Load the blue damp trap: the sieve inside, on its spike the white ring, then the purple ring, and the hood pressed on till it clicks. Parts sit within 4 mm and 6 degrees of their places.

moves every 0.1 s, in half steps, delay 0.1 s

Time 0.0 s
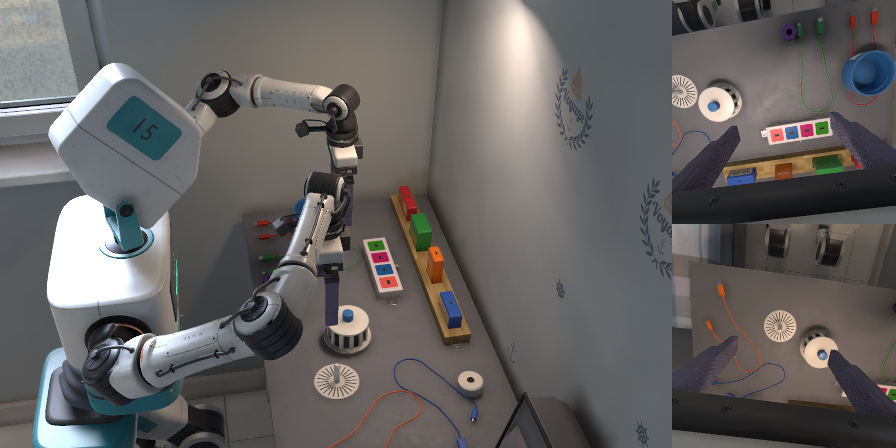C540 R490789538500600500484500599128e470733467 L498788614500600500483500599128e430733643

hold
B499500496
B498500486
B495500473
R501500498 L501500498 B493500461
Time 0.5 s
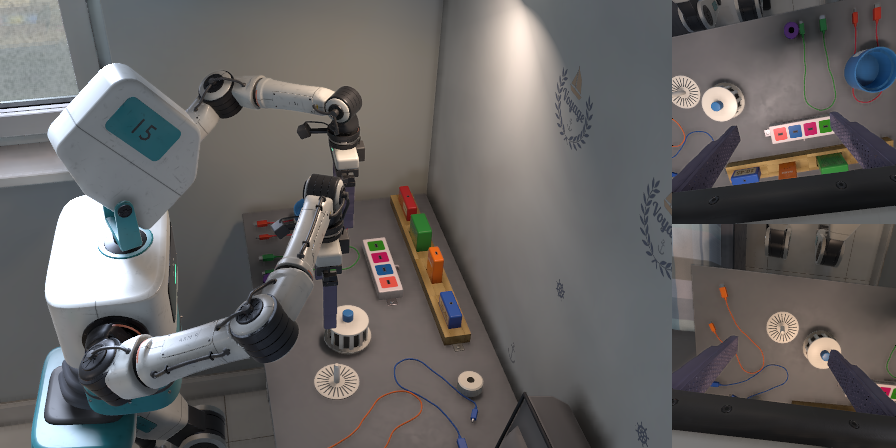C540 R490789533500600500488500599128e466733463 L500789608500600500488500599128e433733641

B491500450
R499500498 L501500498 B489501440
L501500496 B488501433
B487501429
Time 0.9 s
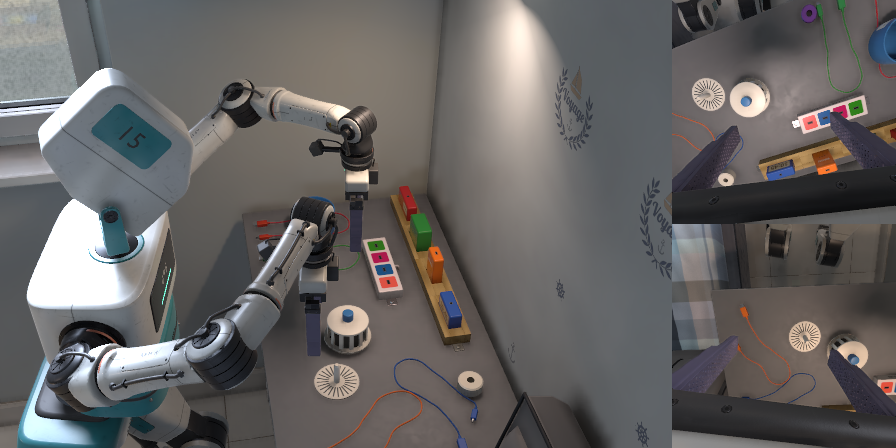C540 R483789513500600500506500600128e447733448 L507789585500600500506500600128e448733629

B487501427
B487501428
R500500500 B488501431
B489501436
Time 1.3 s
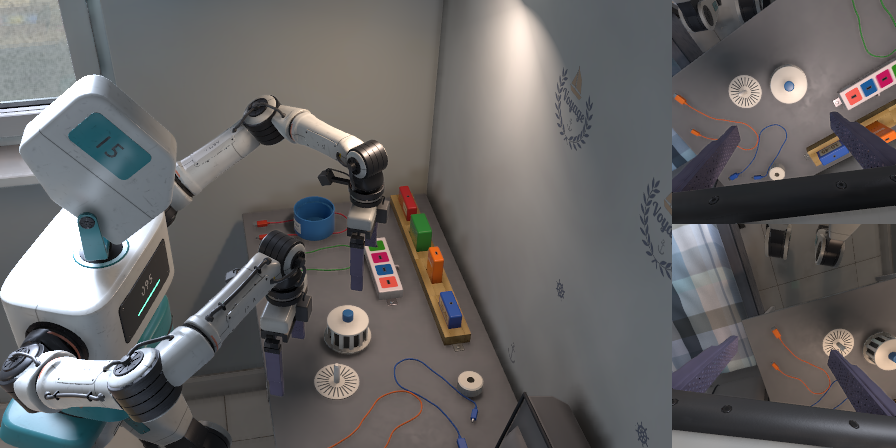C540 R470789490500600500528500596128e421733435 L510788555500600500528500596128e462733611

B490500444
B492500455
L501500502 B494500467
B496500479
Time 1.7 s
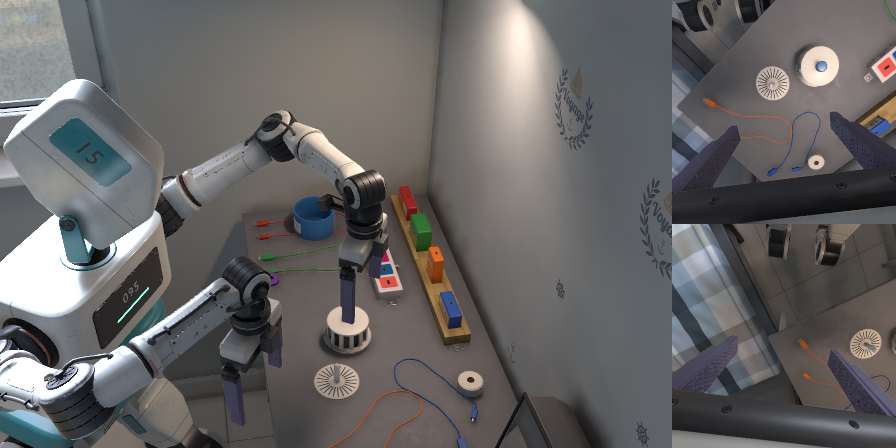C540 R459789477500600500542500591128e403733429 L508788536500600500541500591128e468733598

R501500502 L501500502 B498500491
R501500502 L499500502
hold
hold
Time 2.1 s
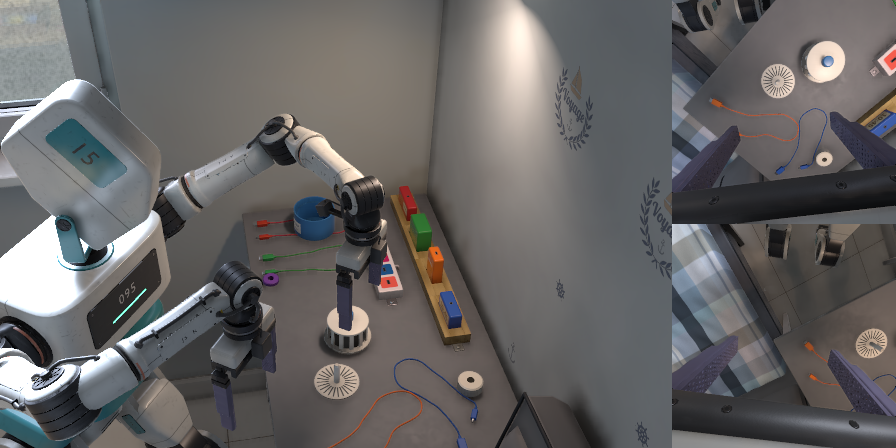C540 R458789476500600500543500590128e401733429 L508789534500600500543500590128e469733597

hold
L494518500499494496460
L487542503498490493460
L478566507497484489460
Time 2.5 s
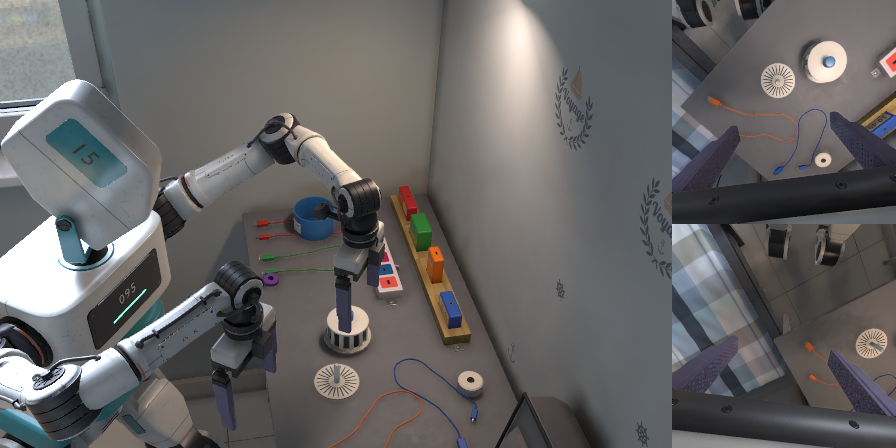C540 R458789476500600500543500590128e401733429 L506793534503600499539499592128e469734601

L472586505495480486500
L469594506495478486500e499520537
L471596507495478486460e499518529
L474596506495480486460e503520519
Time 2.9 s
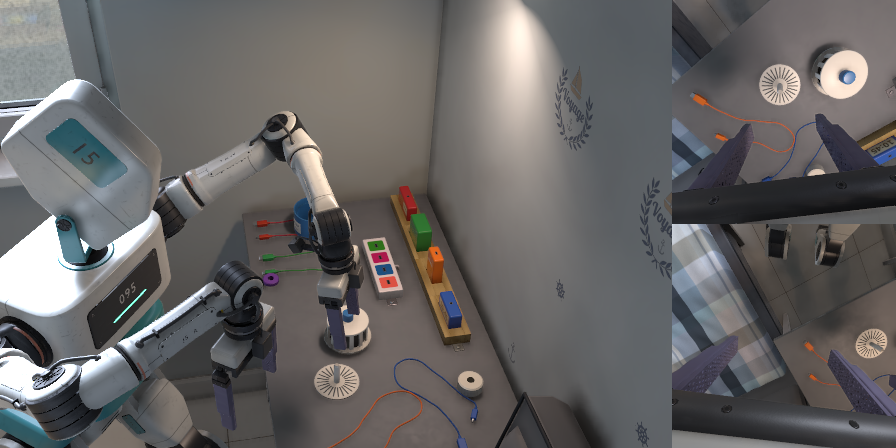C540 R458789476500600500543500590128e401733429 L501811536513599498525498597078e469738607

L478594505495480486471e508522508
L485574502497482489500e508518500
L491550502496488493500e505512495
L498526501499494496500e503504497
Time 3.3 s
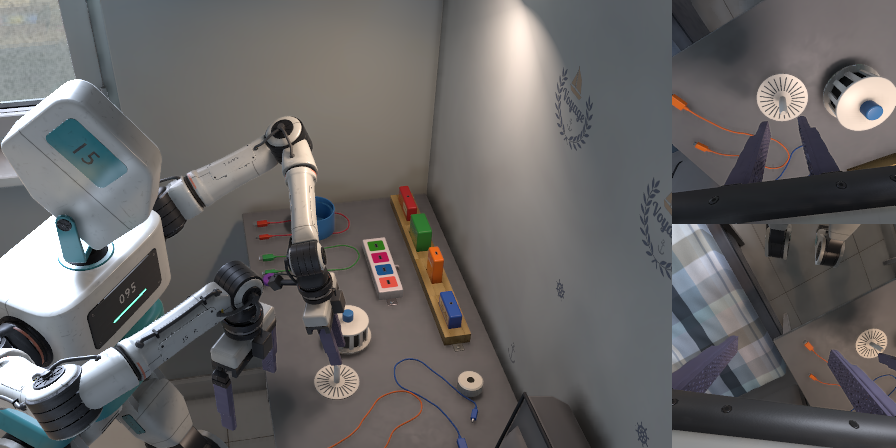C540 R458789476500600500543500590128e401733429 L496830536523597498511500599040e470743609

Le502502501
hold
hold
hold
hold
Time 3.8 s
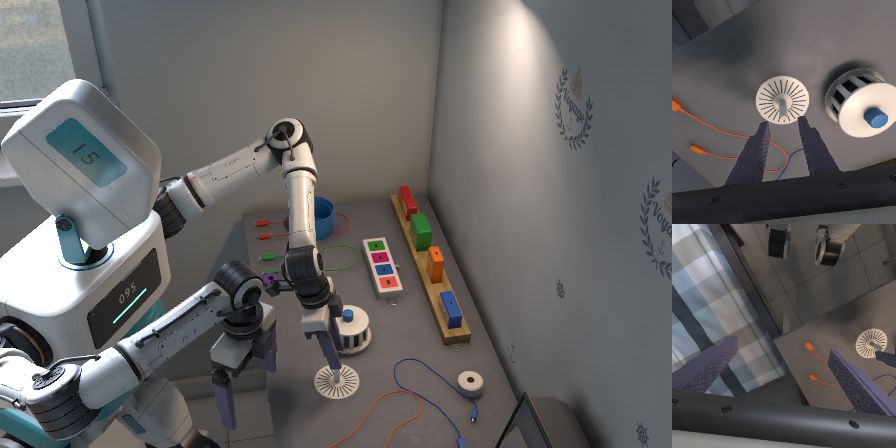C540 R458789476500600500543500590128e401733429 L496831536524597498510500599040e470743609

hold
L502500501
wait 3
L499514502
L499530502
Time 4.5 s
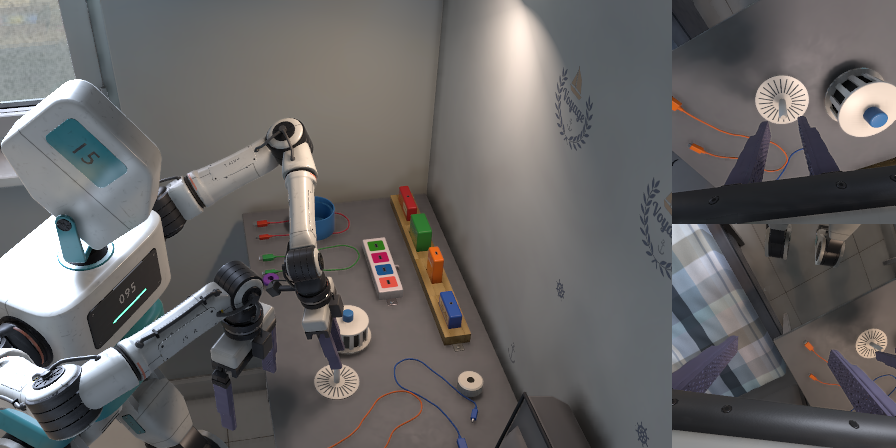C540 R458789476500600500543500590128e401733429 L496831536524597498510500599040e471743609

L500544500
L500548500
L500540500e510532501
L500526500e508528502
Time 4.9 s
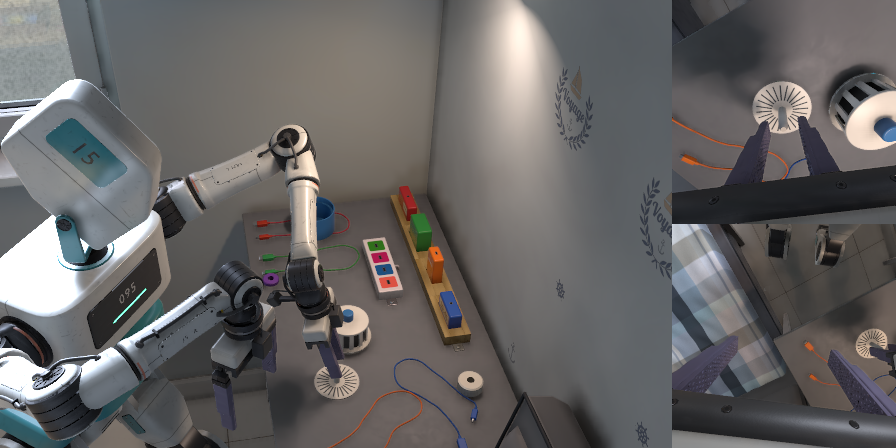C540 R458789476500600500543500590128e401733429 L496841537524597498510499599040e473749608

L500512500e503514503
hold
hold
L500500500
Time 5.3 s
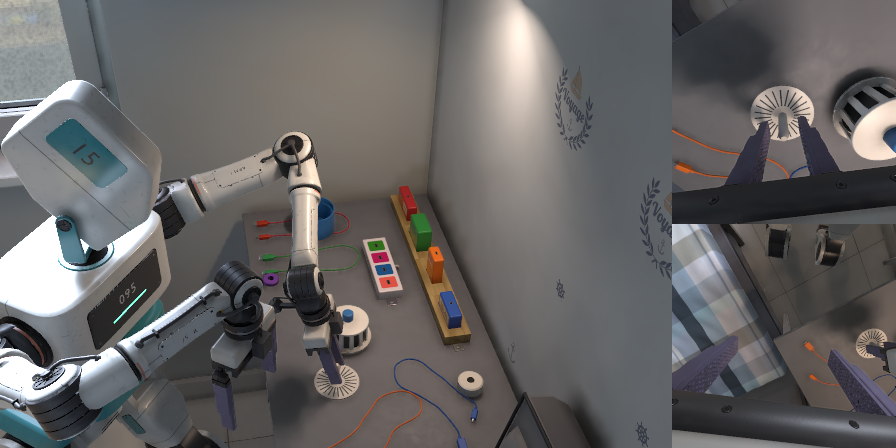C540 R458789476500600500543500590128e401733429 L496843537524597498510499599040e473751608

L500500500500500500469
hold
hold
hold
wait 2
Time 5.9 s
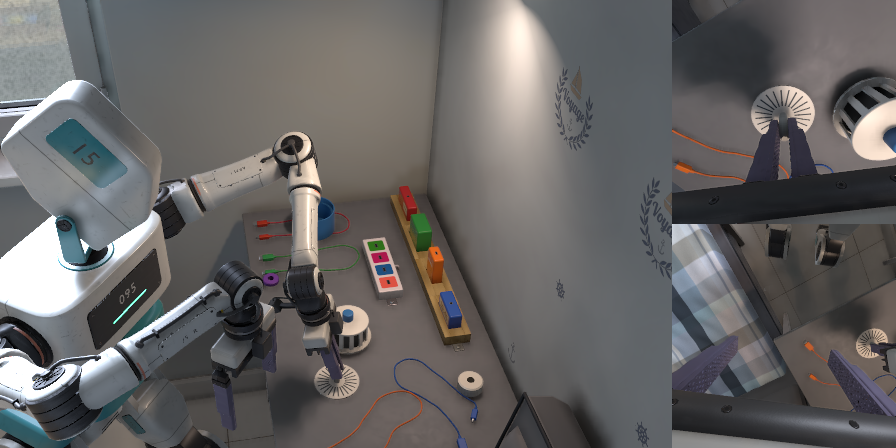C540 R458789476500600500543500590128e401733429 L496843537524597498510499599012e473751608

L500498500500500500495
L500482500500500500504
L499460502500498500500
L499432510500494500500
L499412520500492500500
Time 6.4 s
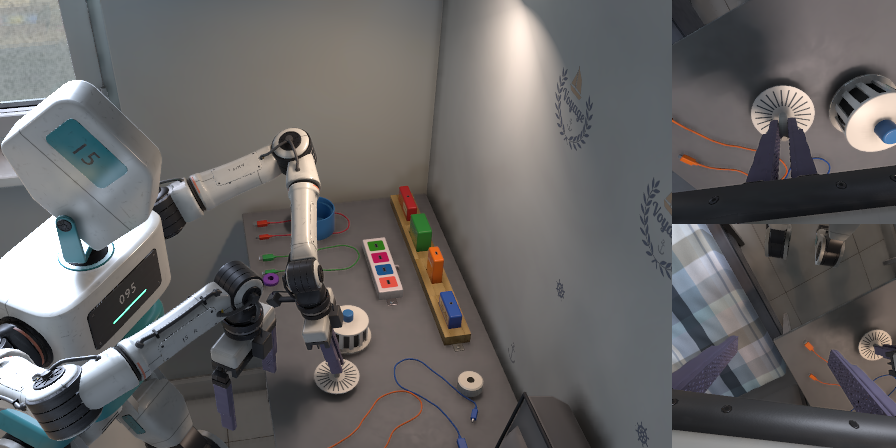C540 R458789476500600500543500590128e401733429 L496834538524597498508500600012e471748610

L496412540500488500500
L494424563500484500500e464480559
L491444582499482502500
L489464596501482502500
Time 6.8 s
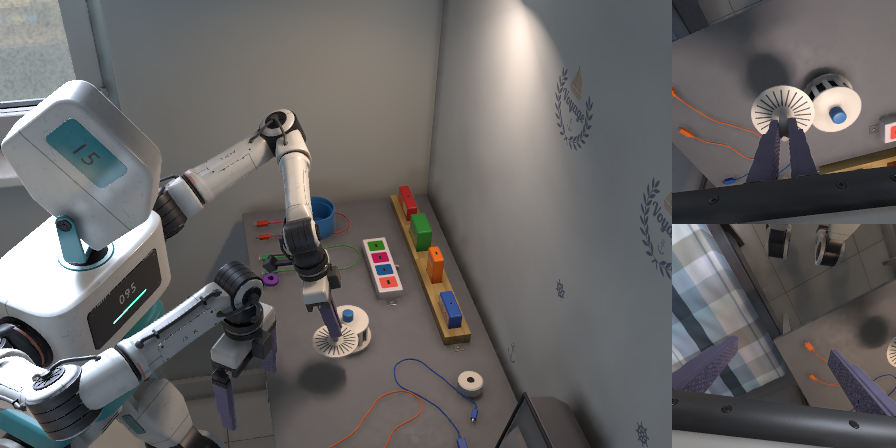C540 R458789476500600500543500590128e401733429 L495817551524597500497501600012e463744624

L490480603502482501500
L489490607502482501500
L489498607502482501500
L490504607502482501500
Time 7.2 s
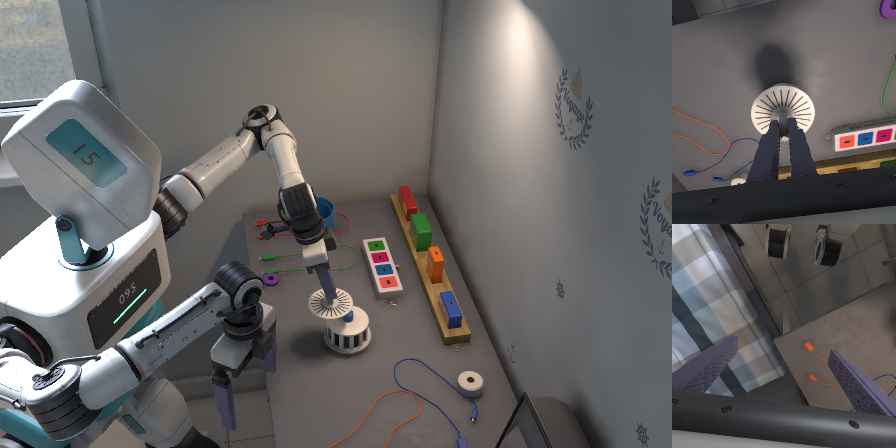C540 R458789476500600500543500590128e401733429 L492814574524597503484501599012e451756642

L490506607502482499500
L488508609502482501500
L488510609504482501500
L490512607504482501500
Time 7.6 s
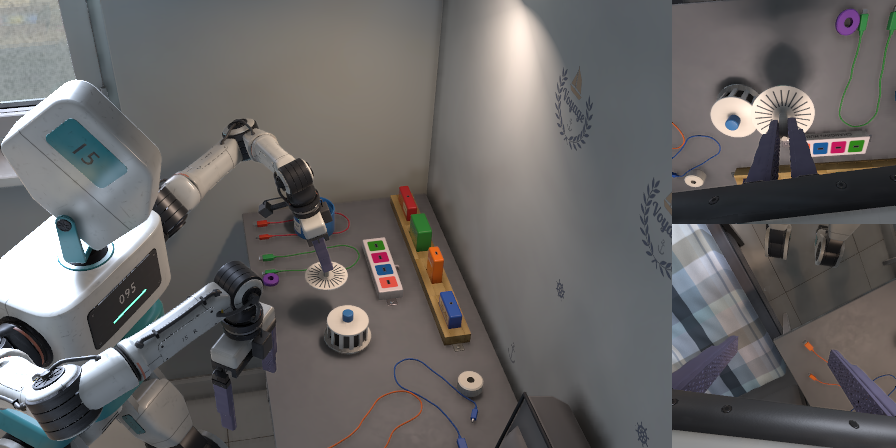C540 R458789476500600500543500590128e401733429 L489816597523597506471501596012e436774654

L490512607502482501500
L488512609502482501500e429548519
L488512609502482501500e428524516
L488512609504480501500e428508516
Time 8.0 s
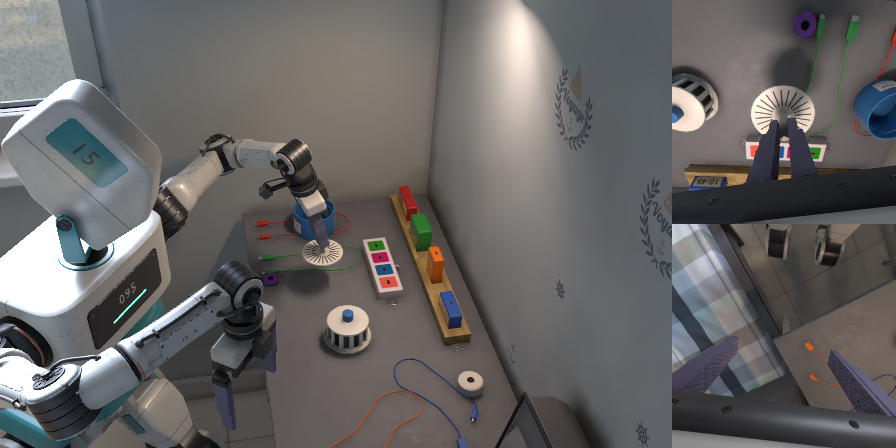C540 R458788476500600500543500590128e401733429 L486818621522597509458501591012e420785658

L488512609504480499500e428496514
L490512607502482499500e433484511
L490512607502482501500e433472511
L489512607502482501500e442462508
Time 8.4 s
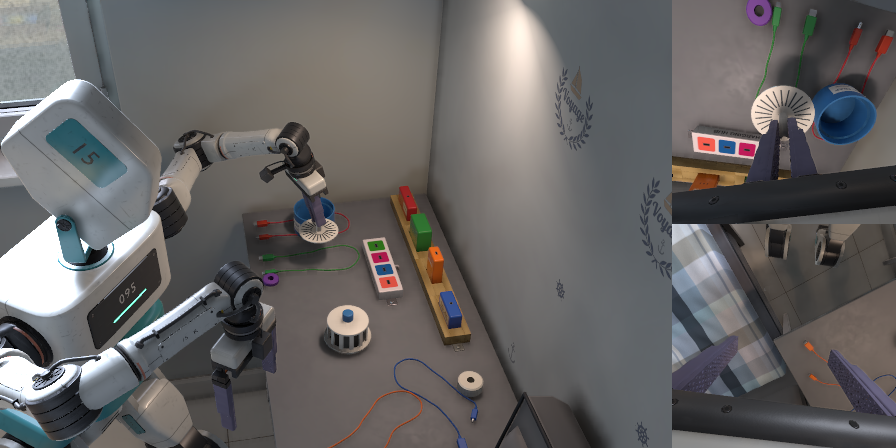C540 R458789476500600500543500590128e401733429 L484821644520597512446500584012e405782661

L490510603502482499500e451468504
L489510596502484499500e463486501
L490508578501486498500e480498499
L494506554500490500500e490502499
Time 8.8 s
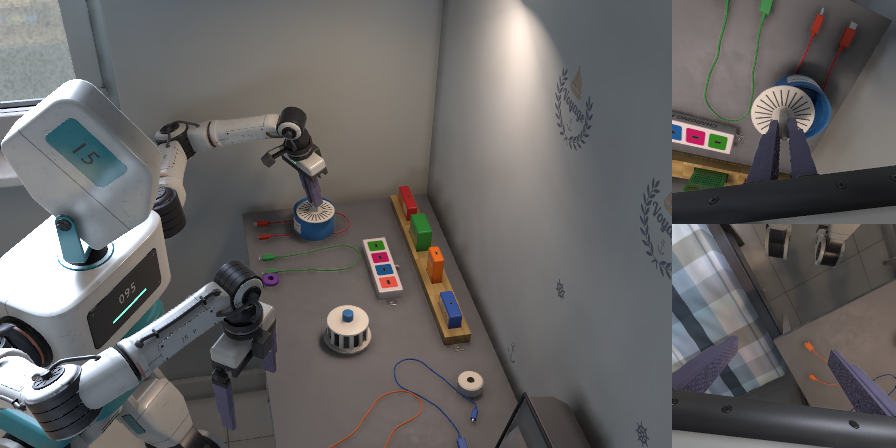C540 R458789476500600500543500590128e401733429 L481823665519597515436501577012e396778661

L497504528502494501500
hold
hold
hold
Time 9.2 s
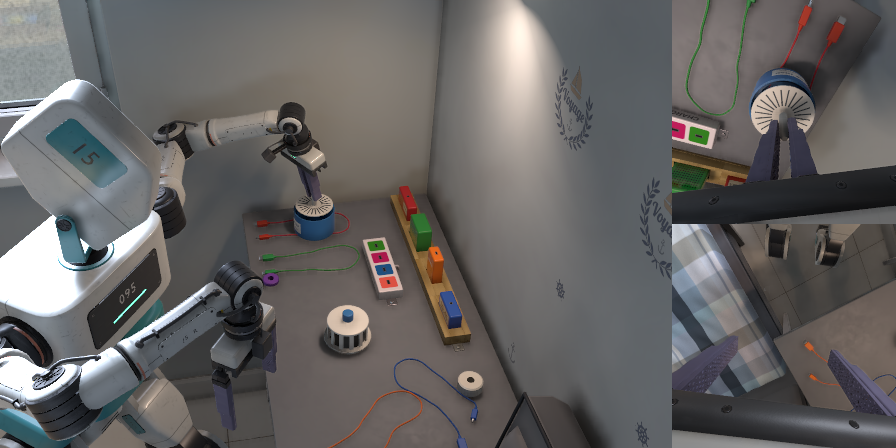C540 R458789476500600500543500590128e401733429 L480824669518597516434500575012e396778661

hold
hold
hold
L501498498
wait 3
L500514500
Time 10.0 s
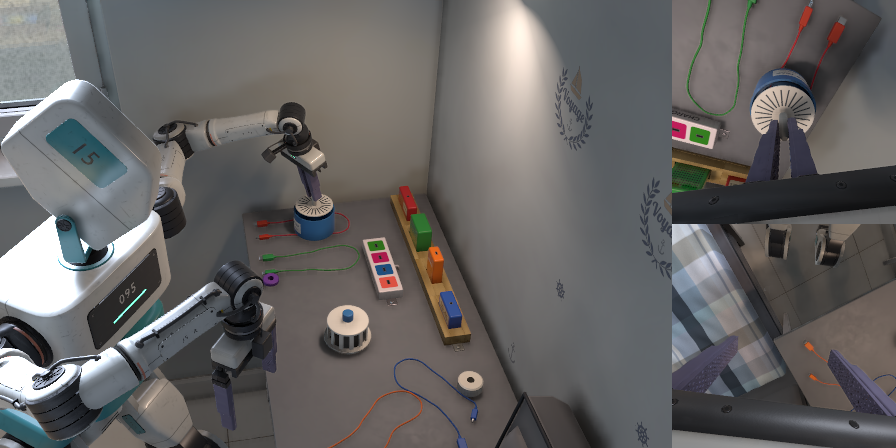C540 R458789476500600500543500590128e401733429 L481824668518597516434500575012e396778661

L500526500
L498526499
L498522499
L500514500
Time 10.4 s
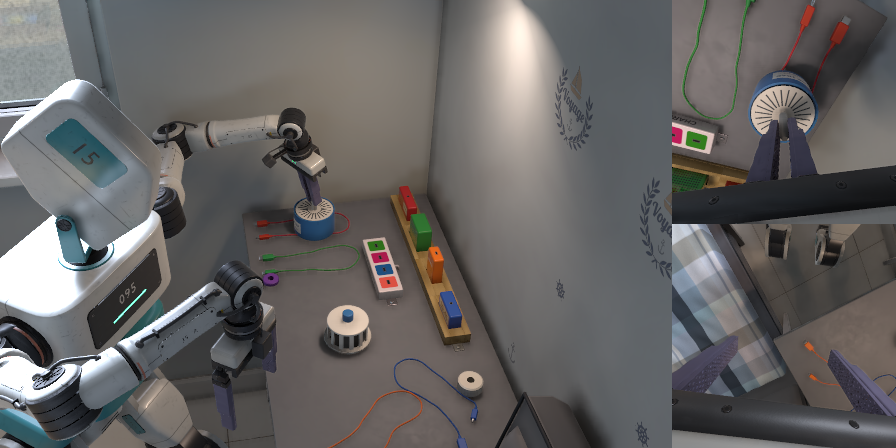C540 R458789476500600500543500590128e401733429 L480829668518597516434500575012e395778661

hold
hold
L500500500500500500540
L500500500500500500540
L500500500500500500540
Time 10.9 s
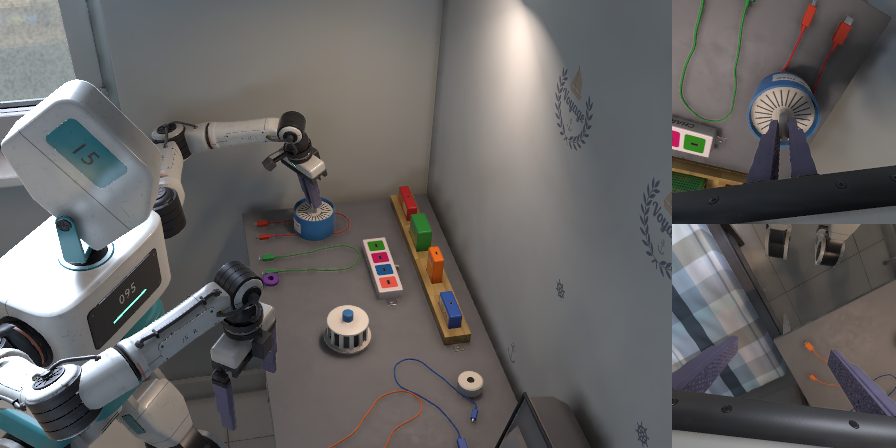C540 R458789476500600500543500590128e401733429 L480830668518597516434500575012e395778661

L500500500500500500540
L500500500500500500540
L500500500500500500528
hold
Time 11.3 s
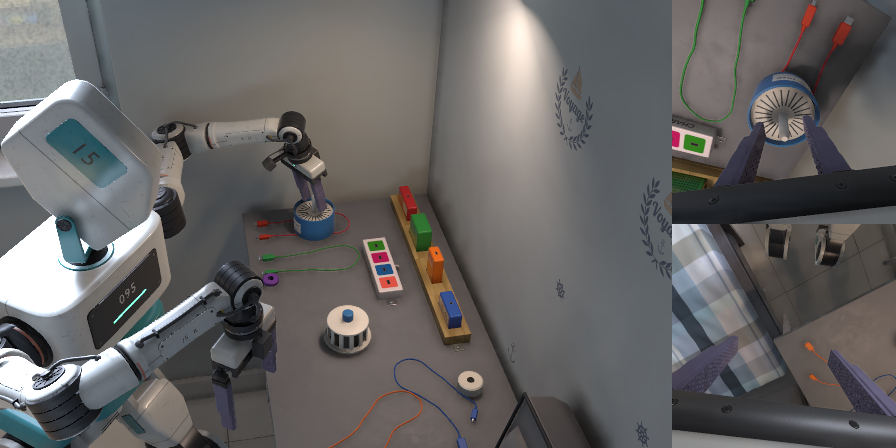C540 R458789476500600500543500590128e401733429 L480830668518597516434500575076e395778661

hold
L500498500
L501480498
L504460491e512502501
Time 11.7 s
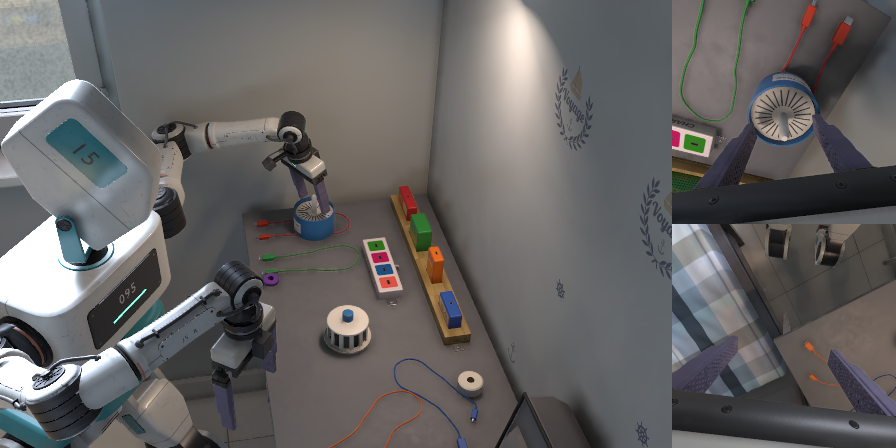C540 R458789476500600500543500590128e401733429 L480828668518597516434500575080e395778661

L518446470
L534442449
L545450429500504500500e557470503
L552462419501510498500
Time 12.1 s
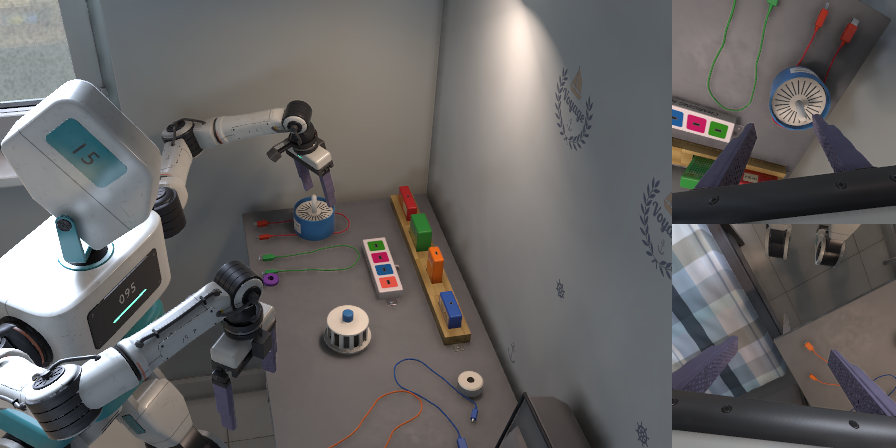C540 R458789476500600500543500590128e401733429 L487816658519597516435500576080e405775662

L556472413501514496500
L559476410501516496500
L559480408499518496500
L559486410500520494500
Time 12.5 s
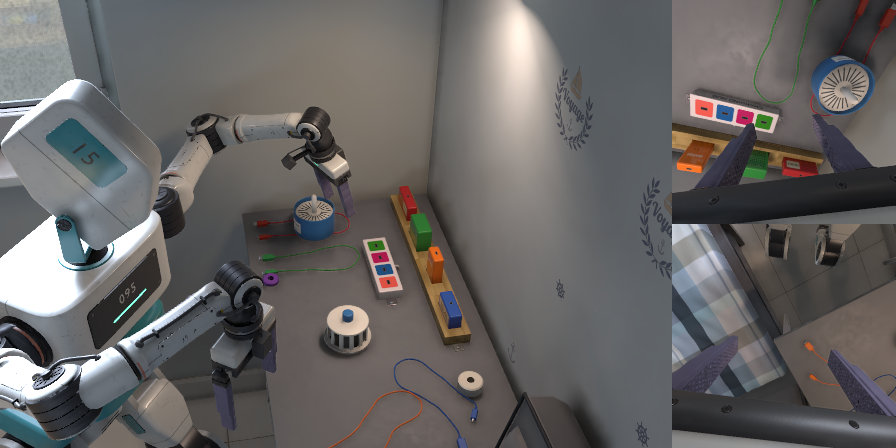C540 R458789476500600500543500590128e401733429 L500810638523596514444501583080e421771659

L559488410502520494500
L559490408502518494500
L559494408500518494500
L559496408500518494500
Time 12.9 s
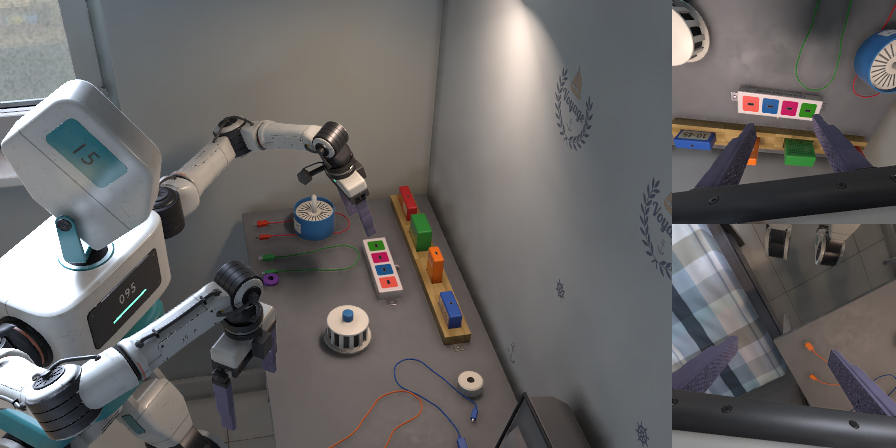C540 R458789476500600500543500590128e401733429 L514808618529595511457502590080e438769653

L559498408502518494500
Re500500500 L559500408502520494500e566488453
L559502408500520494500
L559502410500518494500
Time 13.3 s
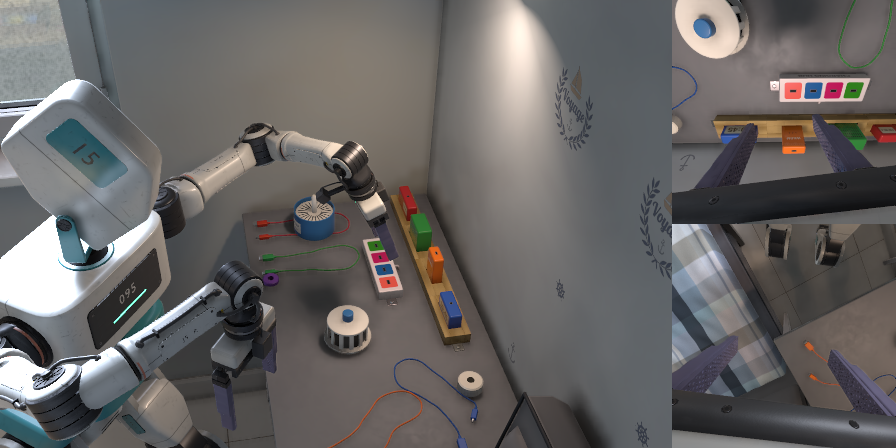C540 R458789476500600500543500590128e401733429 L527808597534594508471503596080e454767642

L559510410502518494500
L559510408502518494500
L557512408500518494500
L559514410500520494500
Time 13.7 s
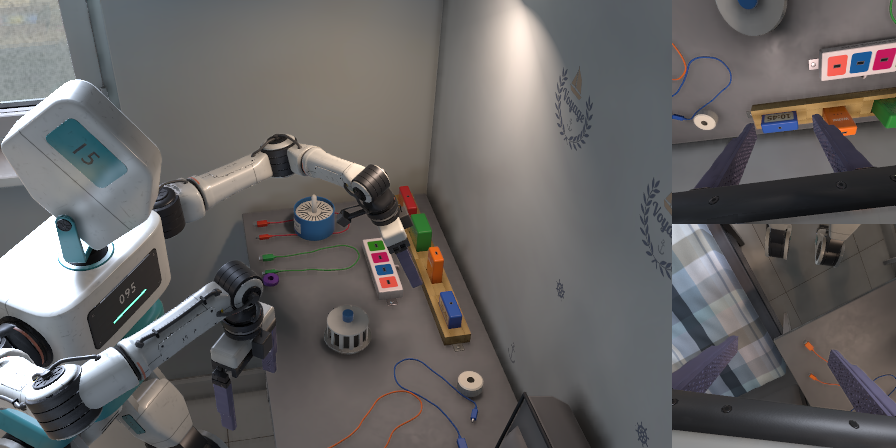C540 R458789476500600500543500590128e401733429 L540810576538593504484503599080e466767628

L559518410502520494500
L557522409502518494500
L557526409500518494500
L558530414500518492500
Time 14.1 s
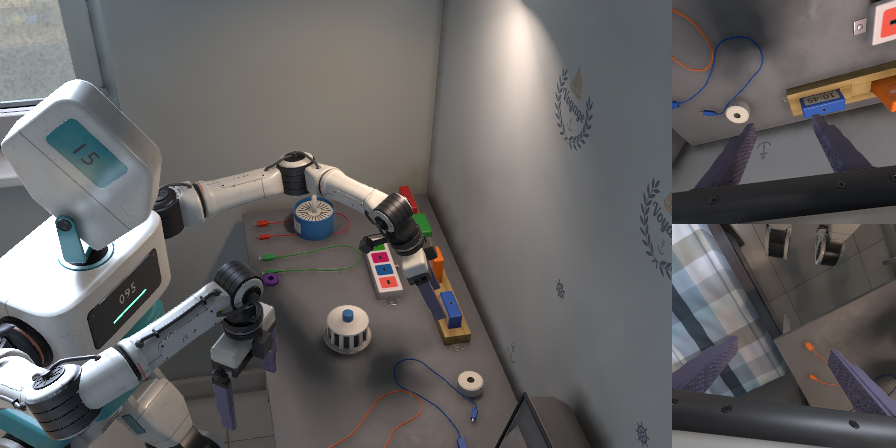C540 R458789476500600500543500590128e401733429 L553815556541591499499502600080e475768611

L555538415500520492500
L552546419500520494500
L548558428500518494500
L541568440502518494500
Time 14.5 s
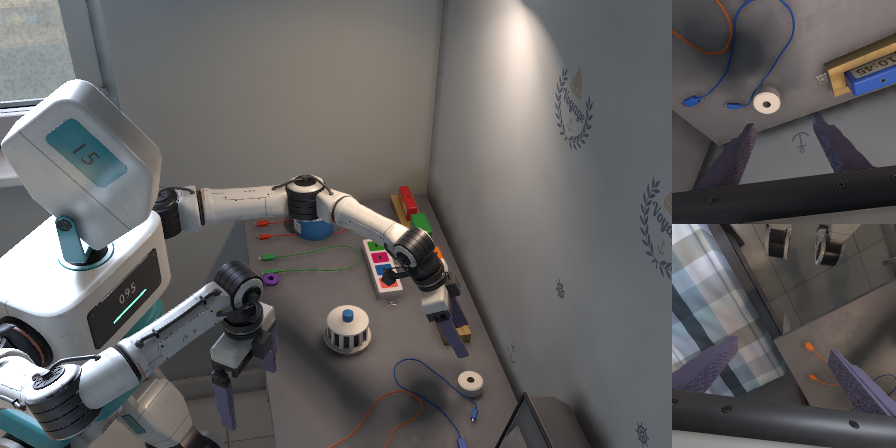C540 R458789476500600500543500590128e401733429 L565826538544590493513501599080e479772593

L526562463502514494500
L513548483500510494500
L505528497499506496500
hold
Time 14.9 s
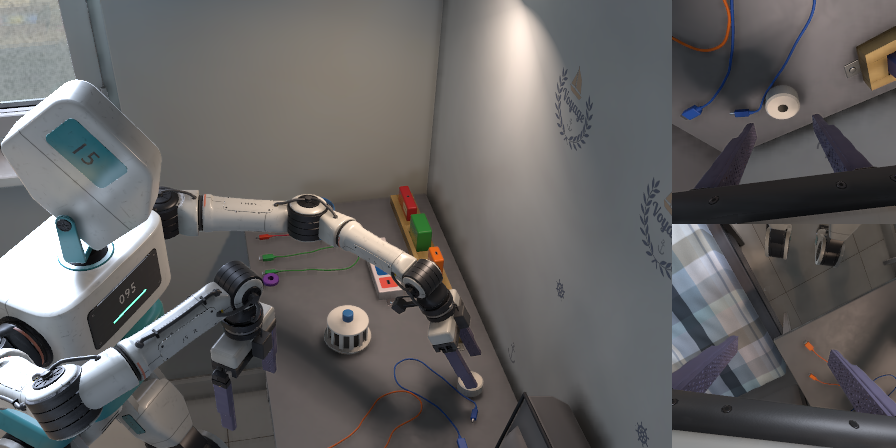C540 R458789476500600500543500590128e401733429 L568836533546588490522500598080e480777587

hold
hold
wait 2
L501500502
hold
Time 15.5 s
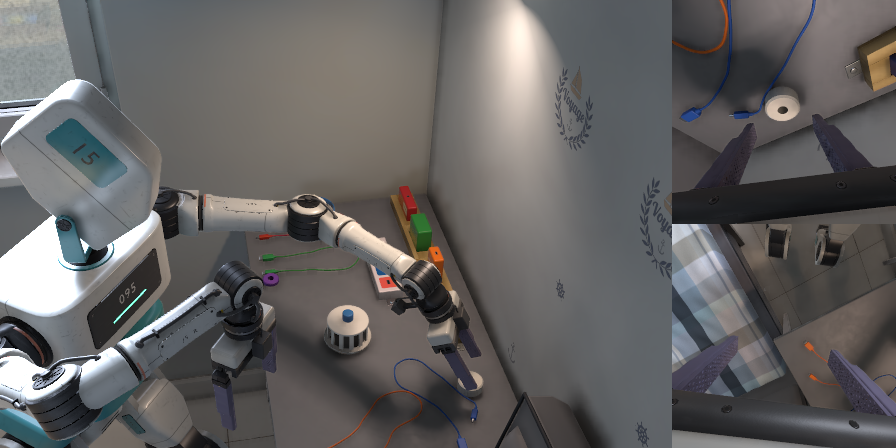C540 R458789476500600500543500590128e401733429 L569836533546588490522500598080e480777588

hold
hold
L500510500
L499524502
L500536500
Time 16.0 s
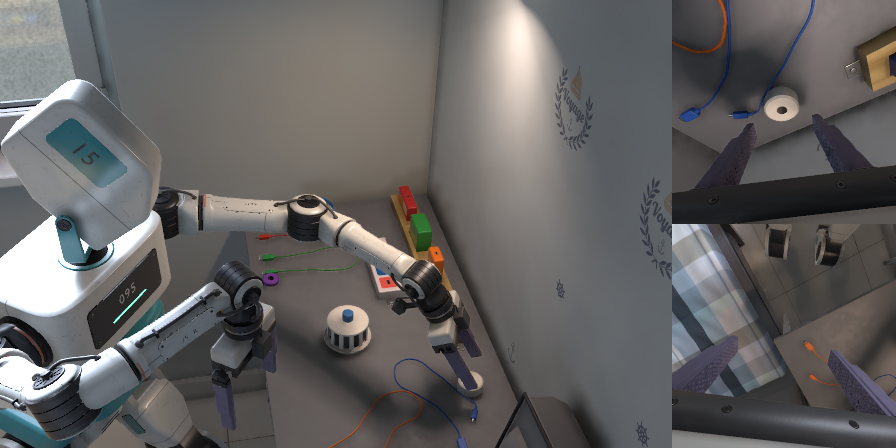C540 R458789476500600500543500590128e401733429 L569838533546588490522500598080e480778588

L502538501
L500532500
L500522500
L500512500
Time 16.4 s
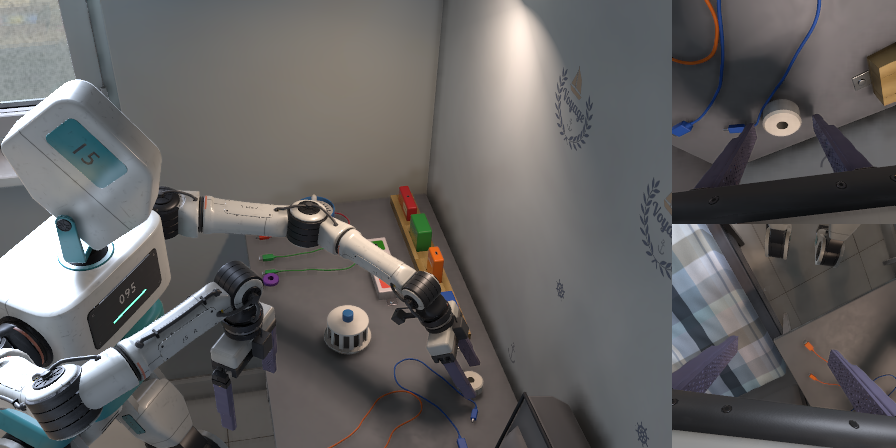C540 R458789476500600500543500590128e401733429 L569845533546588490522500598080e479781587

hold
hold
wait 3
L499500498
hold
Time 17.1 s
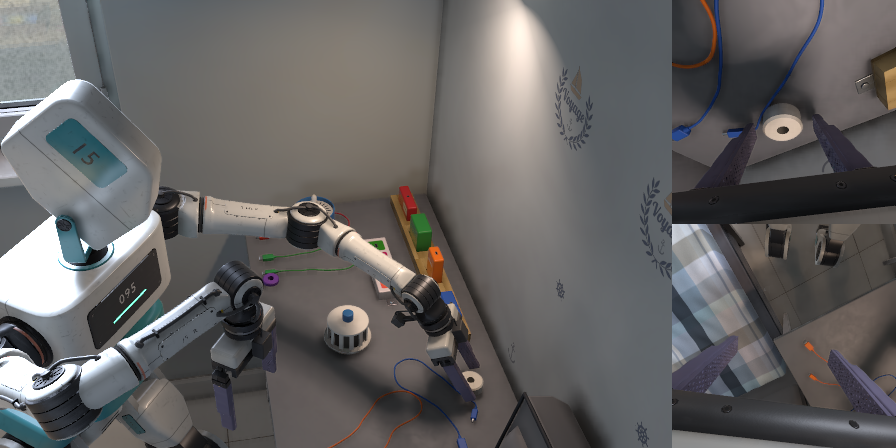C540 R458789476500600500543500590128e401733429 L569846533546588490522500598080e479781587

L500500500
hold
hold
L500500500500500500467
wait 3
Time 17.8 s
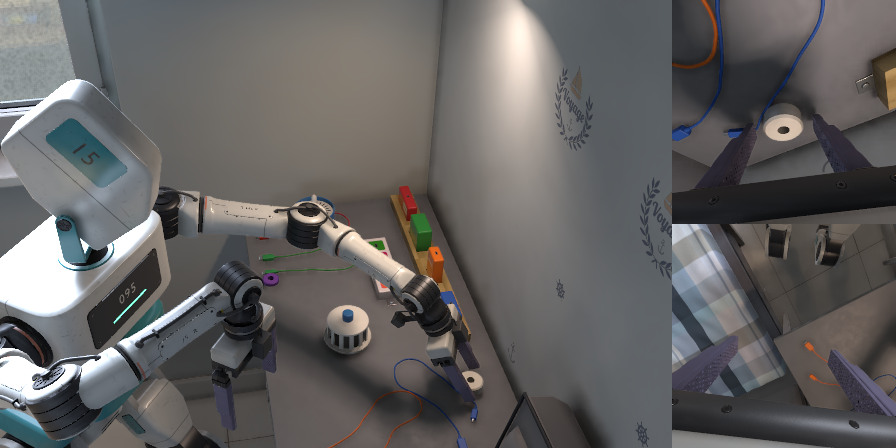C540 R458789476500600500543500590128e401733429 L569846533546588490522500598078e479781587

hold
hold
L500488500
L498470499500500500493
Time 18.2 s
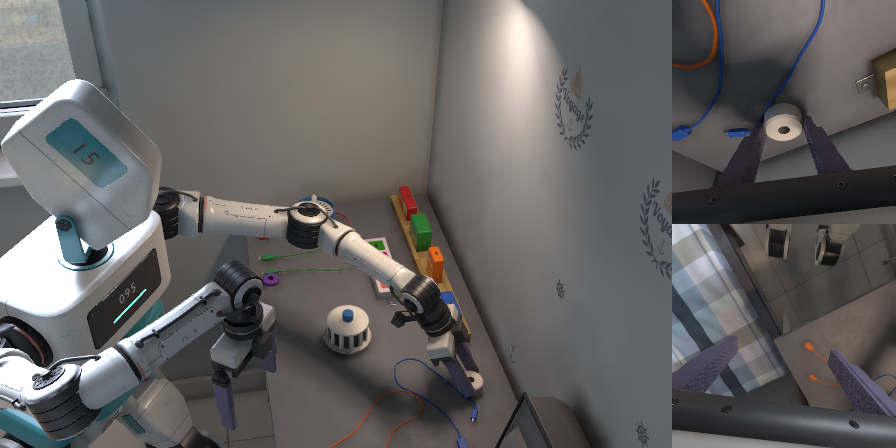C540 R458789476500600500543500590128e401733429 L569846533546588490522500598053e479781587

L496444507500498500504
L490420516500492500500
L481408532499486502500
L470412550499482502500
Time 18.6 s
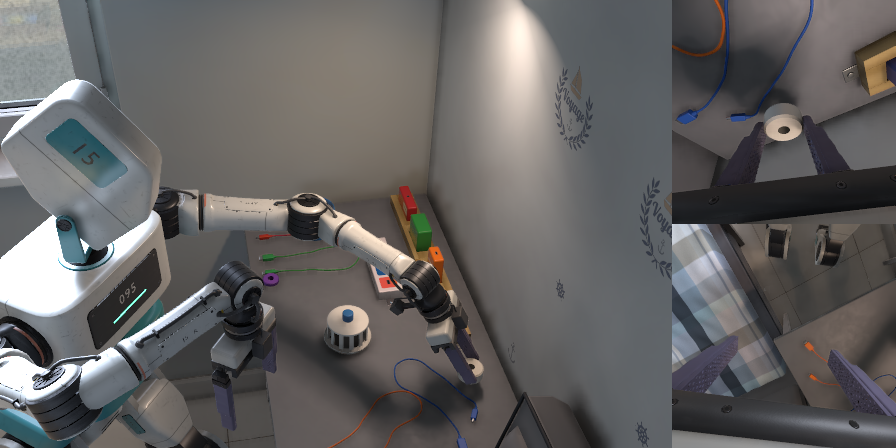C540 R458789476500600500543500590128e401733429 L567832535547588491518500598053e479774593

L460426566500478500500
L453442577500478500500
L449458584499478502500
L446470589501478502500
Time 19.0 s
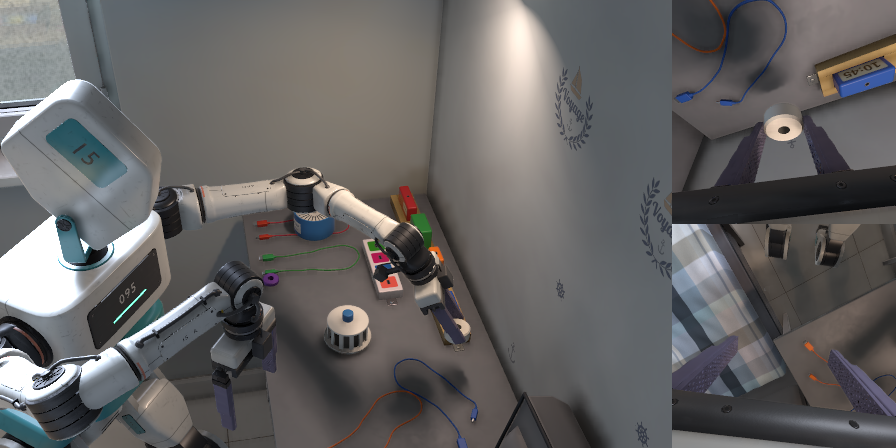C540 R458789476500600500543500590128e401733429 L558816551548588499502501600053e476768609

L443478591501478502500
L443486592499476502500
L442490594499476502500
L442494594501478502500
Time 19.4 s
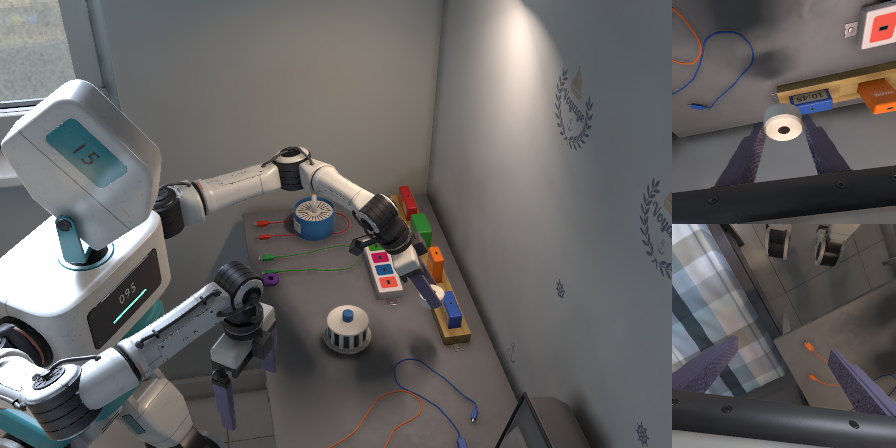C540 R458789476500600500543500590128e401733429 L545812571547588507484501599053e467768627

L442498594501478502500
L440500594499476502500
L440502594499476502500
L440504594501478502500
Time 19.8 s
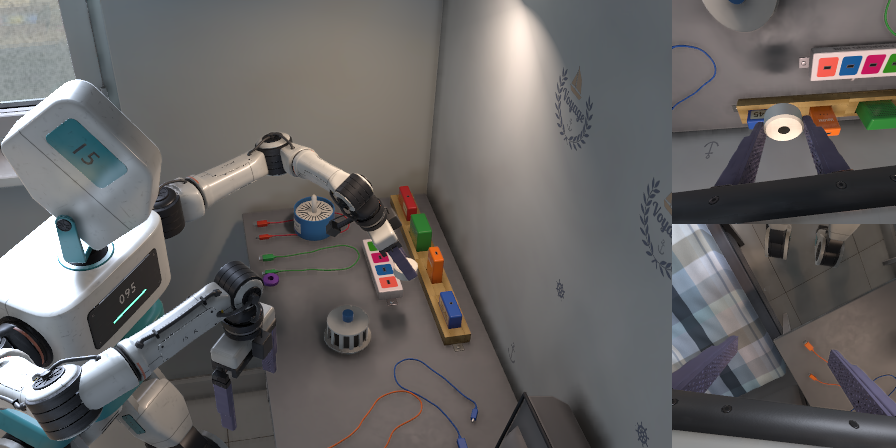C540 R458789476500600500543500590128e401733429 L532811591545588515467501595053e455769641

L440506594501478502500
L442506594500476500500
L443506592500476500500
L441506592499478502500
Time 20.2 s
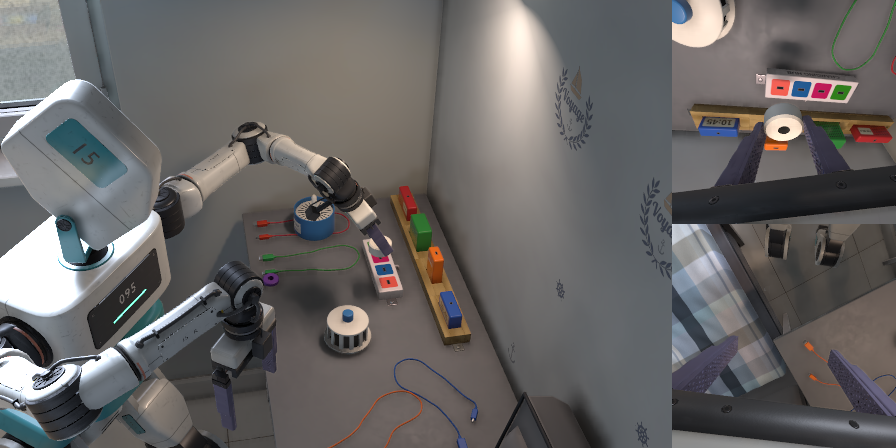C540 R458789476500600500543500590128e401733429 L518812612542588522451501587053e439770653

L441506592501478502500e422508537
Re500504500 L441506592502478501500e424512530
L441506592500478500500e420512522
L441506592499478502500e418512520
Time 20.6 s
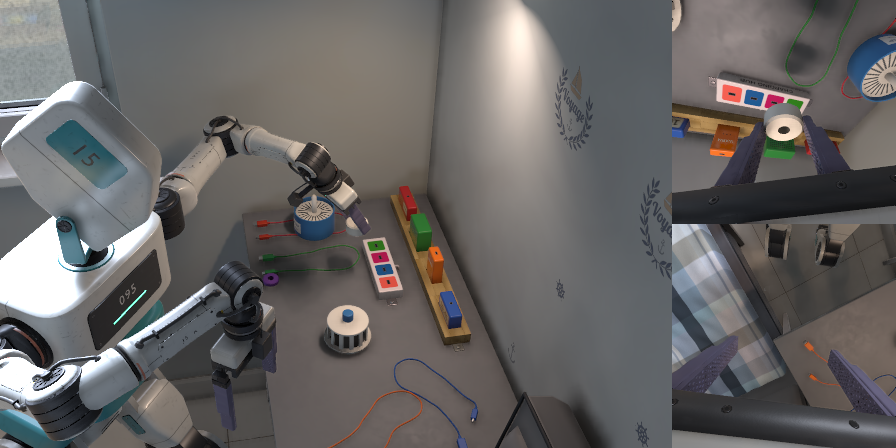C540 R458788476500600500543500590128e401734429 L505813633537588529438500578053e420772660

L441506592499476502500
L441506592502476501500
L441506592502478501500
L441504590500478500500e430510500
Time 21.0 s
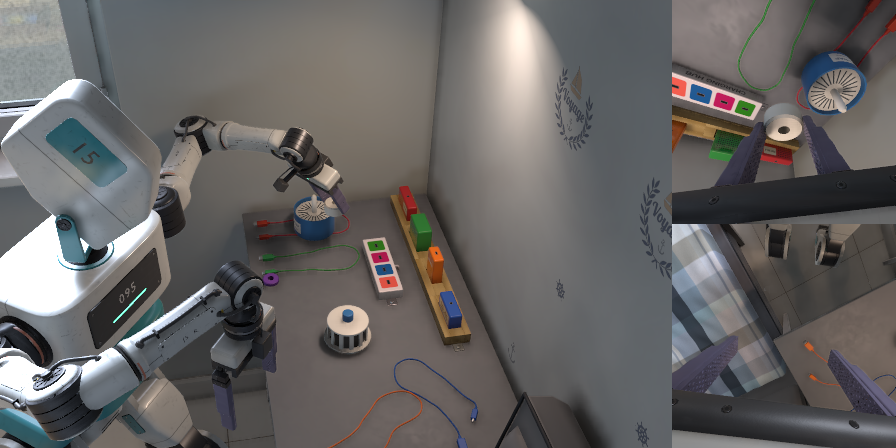C540 R458789476500600500543500590128e401733429 L491815653531588535425500566053e403773662

L449504577500480500500e443510497
L462502556502484501500e464508497
L478500536502490501500
hold
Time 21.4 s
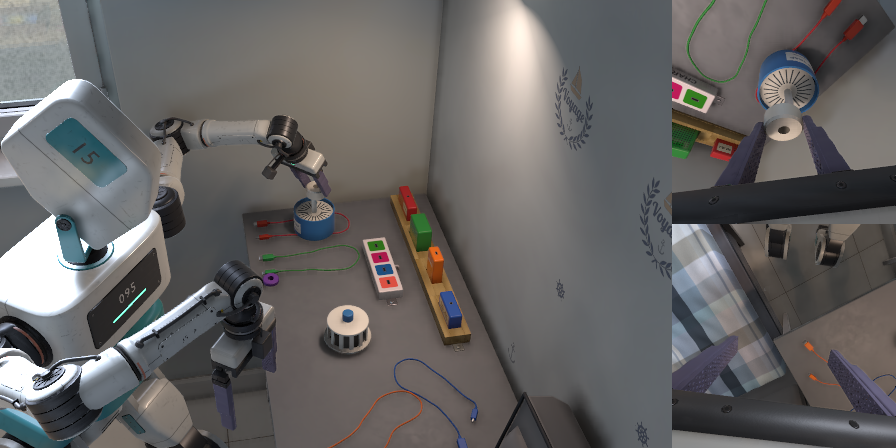C540 R458788476500600500543500590128e401733429 L482816667527588539417500556053e394775661

L499500502500498500500
L501500498
hold
L500508500
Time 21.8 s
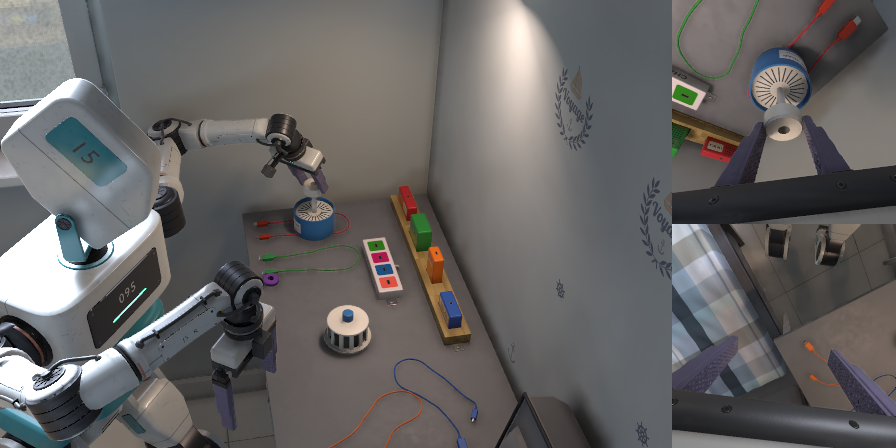C540 R458789476500600500543500590128e401733429 L481816669526588540416500554053e393775661

L501522498
L501534498
L501540498
L500542500
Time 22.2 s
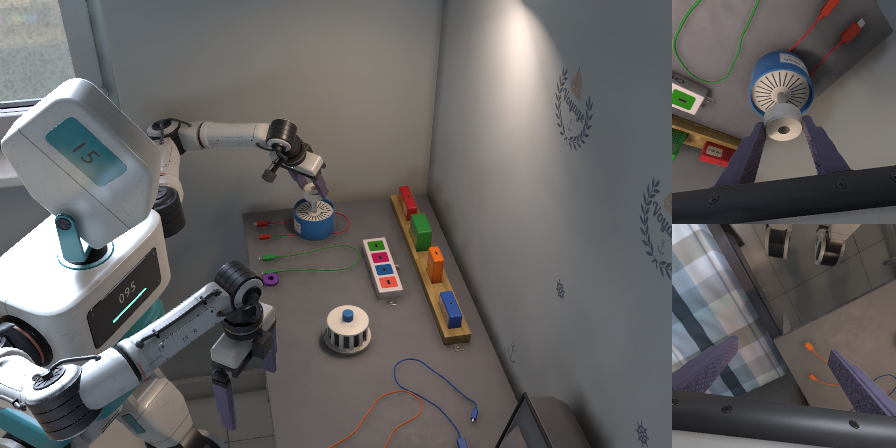C540 R458789476500600500543500590128e401733429 L481821669525588540416500554053e392775661

L500544500e496506499
L500538500e496508499
L500528500e496508499
L498518499e496504499
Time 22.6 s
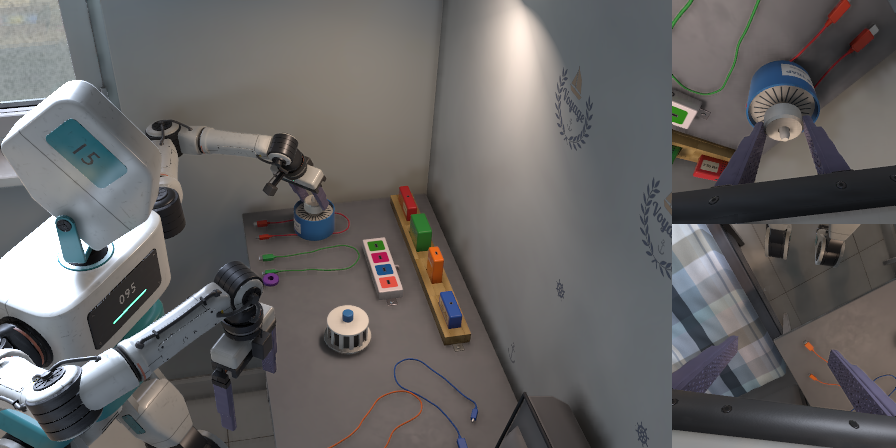C540 R458788476500600500543500590128e401733429 L481830669526588540416500554053e391776661

hold
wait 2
L500500500500500500515
hold
hold
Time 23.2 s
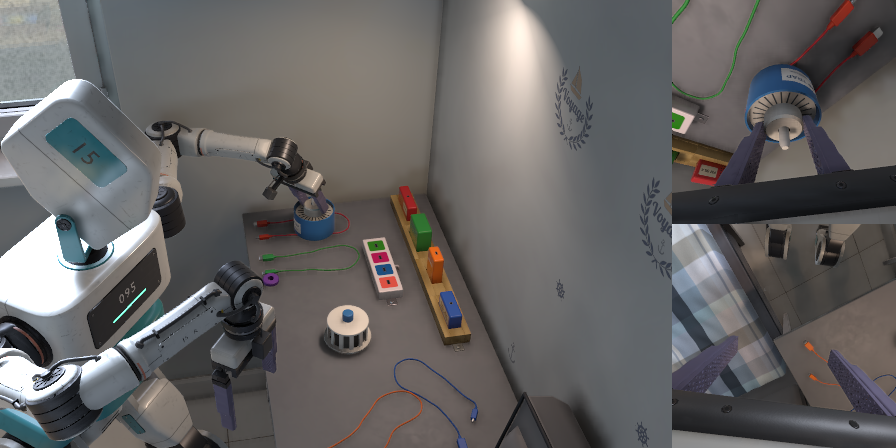C540 R458789476500600500543500590128e401733429 L481832669526588540416500554053e391776661

hold
hold
hold
L500498500
L500484500
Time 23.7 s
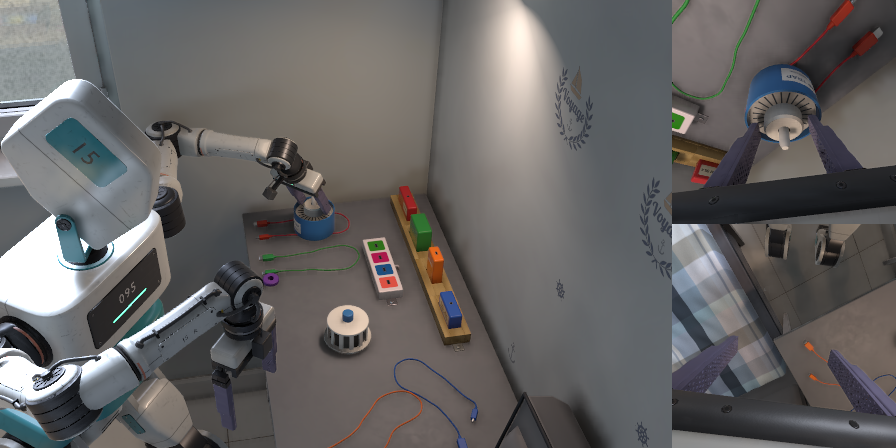C540 R458789476500600500543500590128e401733429 L481832669526588540416500554068e391776661

L499468498
L496446491
L492434483499500502500e508498502
L483444469495494503500
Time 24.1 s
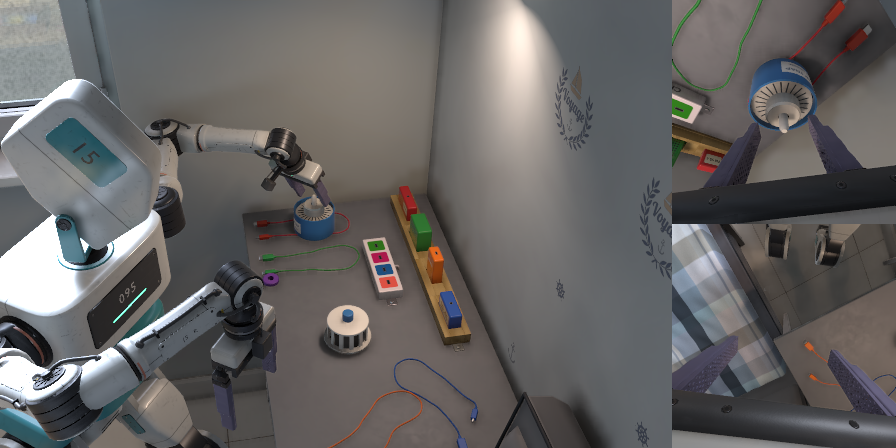C540 R458788476500600500543500590128e401733429 L480821667525588539416500554068e392775661

L475462452491486504500e514484504
L465484435484480504500e507466504
L460504423480474505500e504454499
L457522418480472505500e500460500
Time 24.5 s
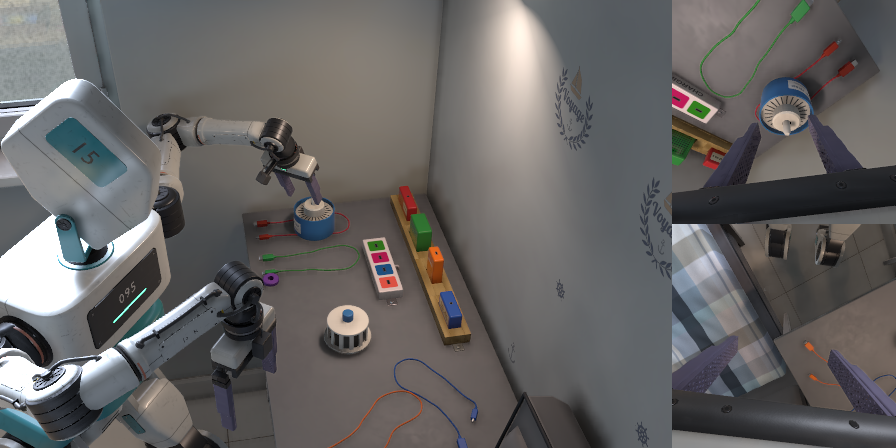C540 R458789476500600500543500590128e401734429 L473816653518593533409503541068e393769661

L457534418480472505500e506484500
L459542421478472507500
L462548424478472507500
L464552426478474505500
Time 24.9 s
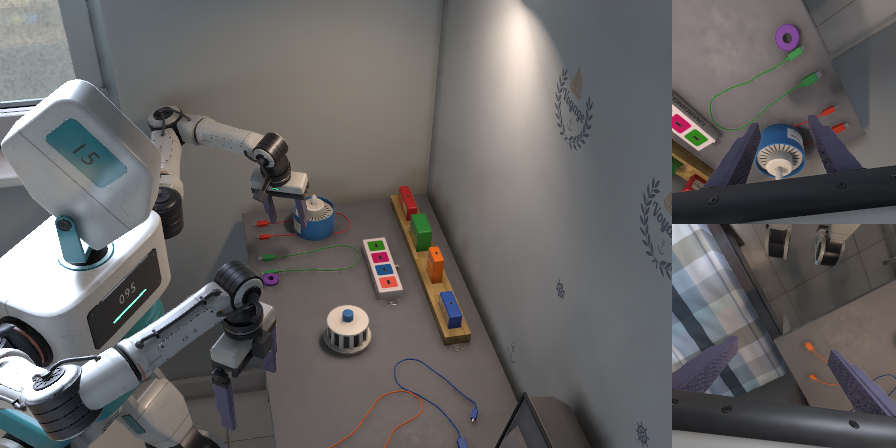C540 R458789476500600500543500590128e401733429 L465824638509597522403504522068e394767661

L465554429478474505500
L466554431478472507500e499508502
L469554438478474507500e502512499
L477544453482478504500e494506500
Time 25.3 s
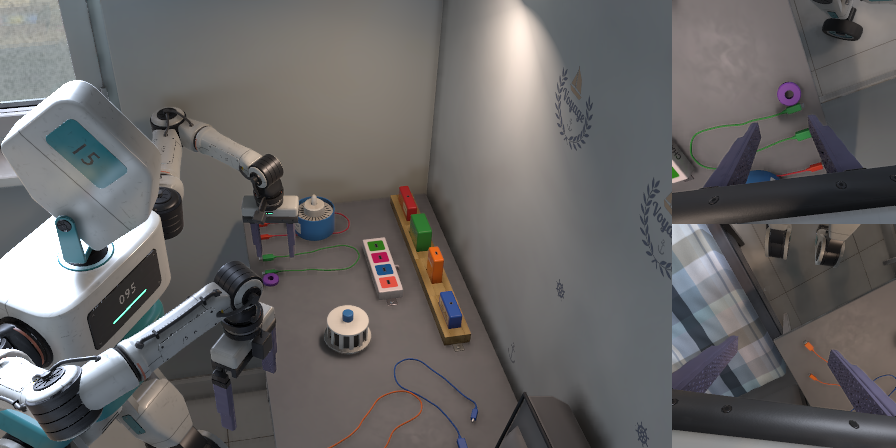C540 R458789476500600500543500590128e401734429 L456837620501600506400501499068e395768661

L487530470487484503500e496506501
L493516486493492502500e496504501
hold
hold
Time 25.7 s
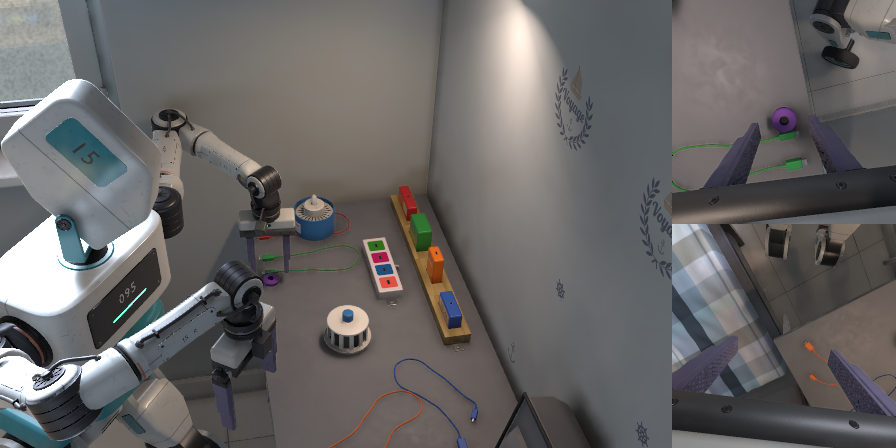C540 R458789476500600500543500590128e401733429 L454842616500600500400500491068e395769661

L500498500
L500502500
L500518500
L500534500
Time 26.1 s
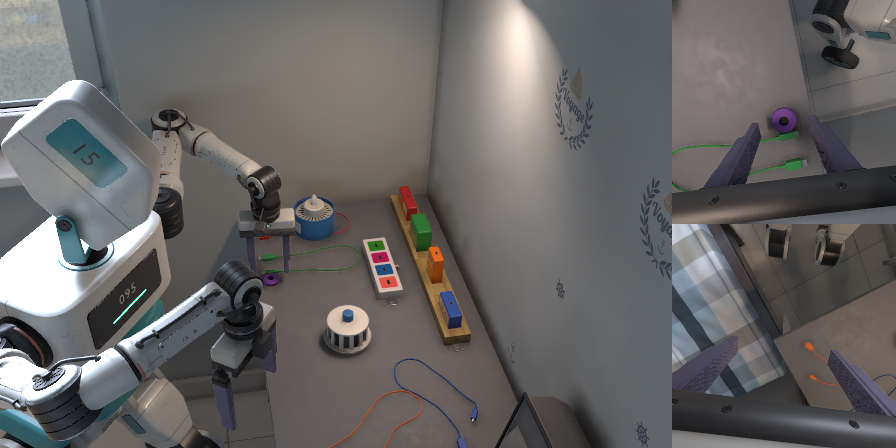C540 R458789476500600500543500590128e401734429 L454843616500600500400500491068e395769661

L500538500
L500532500
L500518500
hold
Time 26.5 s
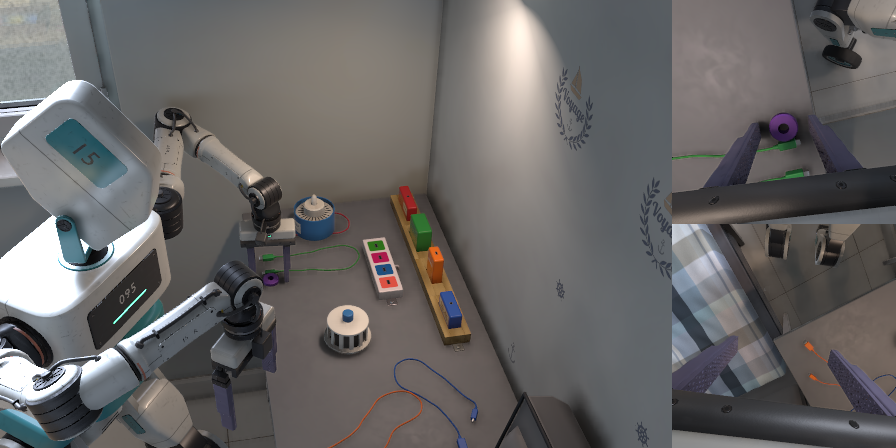C540 R458789476500600500543500590128e401734429 L454850616500600500400500491068e396768662

hold
hold
L500500500498500499466
hold
hold
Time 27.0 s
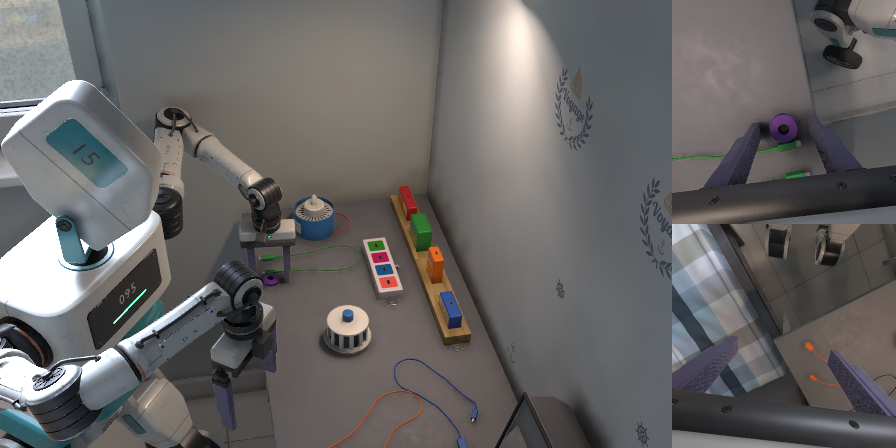C540 R458789476500600500543500590128e401734429 L454850616500600499400500491068e396768661

hold
hold
hold
L501490502
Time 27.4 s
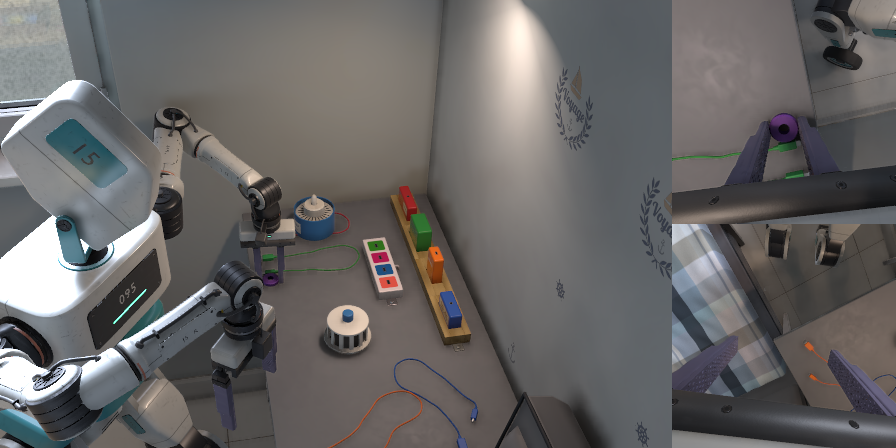C540 R458789476500600500543500590128e401734429 L454850616500600499400500491039e396768661

L501474502500500500493
L509456515e488510499
L518440536
L526436552500502500500
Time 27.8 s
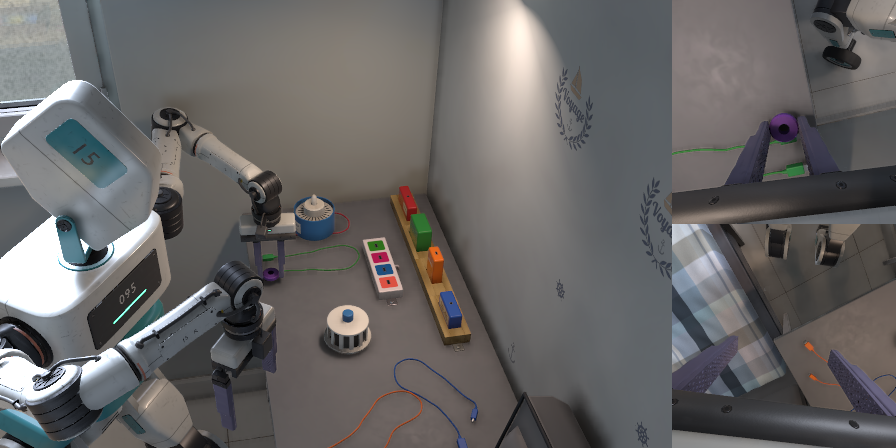C540 R458789476500600500543500590128e401734429 L456842619500600499400500491039e393769661

L531438562502504501500
L536444569502504501504e506504502
L536450574502504501500
L540456577502506501500
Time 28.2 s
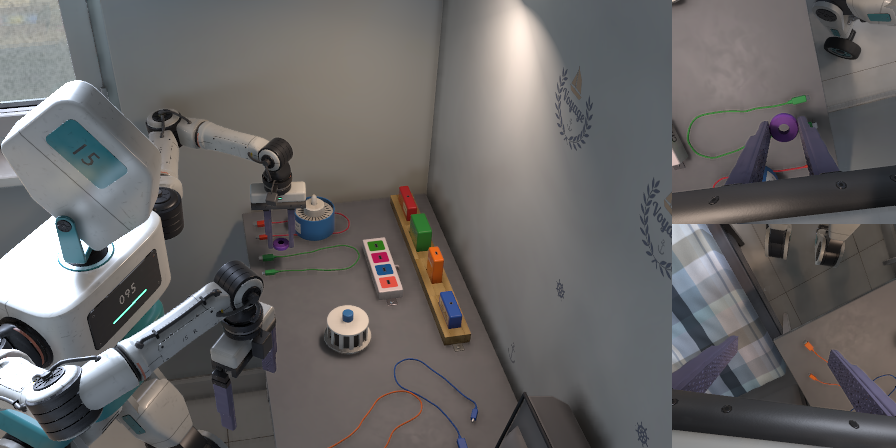C540 R458788476500600500543500590128e401734429 L462830631500600499400500493039e393769661

L539462579
L541466581502504501500e525476500
L542472583502504499500
L541482581502504499500
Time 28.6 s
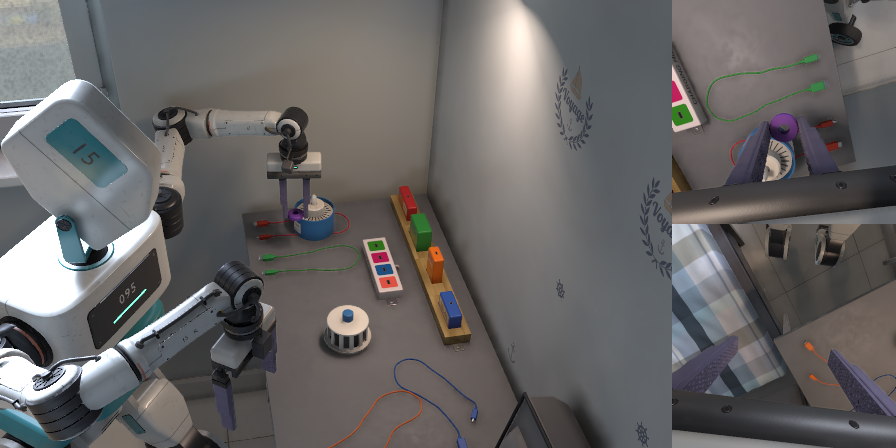C540 R458789476500600500543500590128e401734429 L470821649499600499400499497039e398766662

L539492579502504499500
L533500562502504499500
L520504541502504499500
L510504523
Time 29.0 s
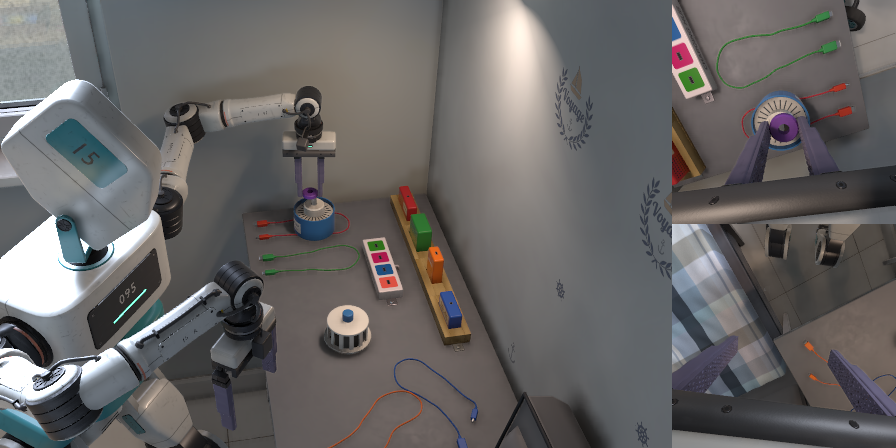C540 R458789476500600500543500590128e401734429 L479819666500600499400500501039e406764661

hold
L501502502
hold
hold
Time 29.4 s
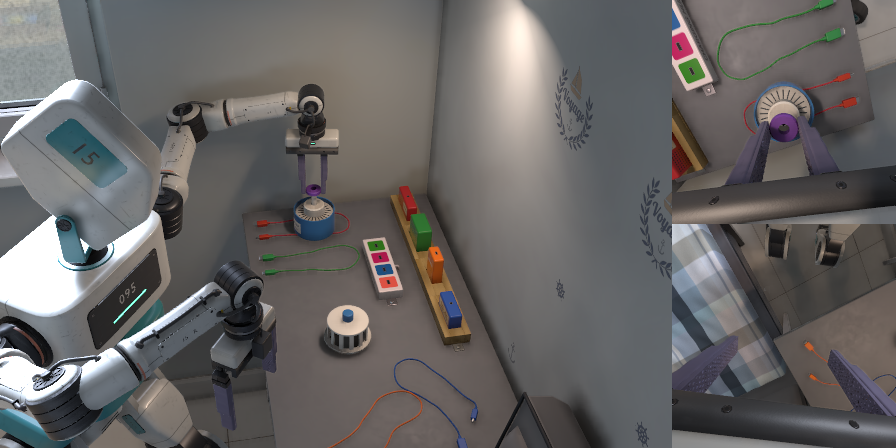C540 R458789476500600500543500590128e401733429 L480819668500600500400500501039e406764661

L501512498
L502526499
L502532501e498512501
L500534500e496510501
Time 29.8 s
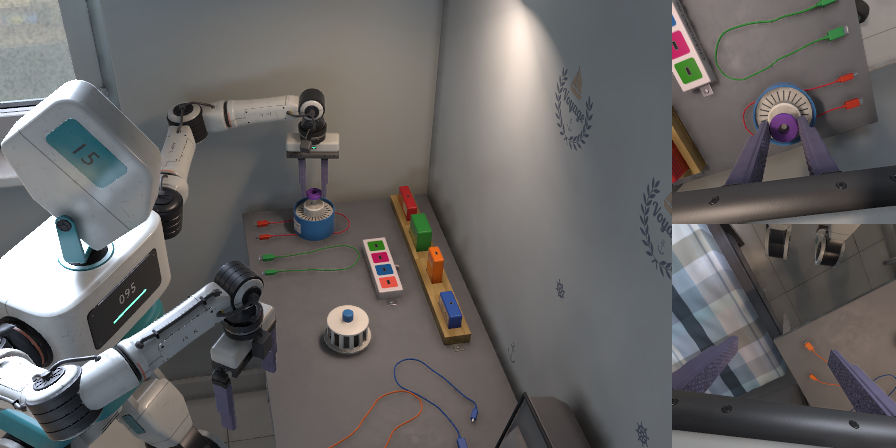C540 R458789476500600500543500590128e401733429 L480824668500600500400500501039e406765662

L501528498
L498520499
hold
L500502500
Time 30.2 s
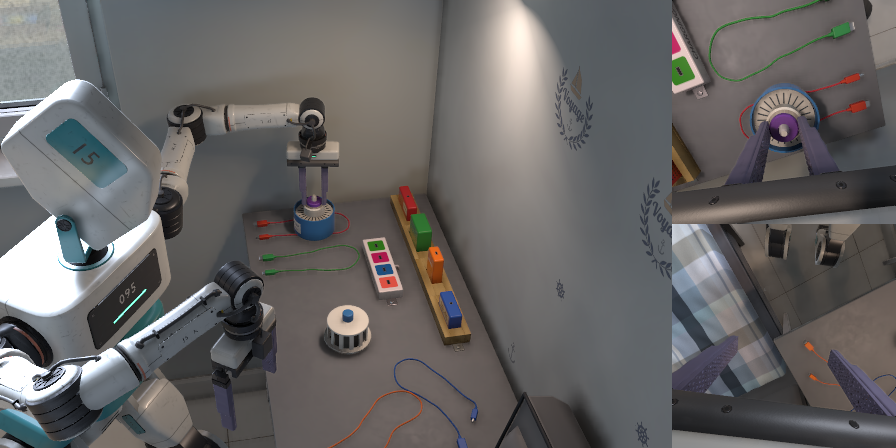C540 R458789476500600500543500590128e401733429 L480829668500600500400500501039e405766662

hold
hold
L500500500500500500515
hold
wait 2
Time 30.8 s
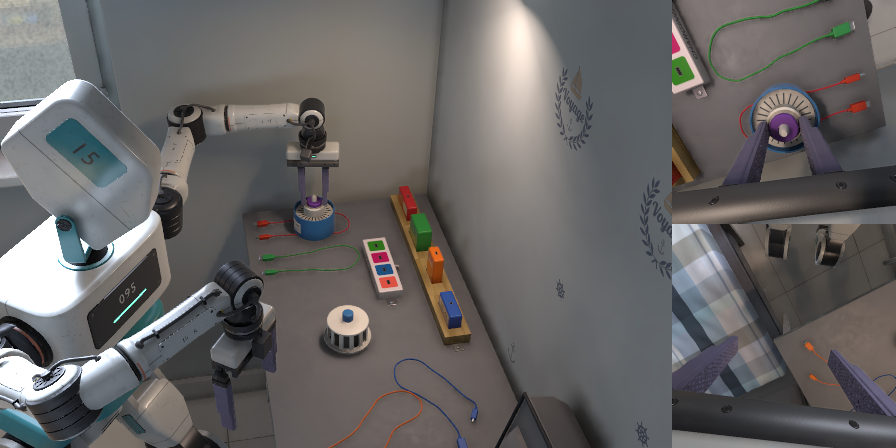C540 R458789476500600500543500590128e401733429 L480829668500600500400500501054e405766662

hold
hold
L500490500
L501472498
L503456482
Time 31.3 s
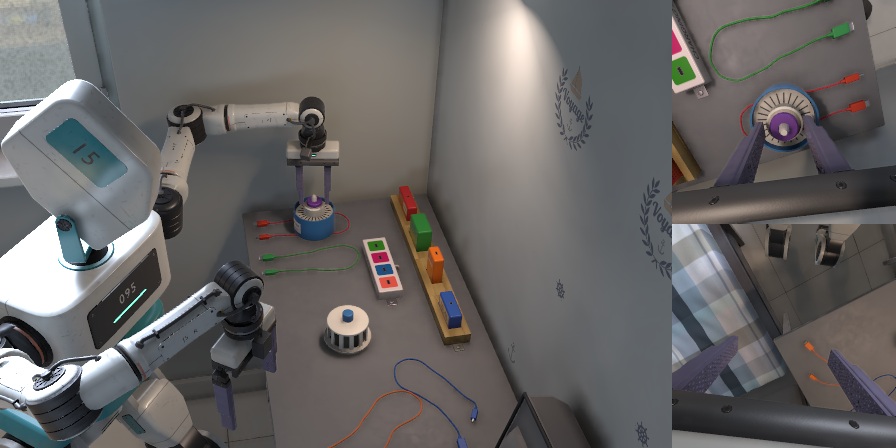C540 R458789476500600500543500590128e401733429 L480826668500600500400500501054e405765662

L509446459
L513448435
L517460418
L521472406e536492495
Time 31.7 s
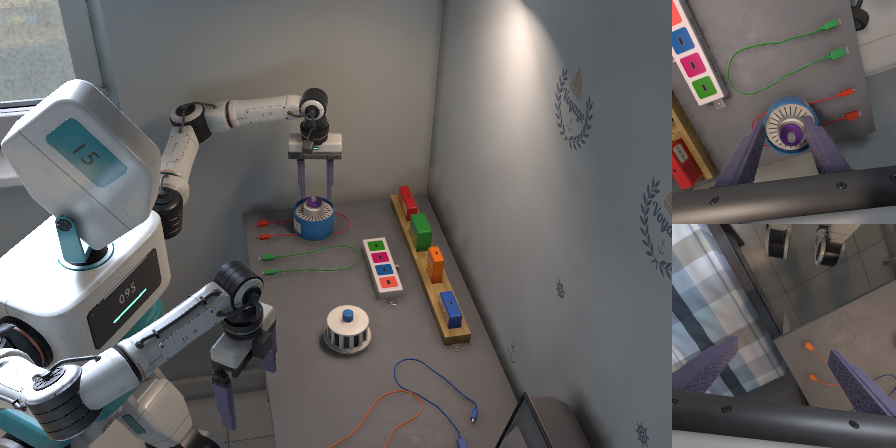C540 R458789476500600500543500590128e401733429 L483815654500600500400500501054e410764661

L520482402
L520488400
L520492400
L520498400498500501500
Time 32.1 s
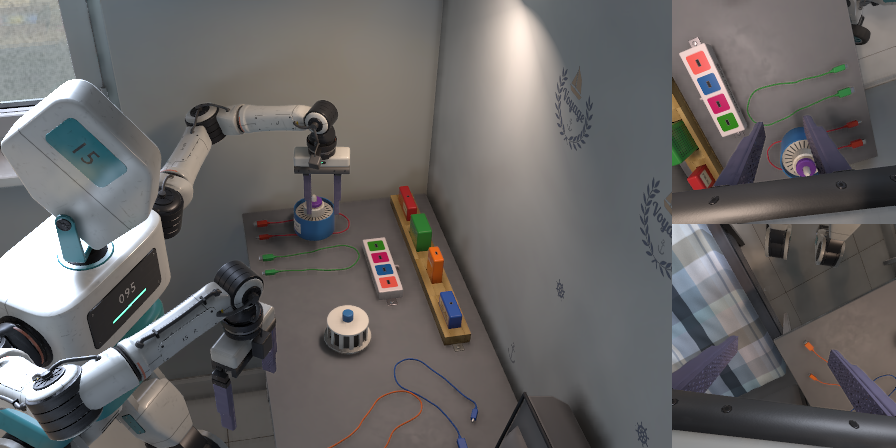C540 R458789476500600500543500590128e401733429 L488812632500600501400500501054e421764659

L522502400
L522504400
L520506400
L521508398
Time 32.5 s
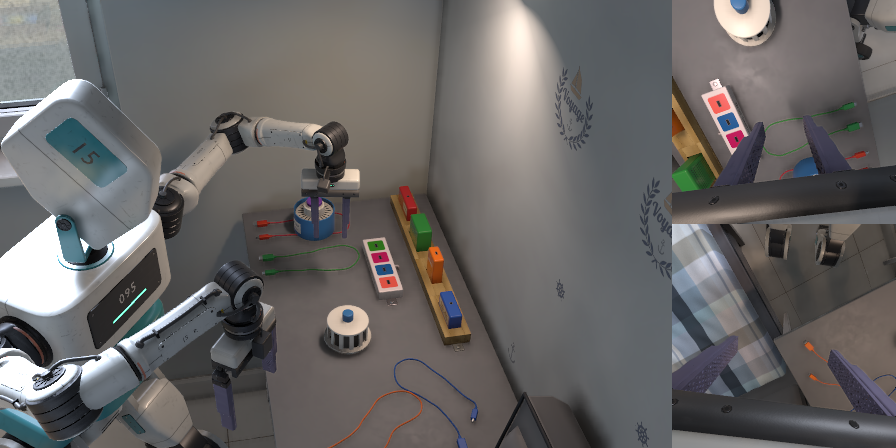C540 R458789476500600500543500590128e401733429 L492812613500600500400500501054e432767656

L522512400
L522516400
L520518402e567516449
L519522404e559514447
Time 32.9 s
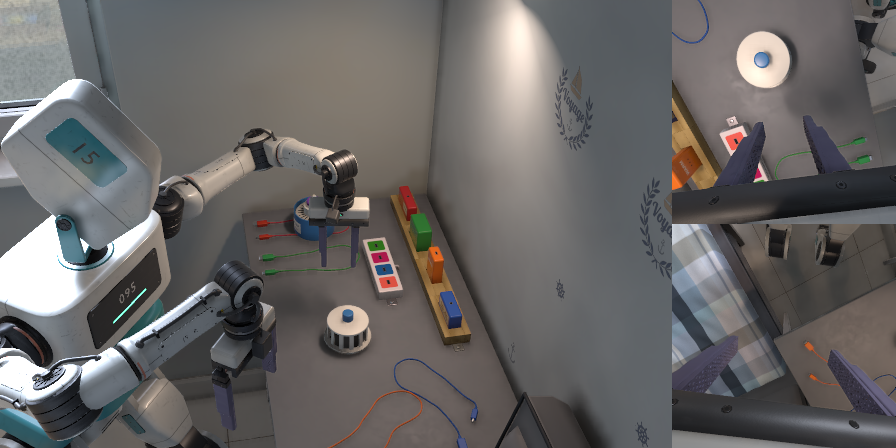C540 R458789476500600500543500590128e401733429 L497816587499600500400499501054e453773643

L521526406e556514442
L517530420
L513528443
L506520469
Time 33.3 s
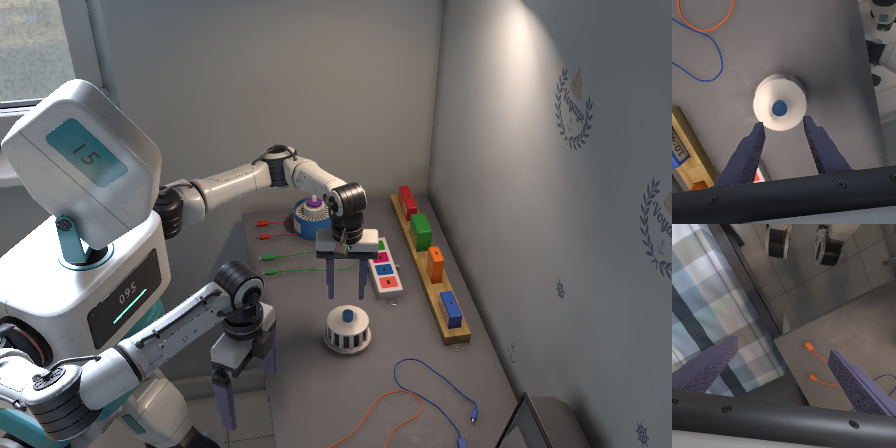C540 R458789476500600500543500590128e401733429 L501822570499600500400499501054e464776631

L503510488
hold
hold
hold
L500510500
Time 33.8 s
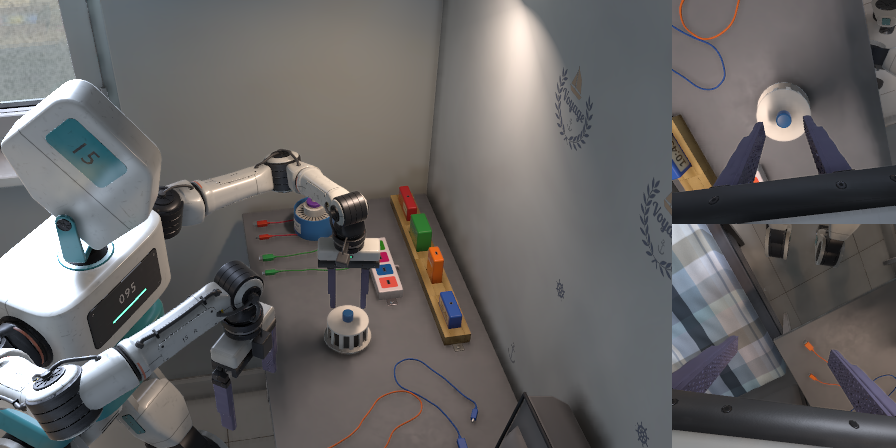C540 R458789476500600500543500590128e401733429 L502823569500600500400500501054e464777631

L500524500
L499536502
L500540500
L500534500
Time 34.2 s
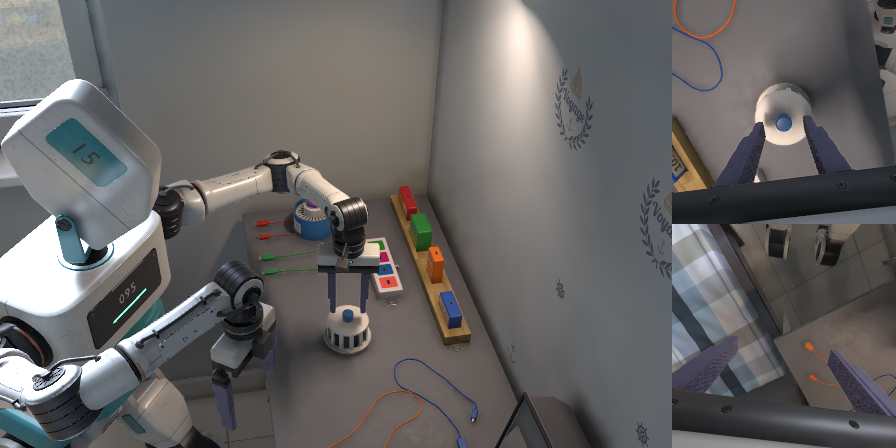C540 R458789476500600500543500590128e401733429 L502829569499600500400499501054e463779631

L500524500
L500512500
hold
hold
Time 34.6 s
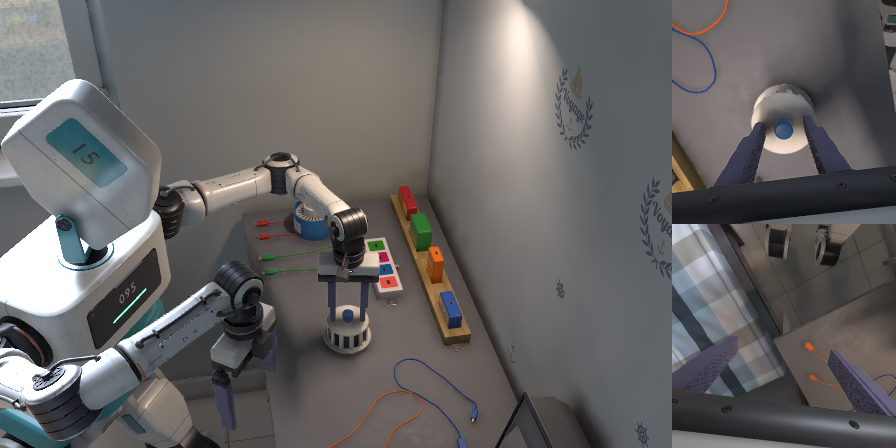C540 R458789476500600500543500590128e401733429 L502833569500600500400500501054e463779632

L500500500500500500460
L500500500500500500460
L500500500500500500460
hold
L500500500500500500467
hold
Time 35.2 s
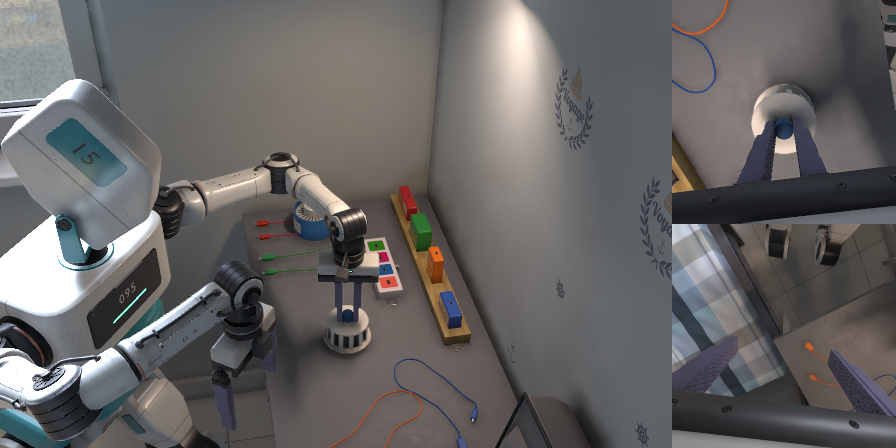C540 R458789476500600500543500590128e401733429 L502834569500600500400500501023e463779632

L500496500
L498482506
L496464514
L492450539
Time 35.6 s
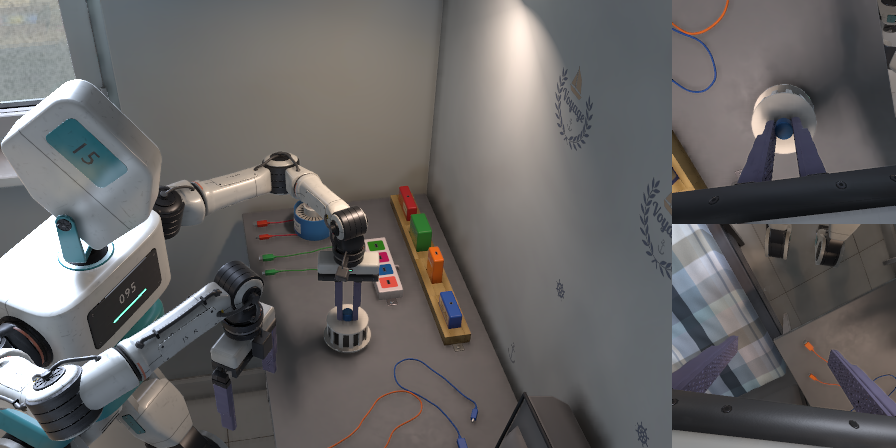C540 R458789476500600500543500590128e401733429 L501831570500600500400500501023e462778633

L487444567
L482446584
L480452592
L481458596
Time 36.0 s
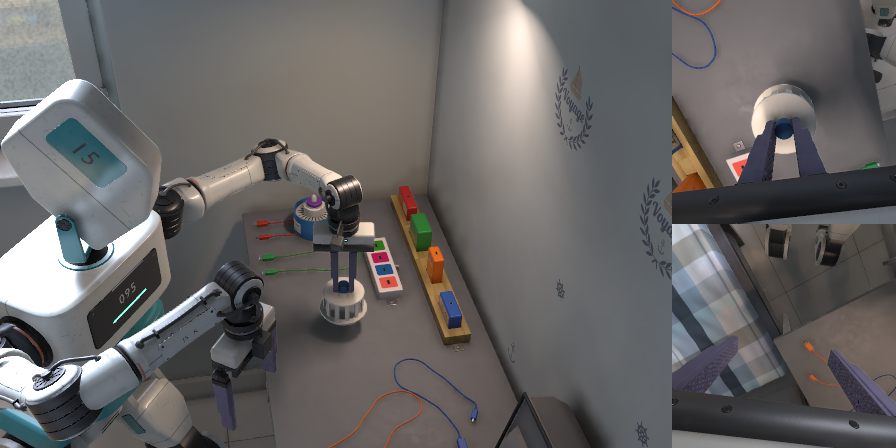C540 R458789476500600500543500590128e401733429 L499820582500600499400500501023e455774641

L481462596
L480466598
L478468600
L480470600
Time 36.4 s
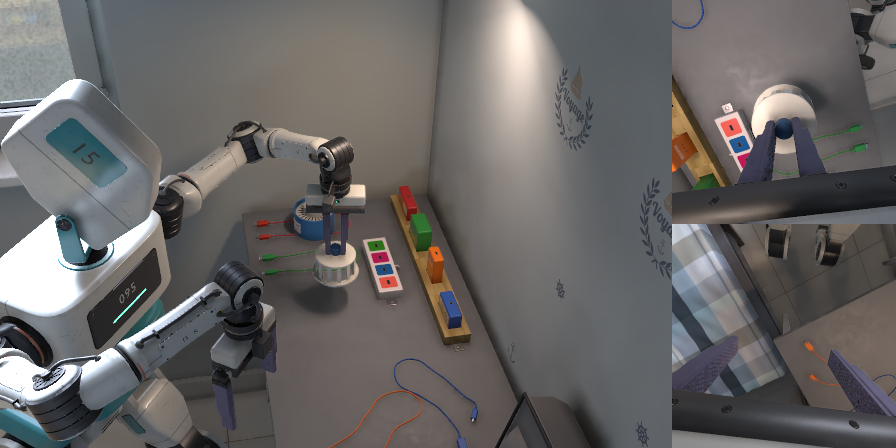C540 R458789476500600500543500590128e401733429 L493811607500600499400500501023e437768653

L480474600
L480478600
L480480600
L477482602e438472515
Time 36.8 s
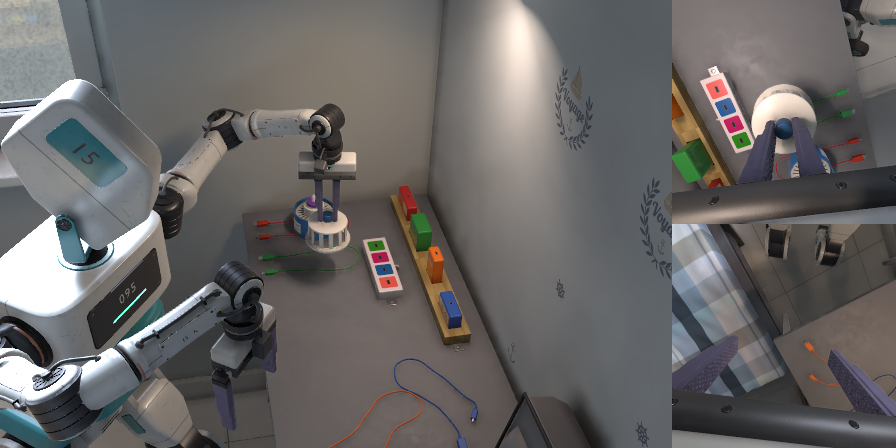C540 R458789476500600500543500590128e401733429 L489805629500600499400500501023e423765659

L477486604e435456510
L479490602e441446503
L480492600e449444497
L482498592e458450493
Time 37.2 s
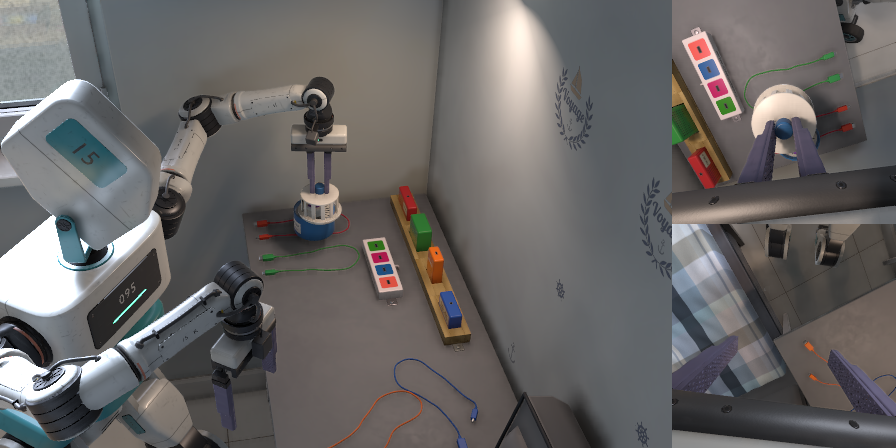C540 R458788476500600500543500590128e401733429 L483802652499600499400499501023e410754659

L485502581e475466493
L490504555
L494504530
L497502512
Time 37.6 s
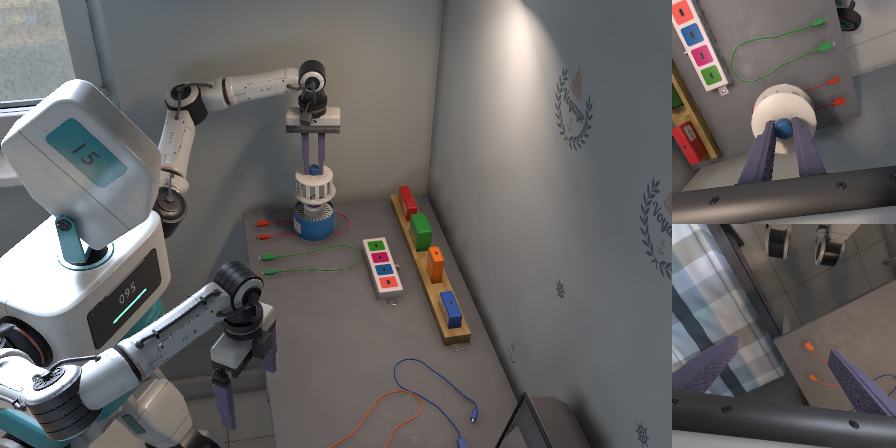C540 R458789476500600500543500590128e401733429 L480803667500600499400500501023e407749659

L499500504
hold
hold
L500520500
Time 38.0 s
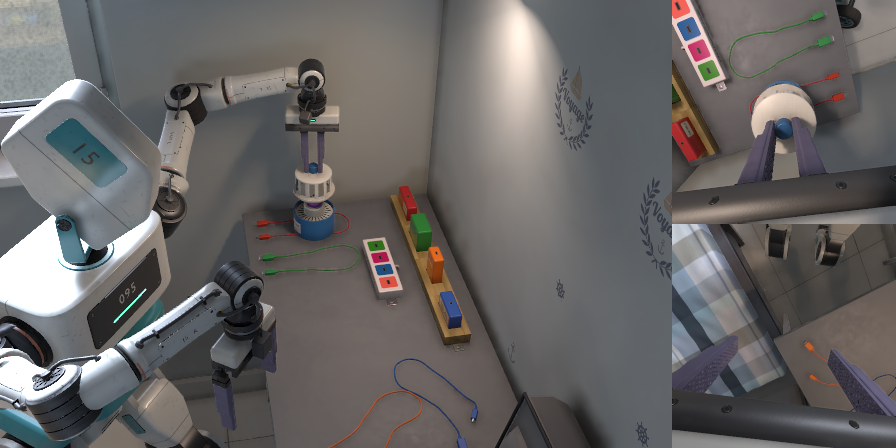C540 R458789476500600500543500590128e401733429 L480803668500600500400500501023e407749659

L500540500
L500550500
L500554500
L500544500
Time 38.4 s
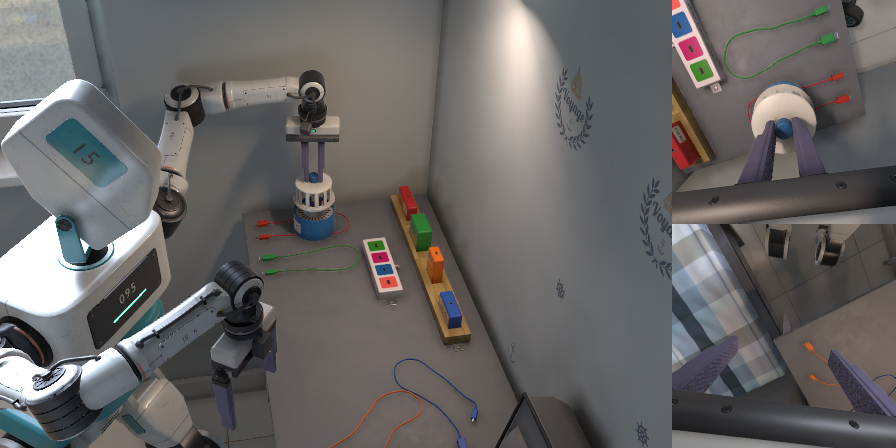C540 R458789476500600500543500590128e401733429 L480813668500600500400500501023e406751659

L500528500
L498520499
L500518500
L500516500
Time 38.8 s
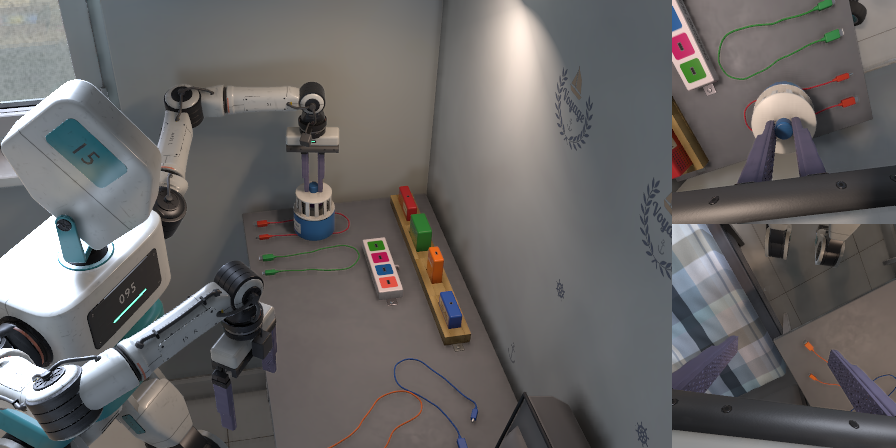C540 R458789476500600500543500590128e401733429 L480818668500600500400500501023e406751659

L500522500
L500530500
L502534501
L500536500
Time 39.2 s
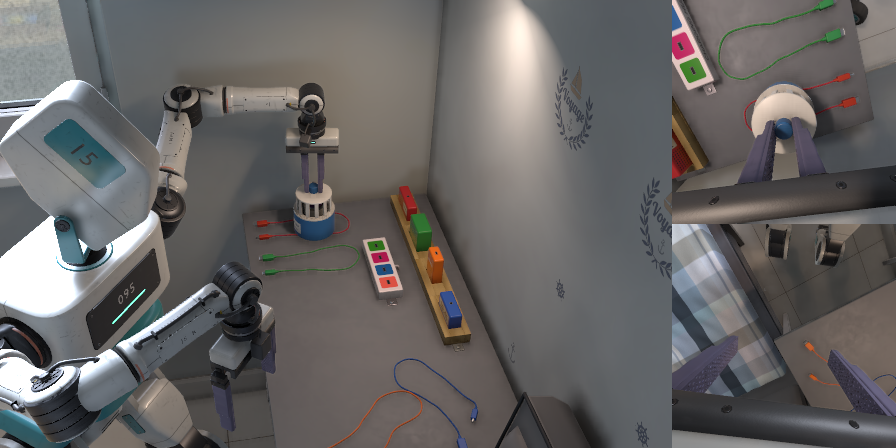C540 R458789476500600500543500590128e401733429 L480819668500600500400500501023e406751659

hold
hold
L500526500
L500516500
L500508500
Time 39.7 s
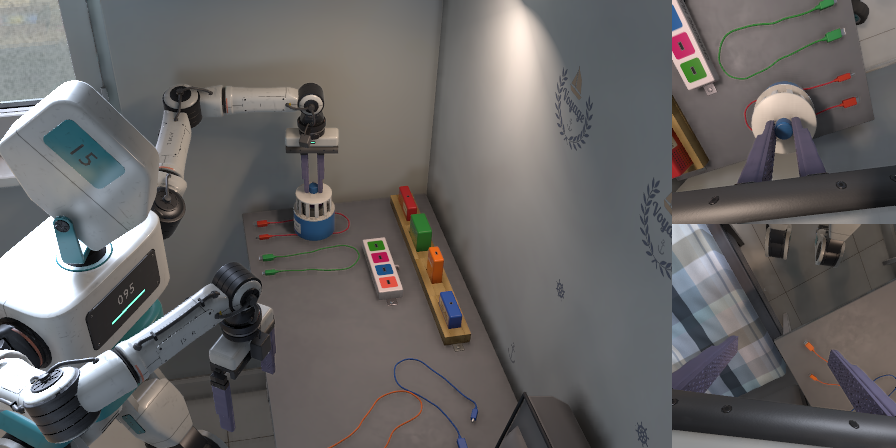C540 R458789476500600500543500590128e401734429 L480819668501600500400501501023e405751659

L500500500
L500494500
L500490500
L500490500
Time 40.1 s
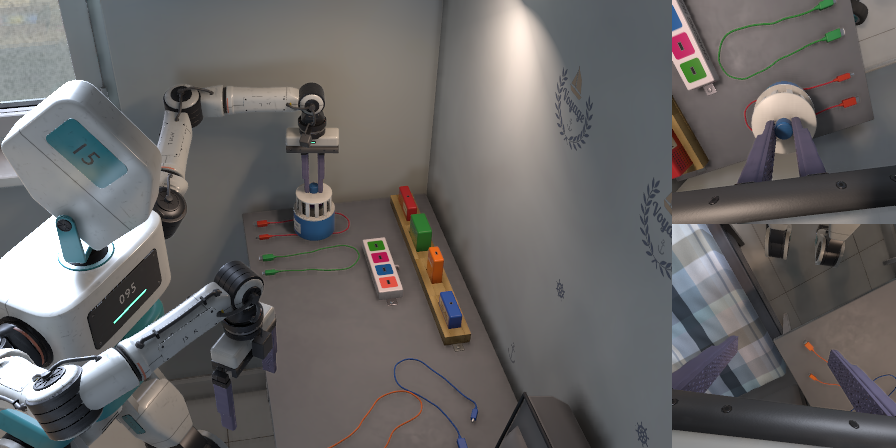C540 R458789476500600500543500590128e401734429 L480818668500600500400500501023e405751659

hold
hold
hold
L500504500
L500508500
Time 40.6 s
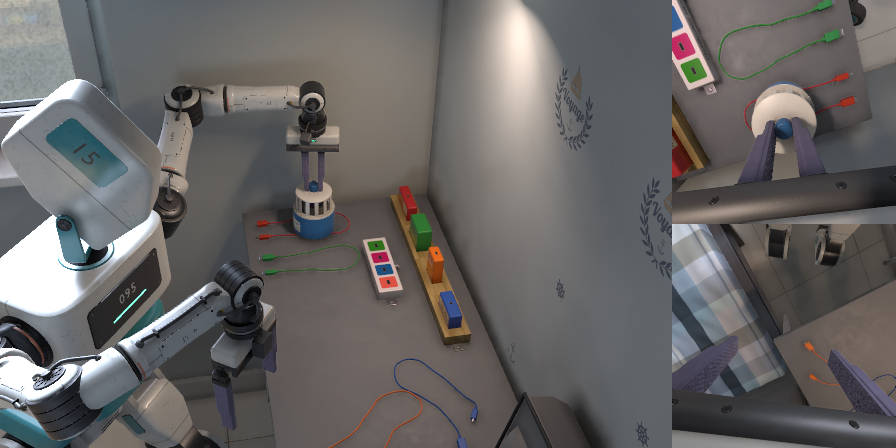C540 R458788476500600500543500590128e401733429 L480818668500600500400500501023e406751659

L500506500
hold
hold
L500502500500500500540
L500502500500500500540
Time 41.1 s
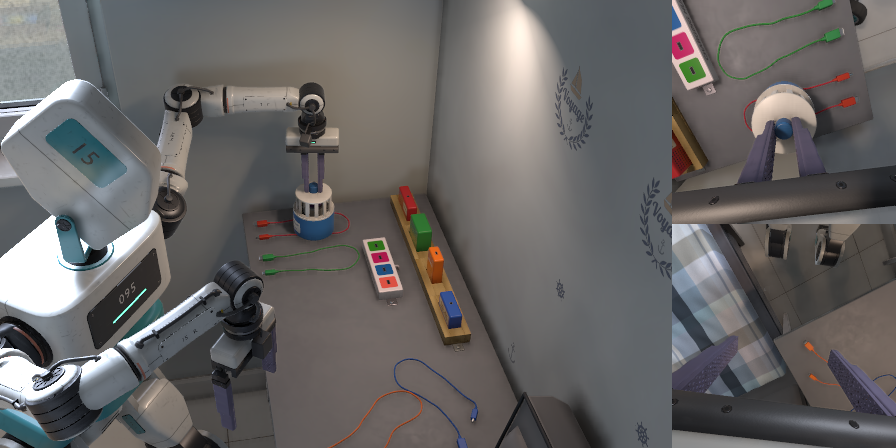C540 R458789476500600500543500590128e401733429 L480818668500600500400500501023e405751659

L502502501500500500540
L502502501500500500539e501508502
L500500500
hold
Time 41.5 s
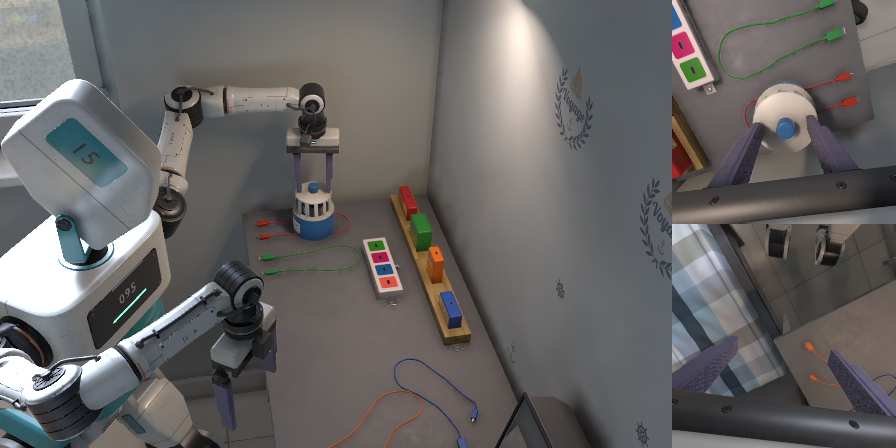C540 R458788476500600500543500590128e401733429 L480819668500600500400500501070e405752659

L498496499
L498478499
L498458499
L493436504
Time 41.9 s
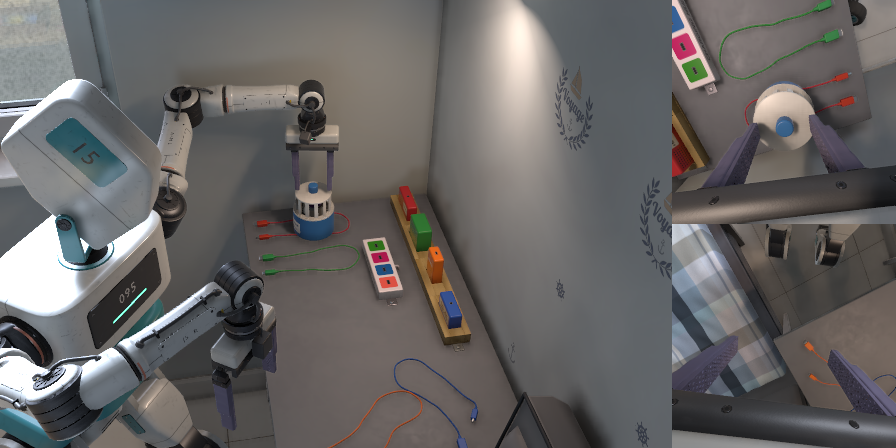C540 R458789476500600500543500590128e401733429 L480814668500600500400500501070e405751659

L483424508
L474436512
L472460513
L483482508
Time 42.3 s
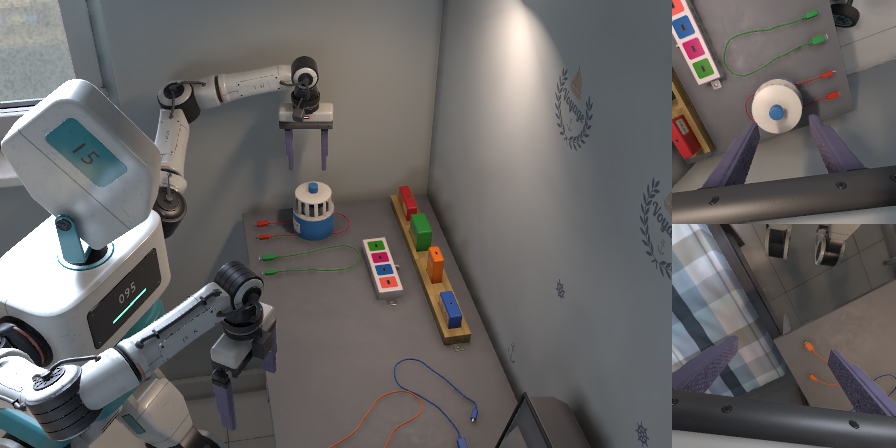C540 R458789476500600500543500590128e401733429 L475800671500600500400500501070e402748658

L495494503
hold
hold
hold
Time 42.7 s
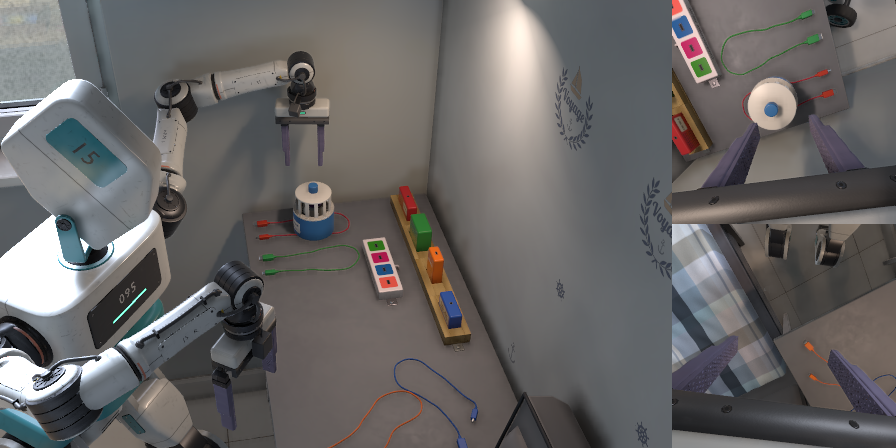C540 R458789476500600500543500590128e401733429 L474799671500600500400500501070e402747658

hold
hold
hold
hold
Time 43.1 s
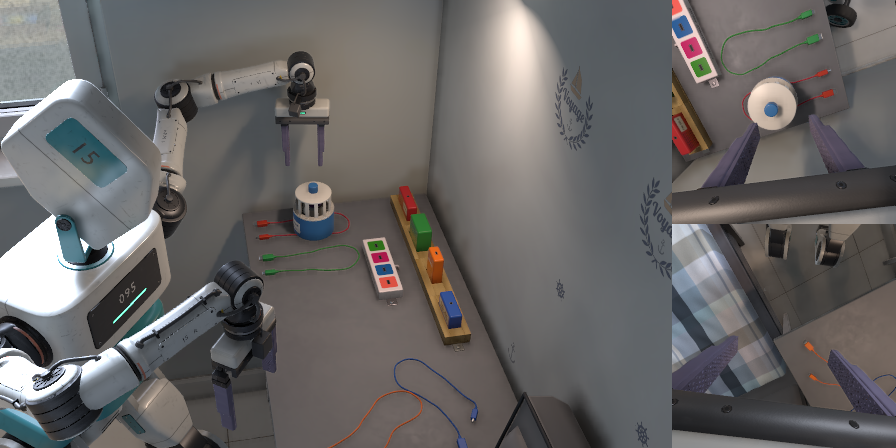C540 R458789476500600500543500590128e401733429 L474800671500600500400500501070e402747658

hold
hold
hold
hold
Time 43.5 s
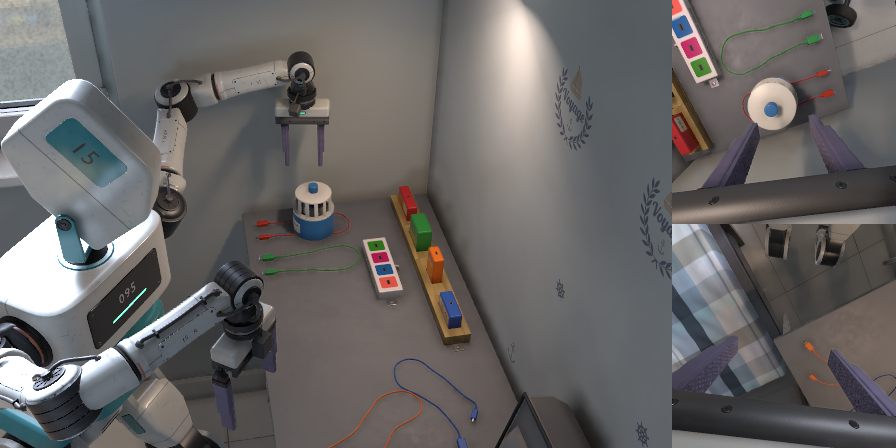C540 R458789476500600500543500590128e401733429 L474800671500600500400500501070e402747658

done
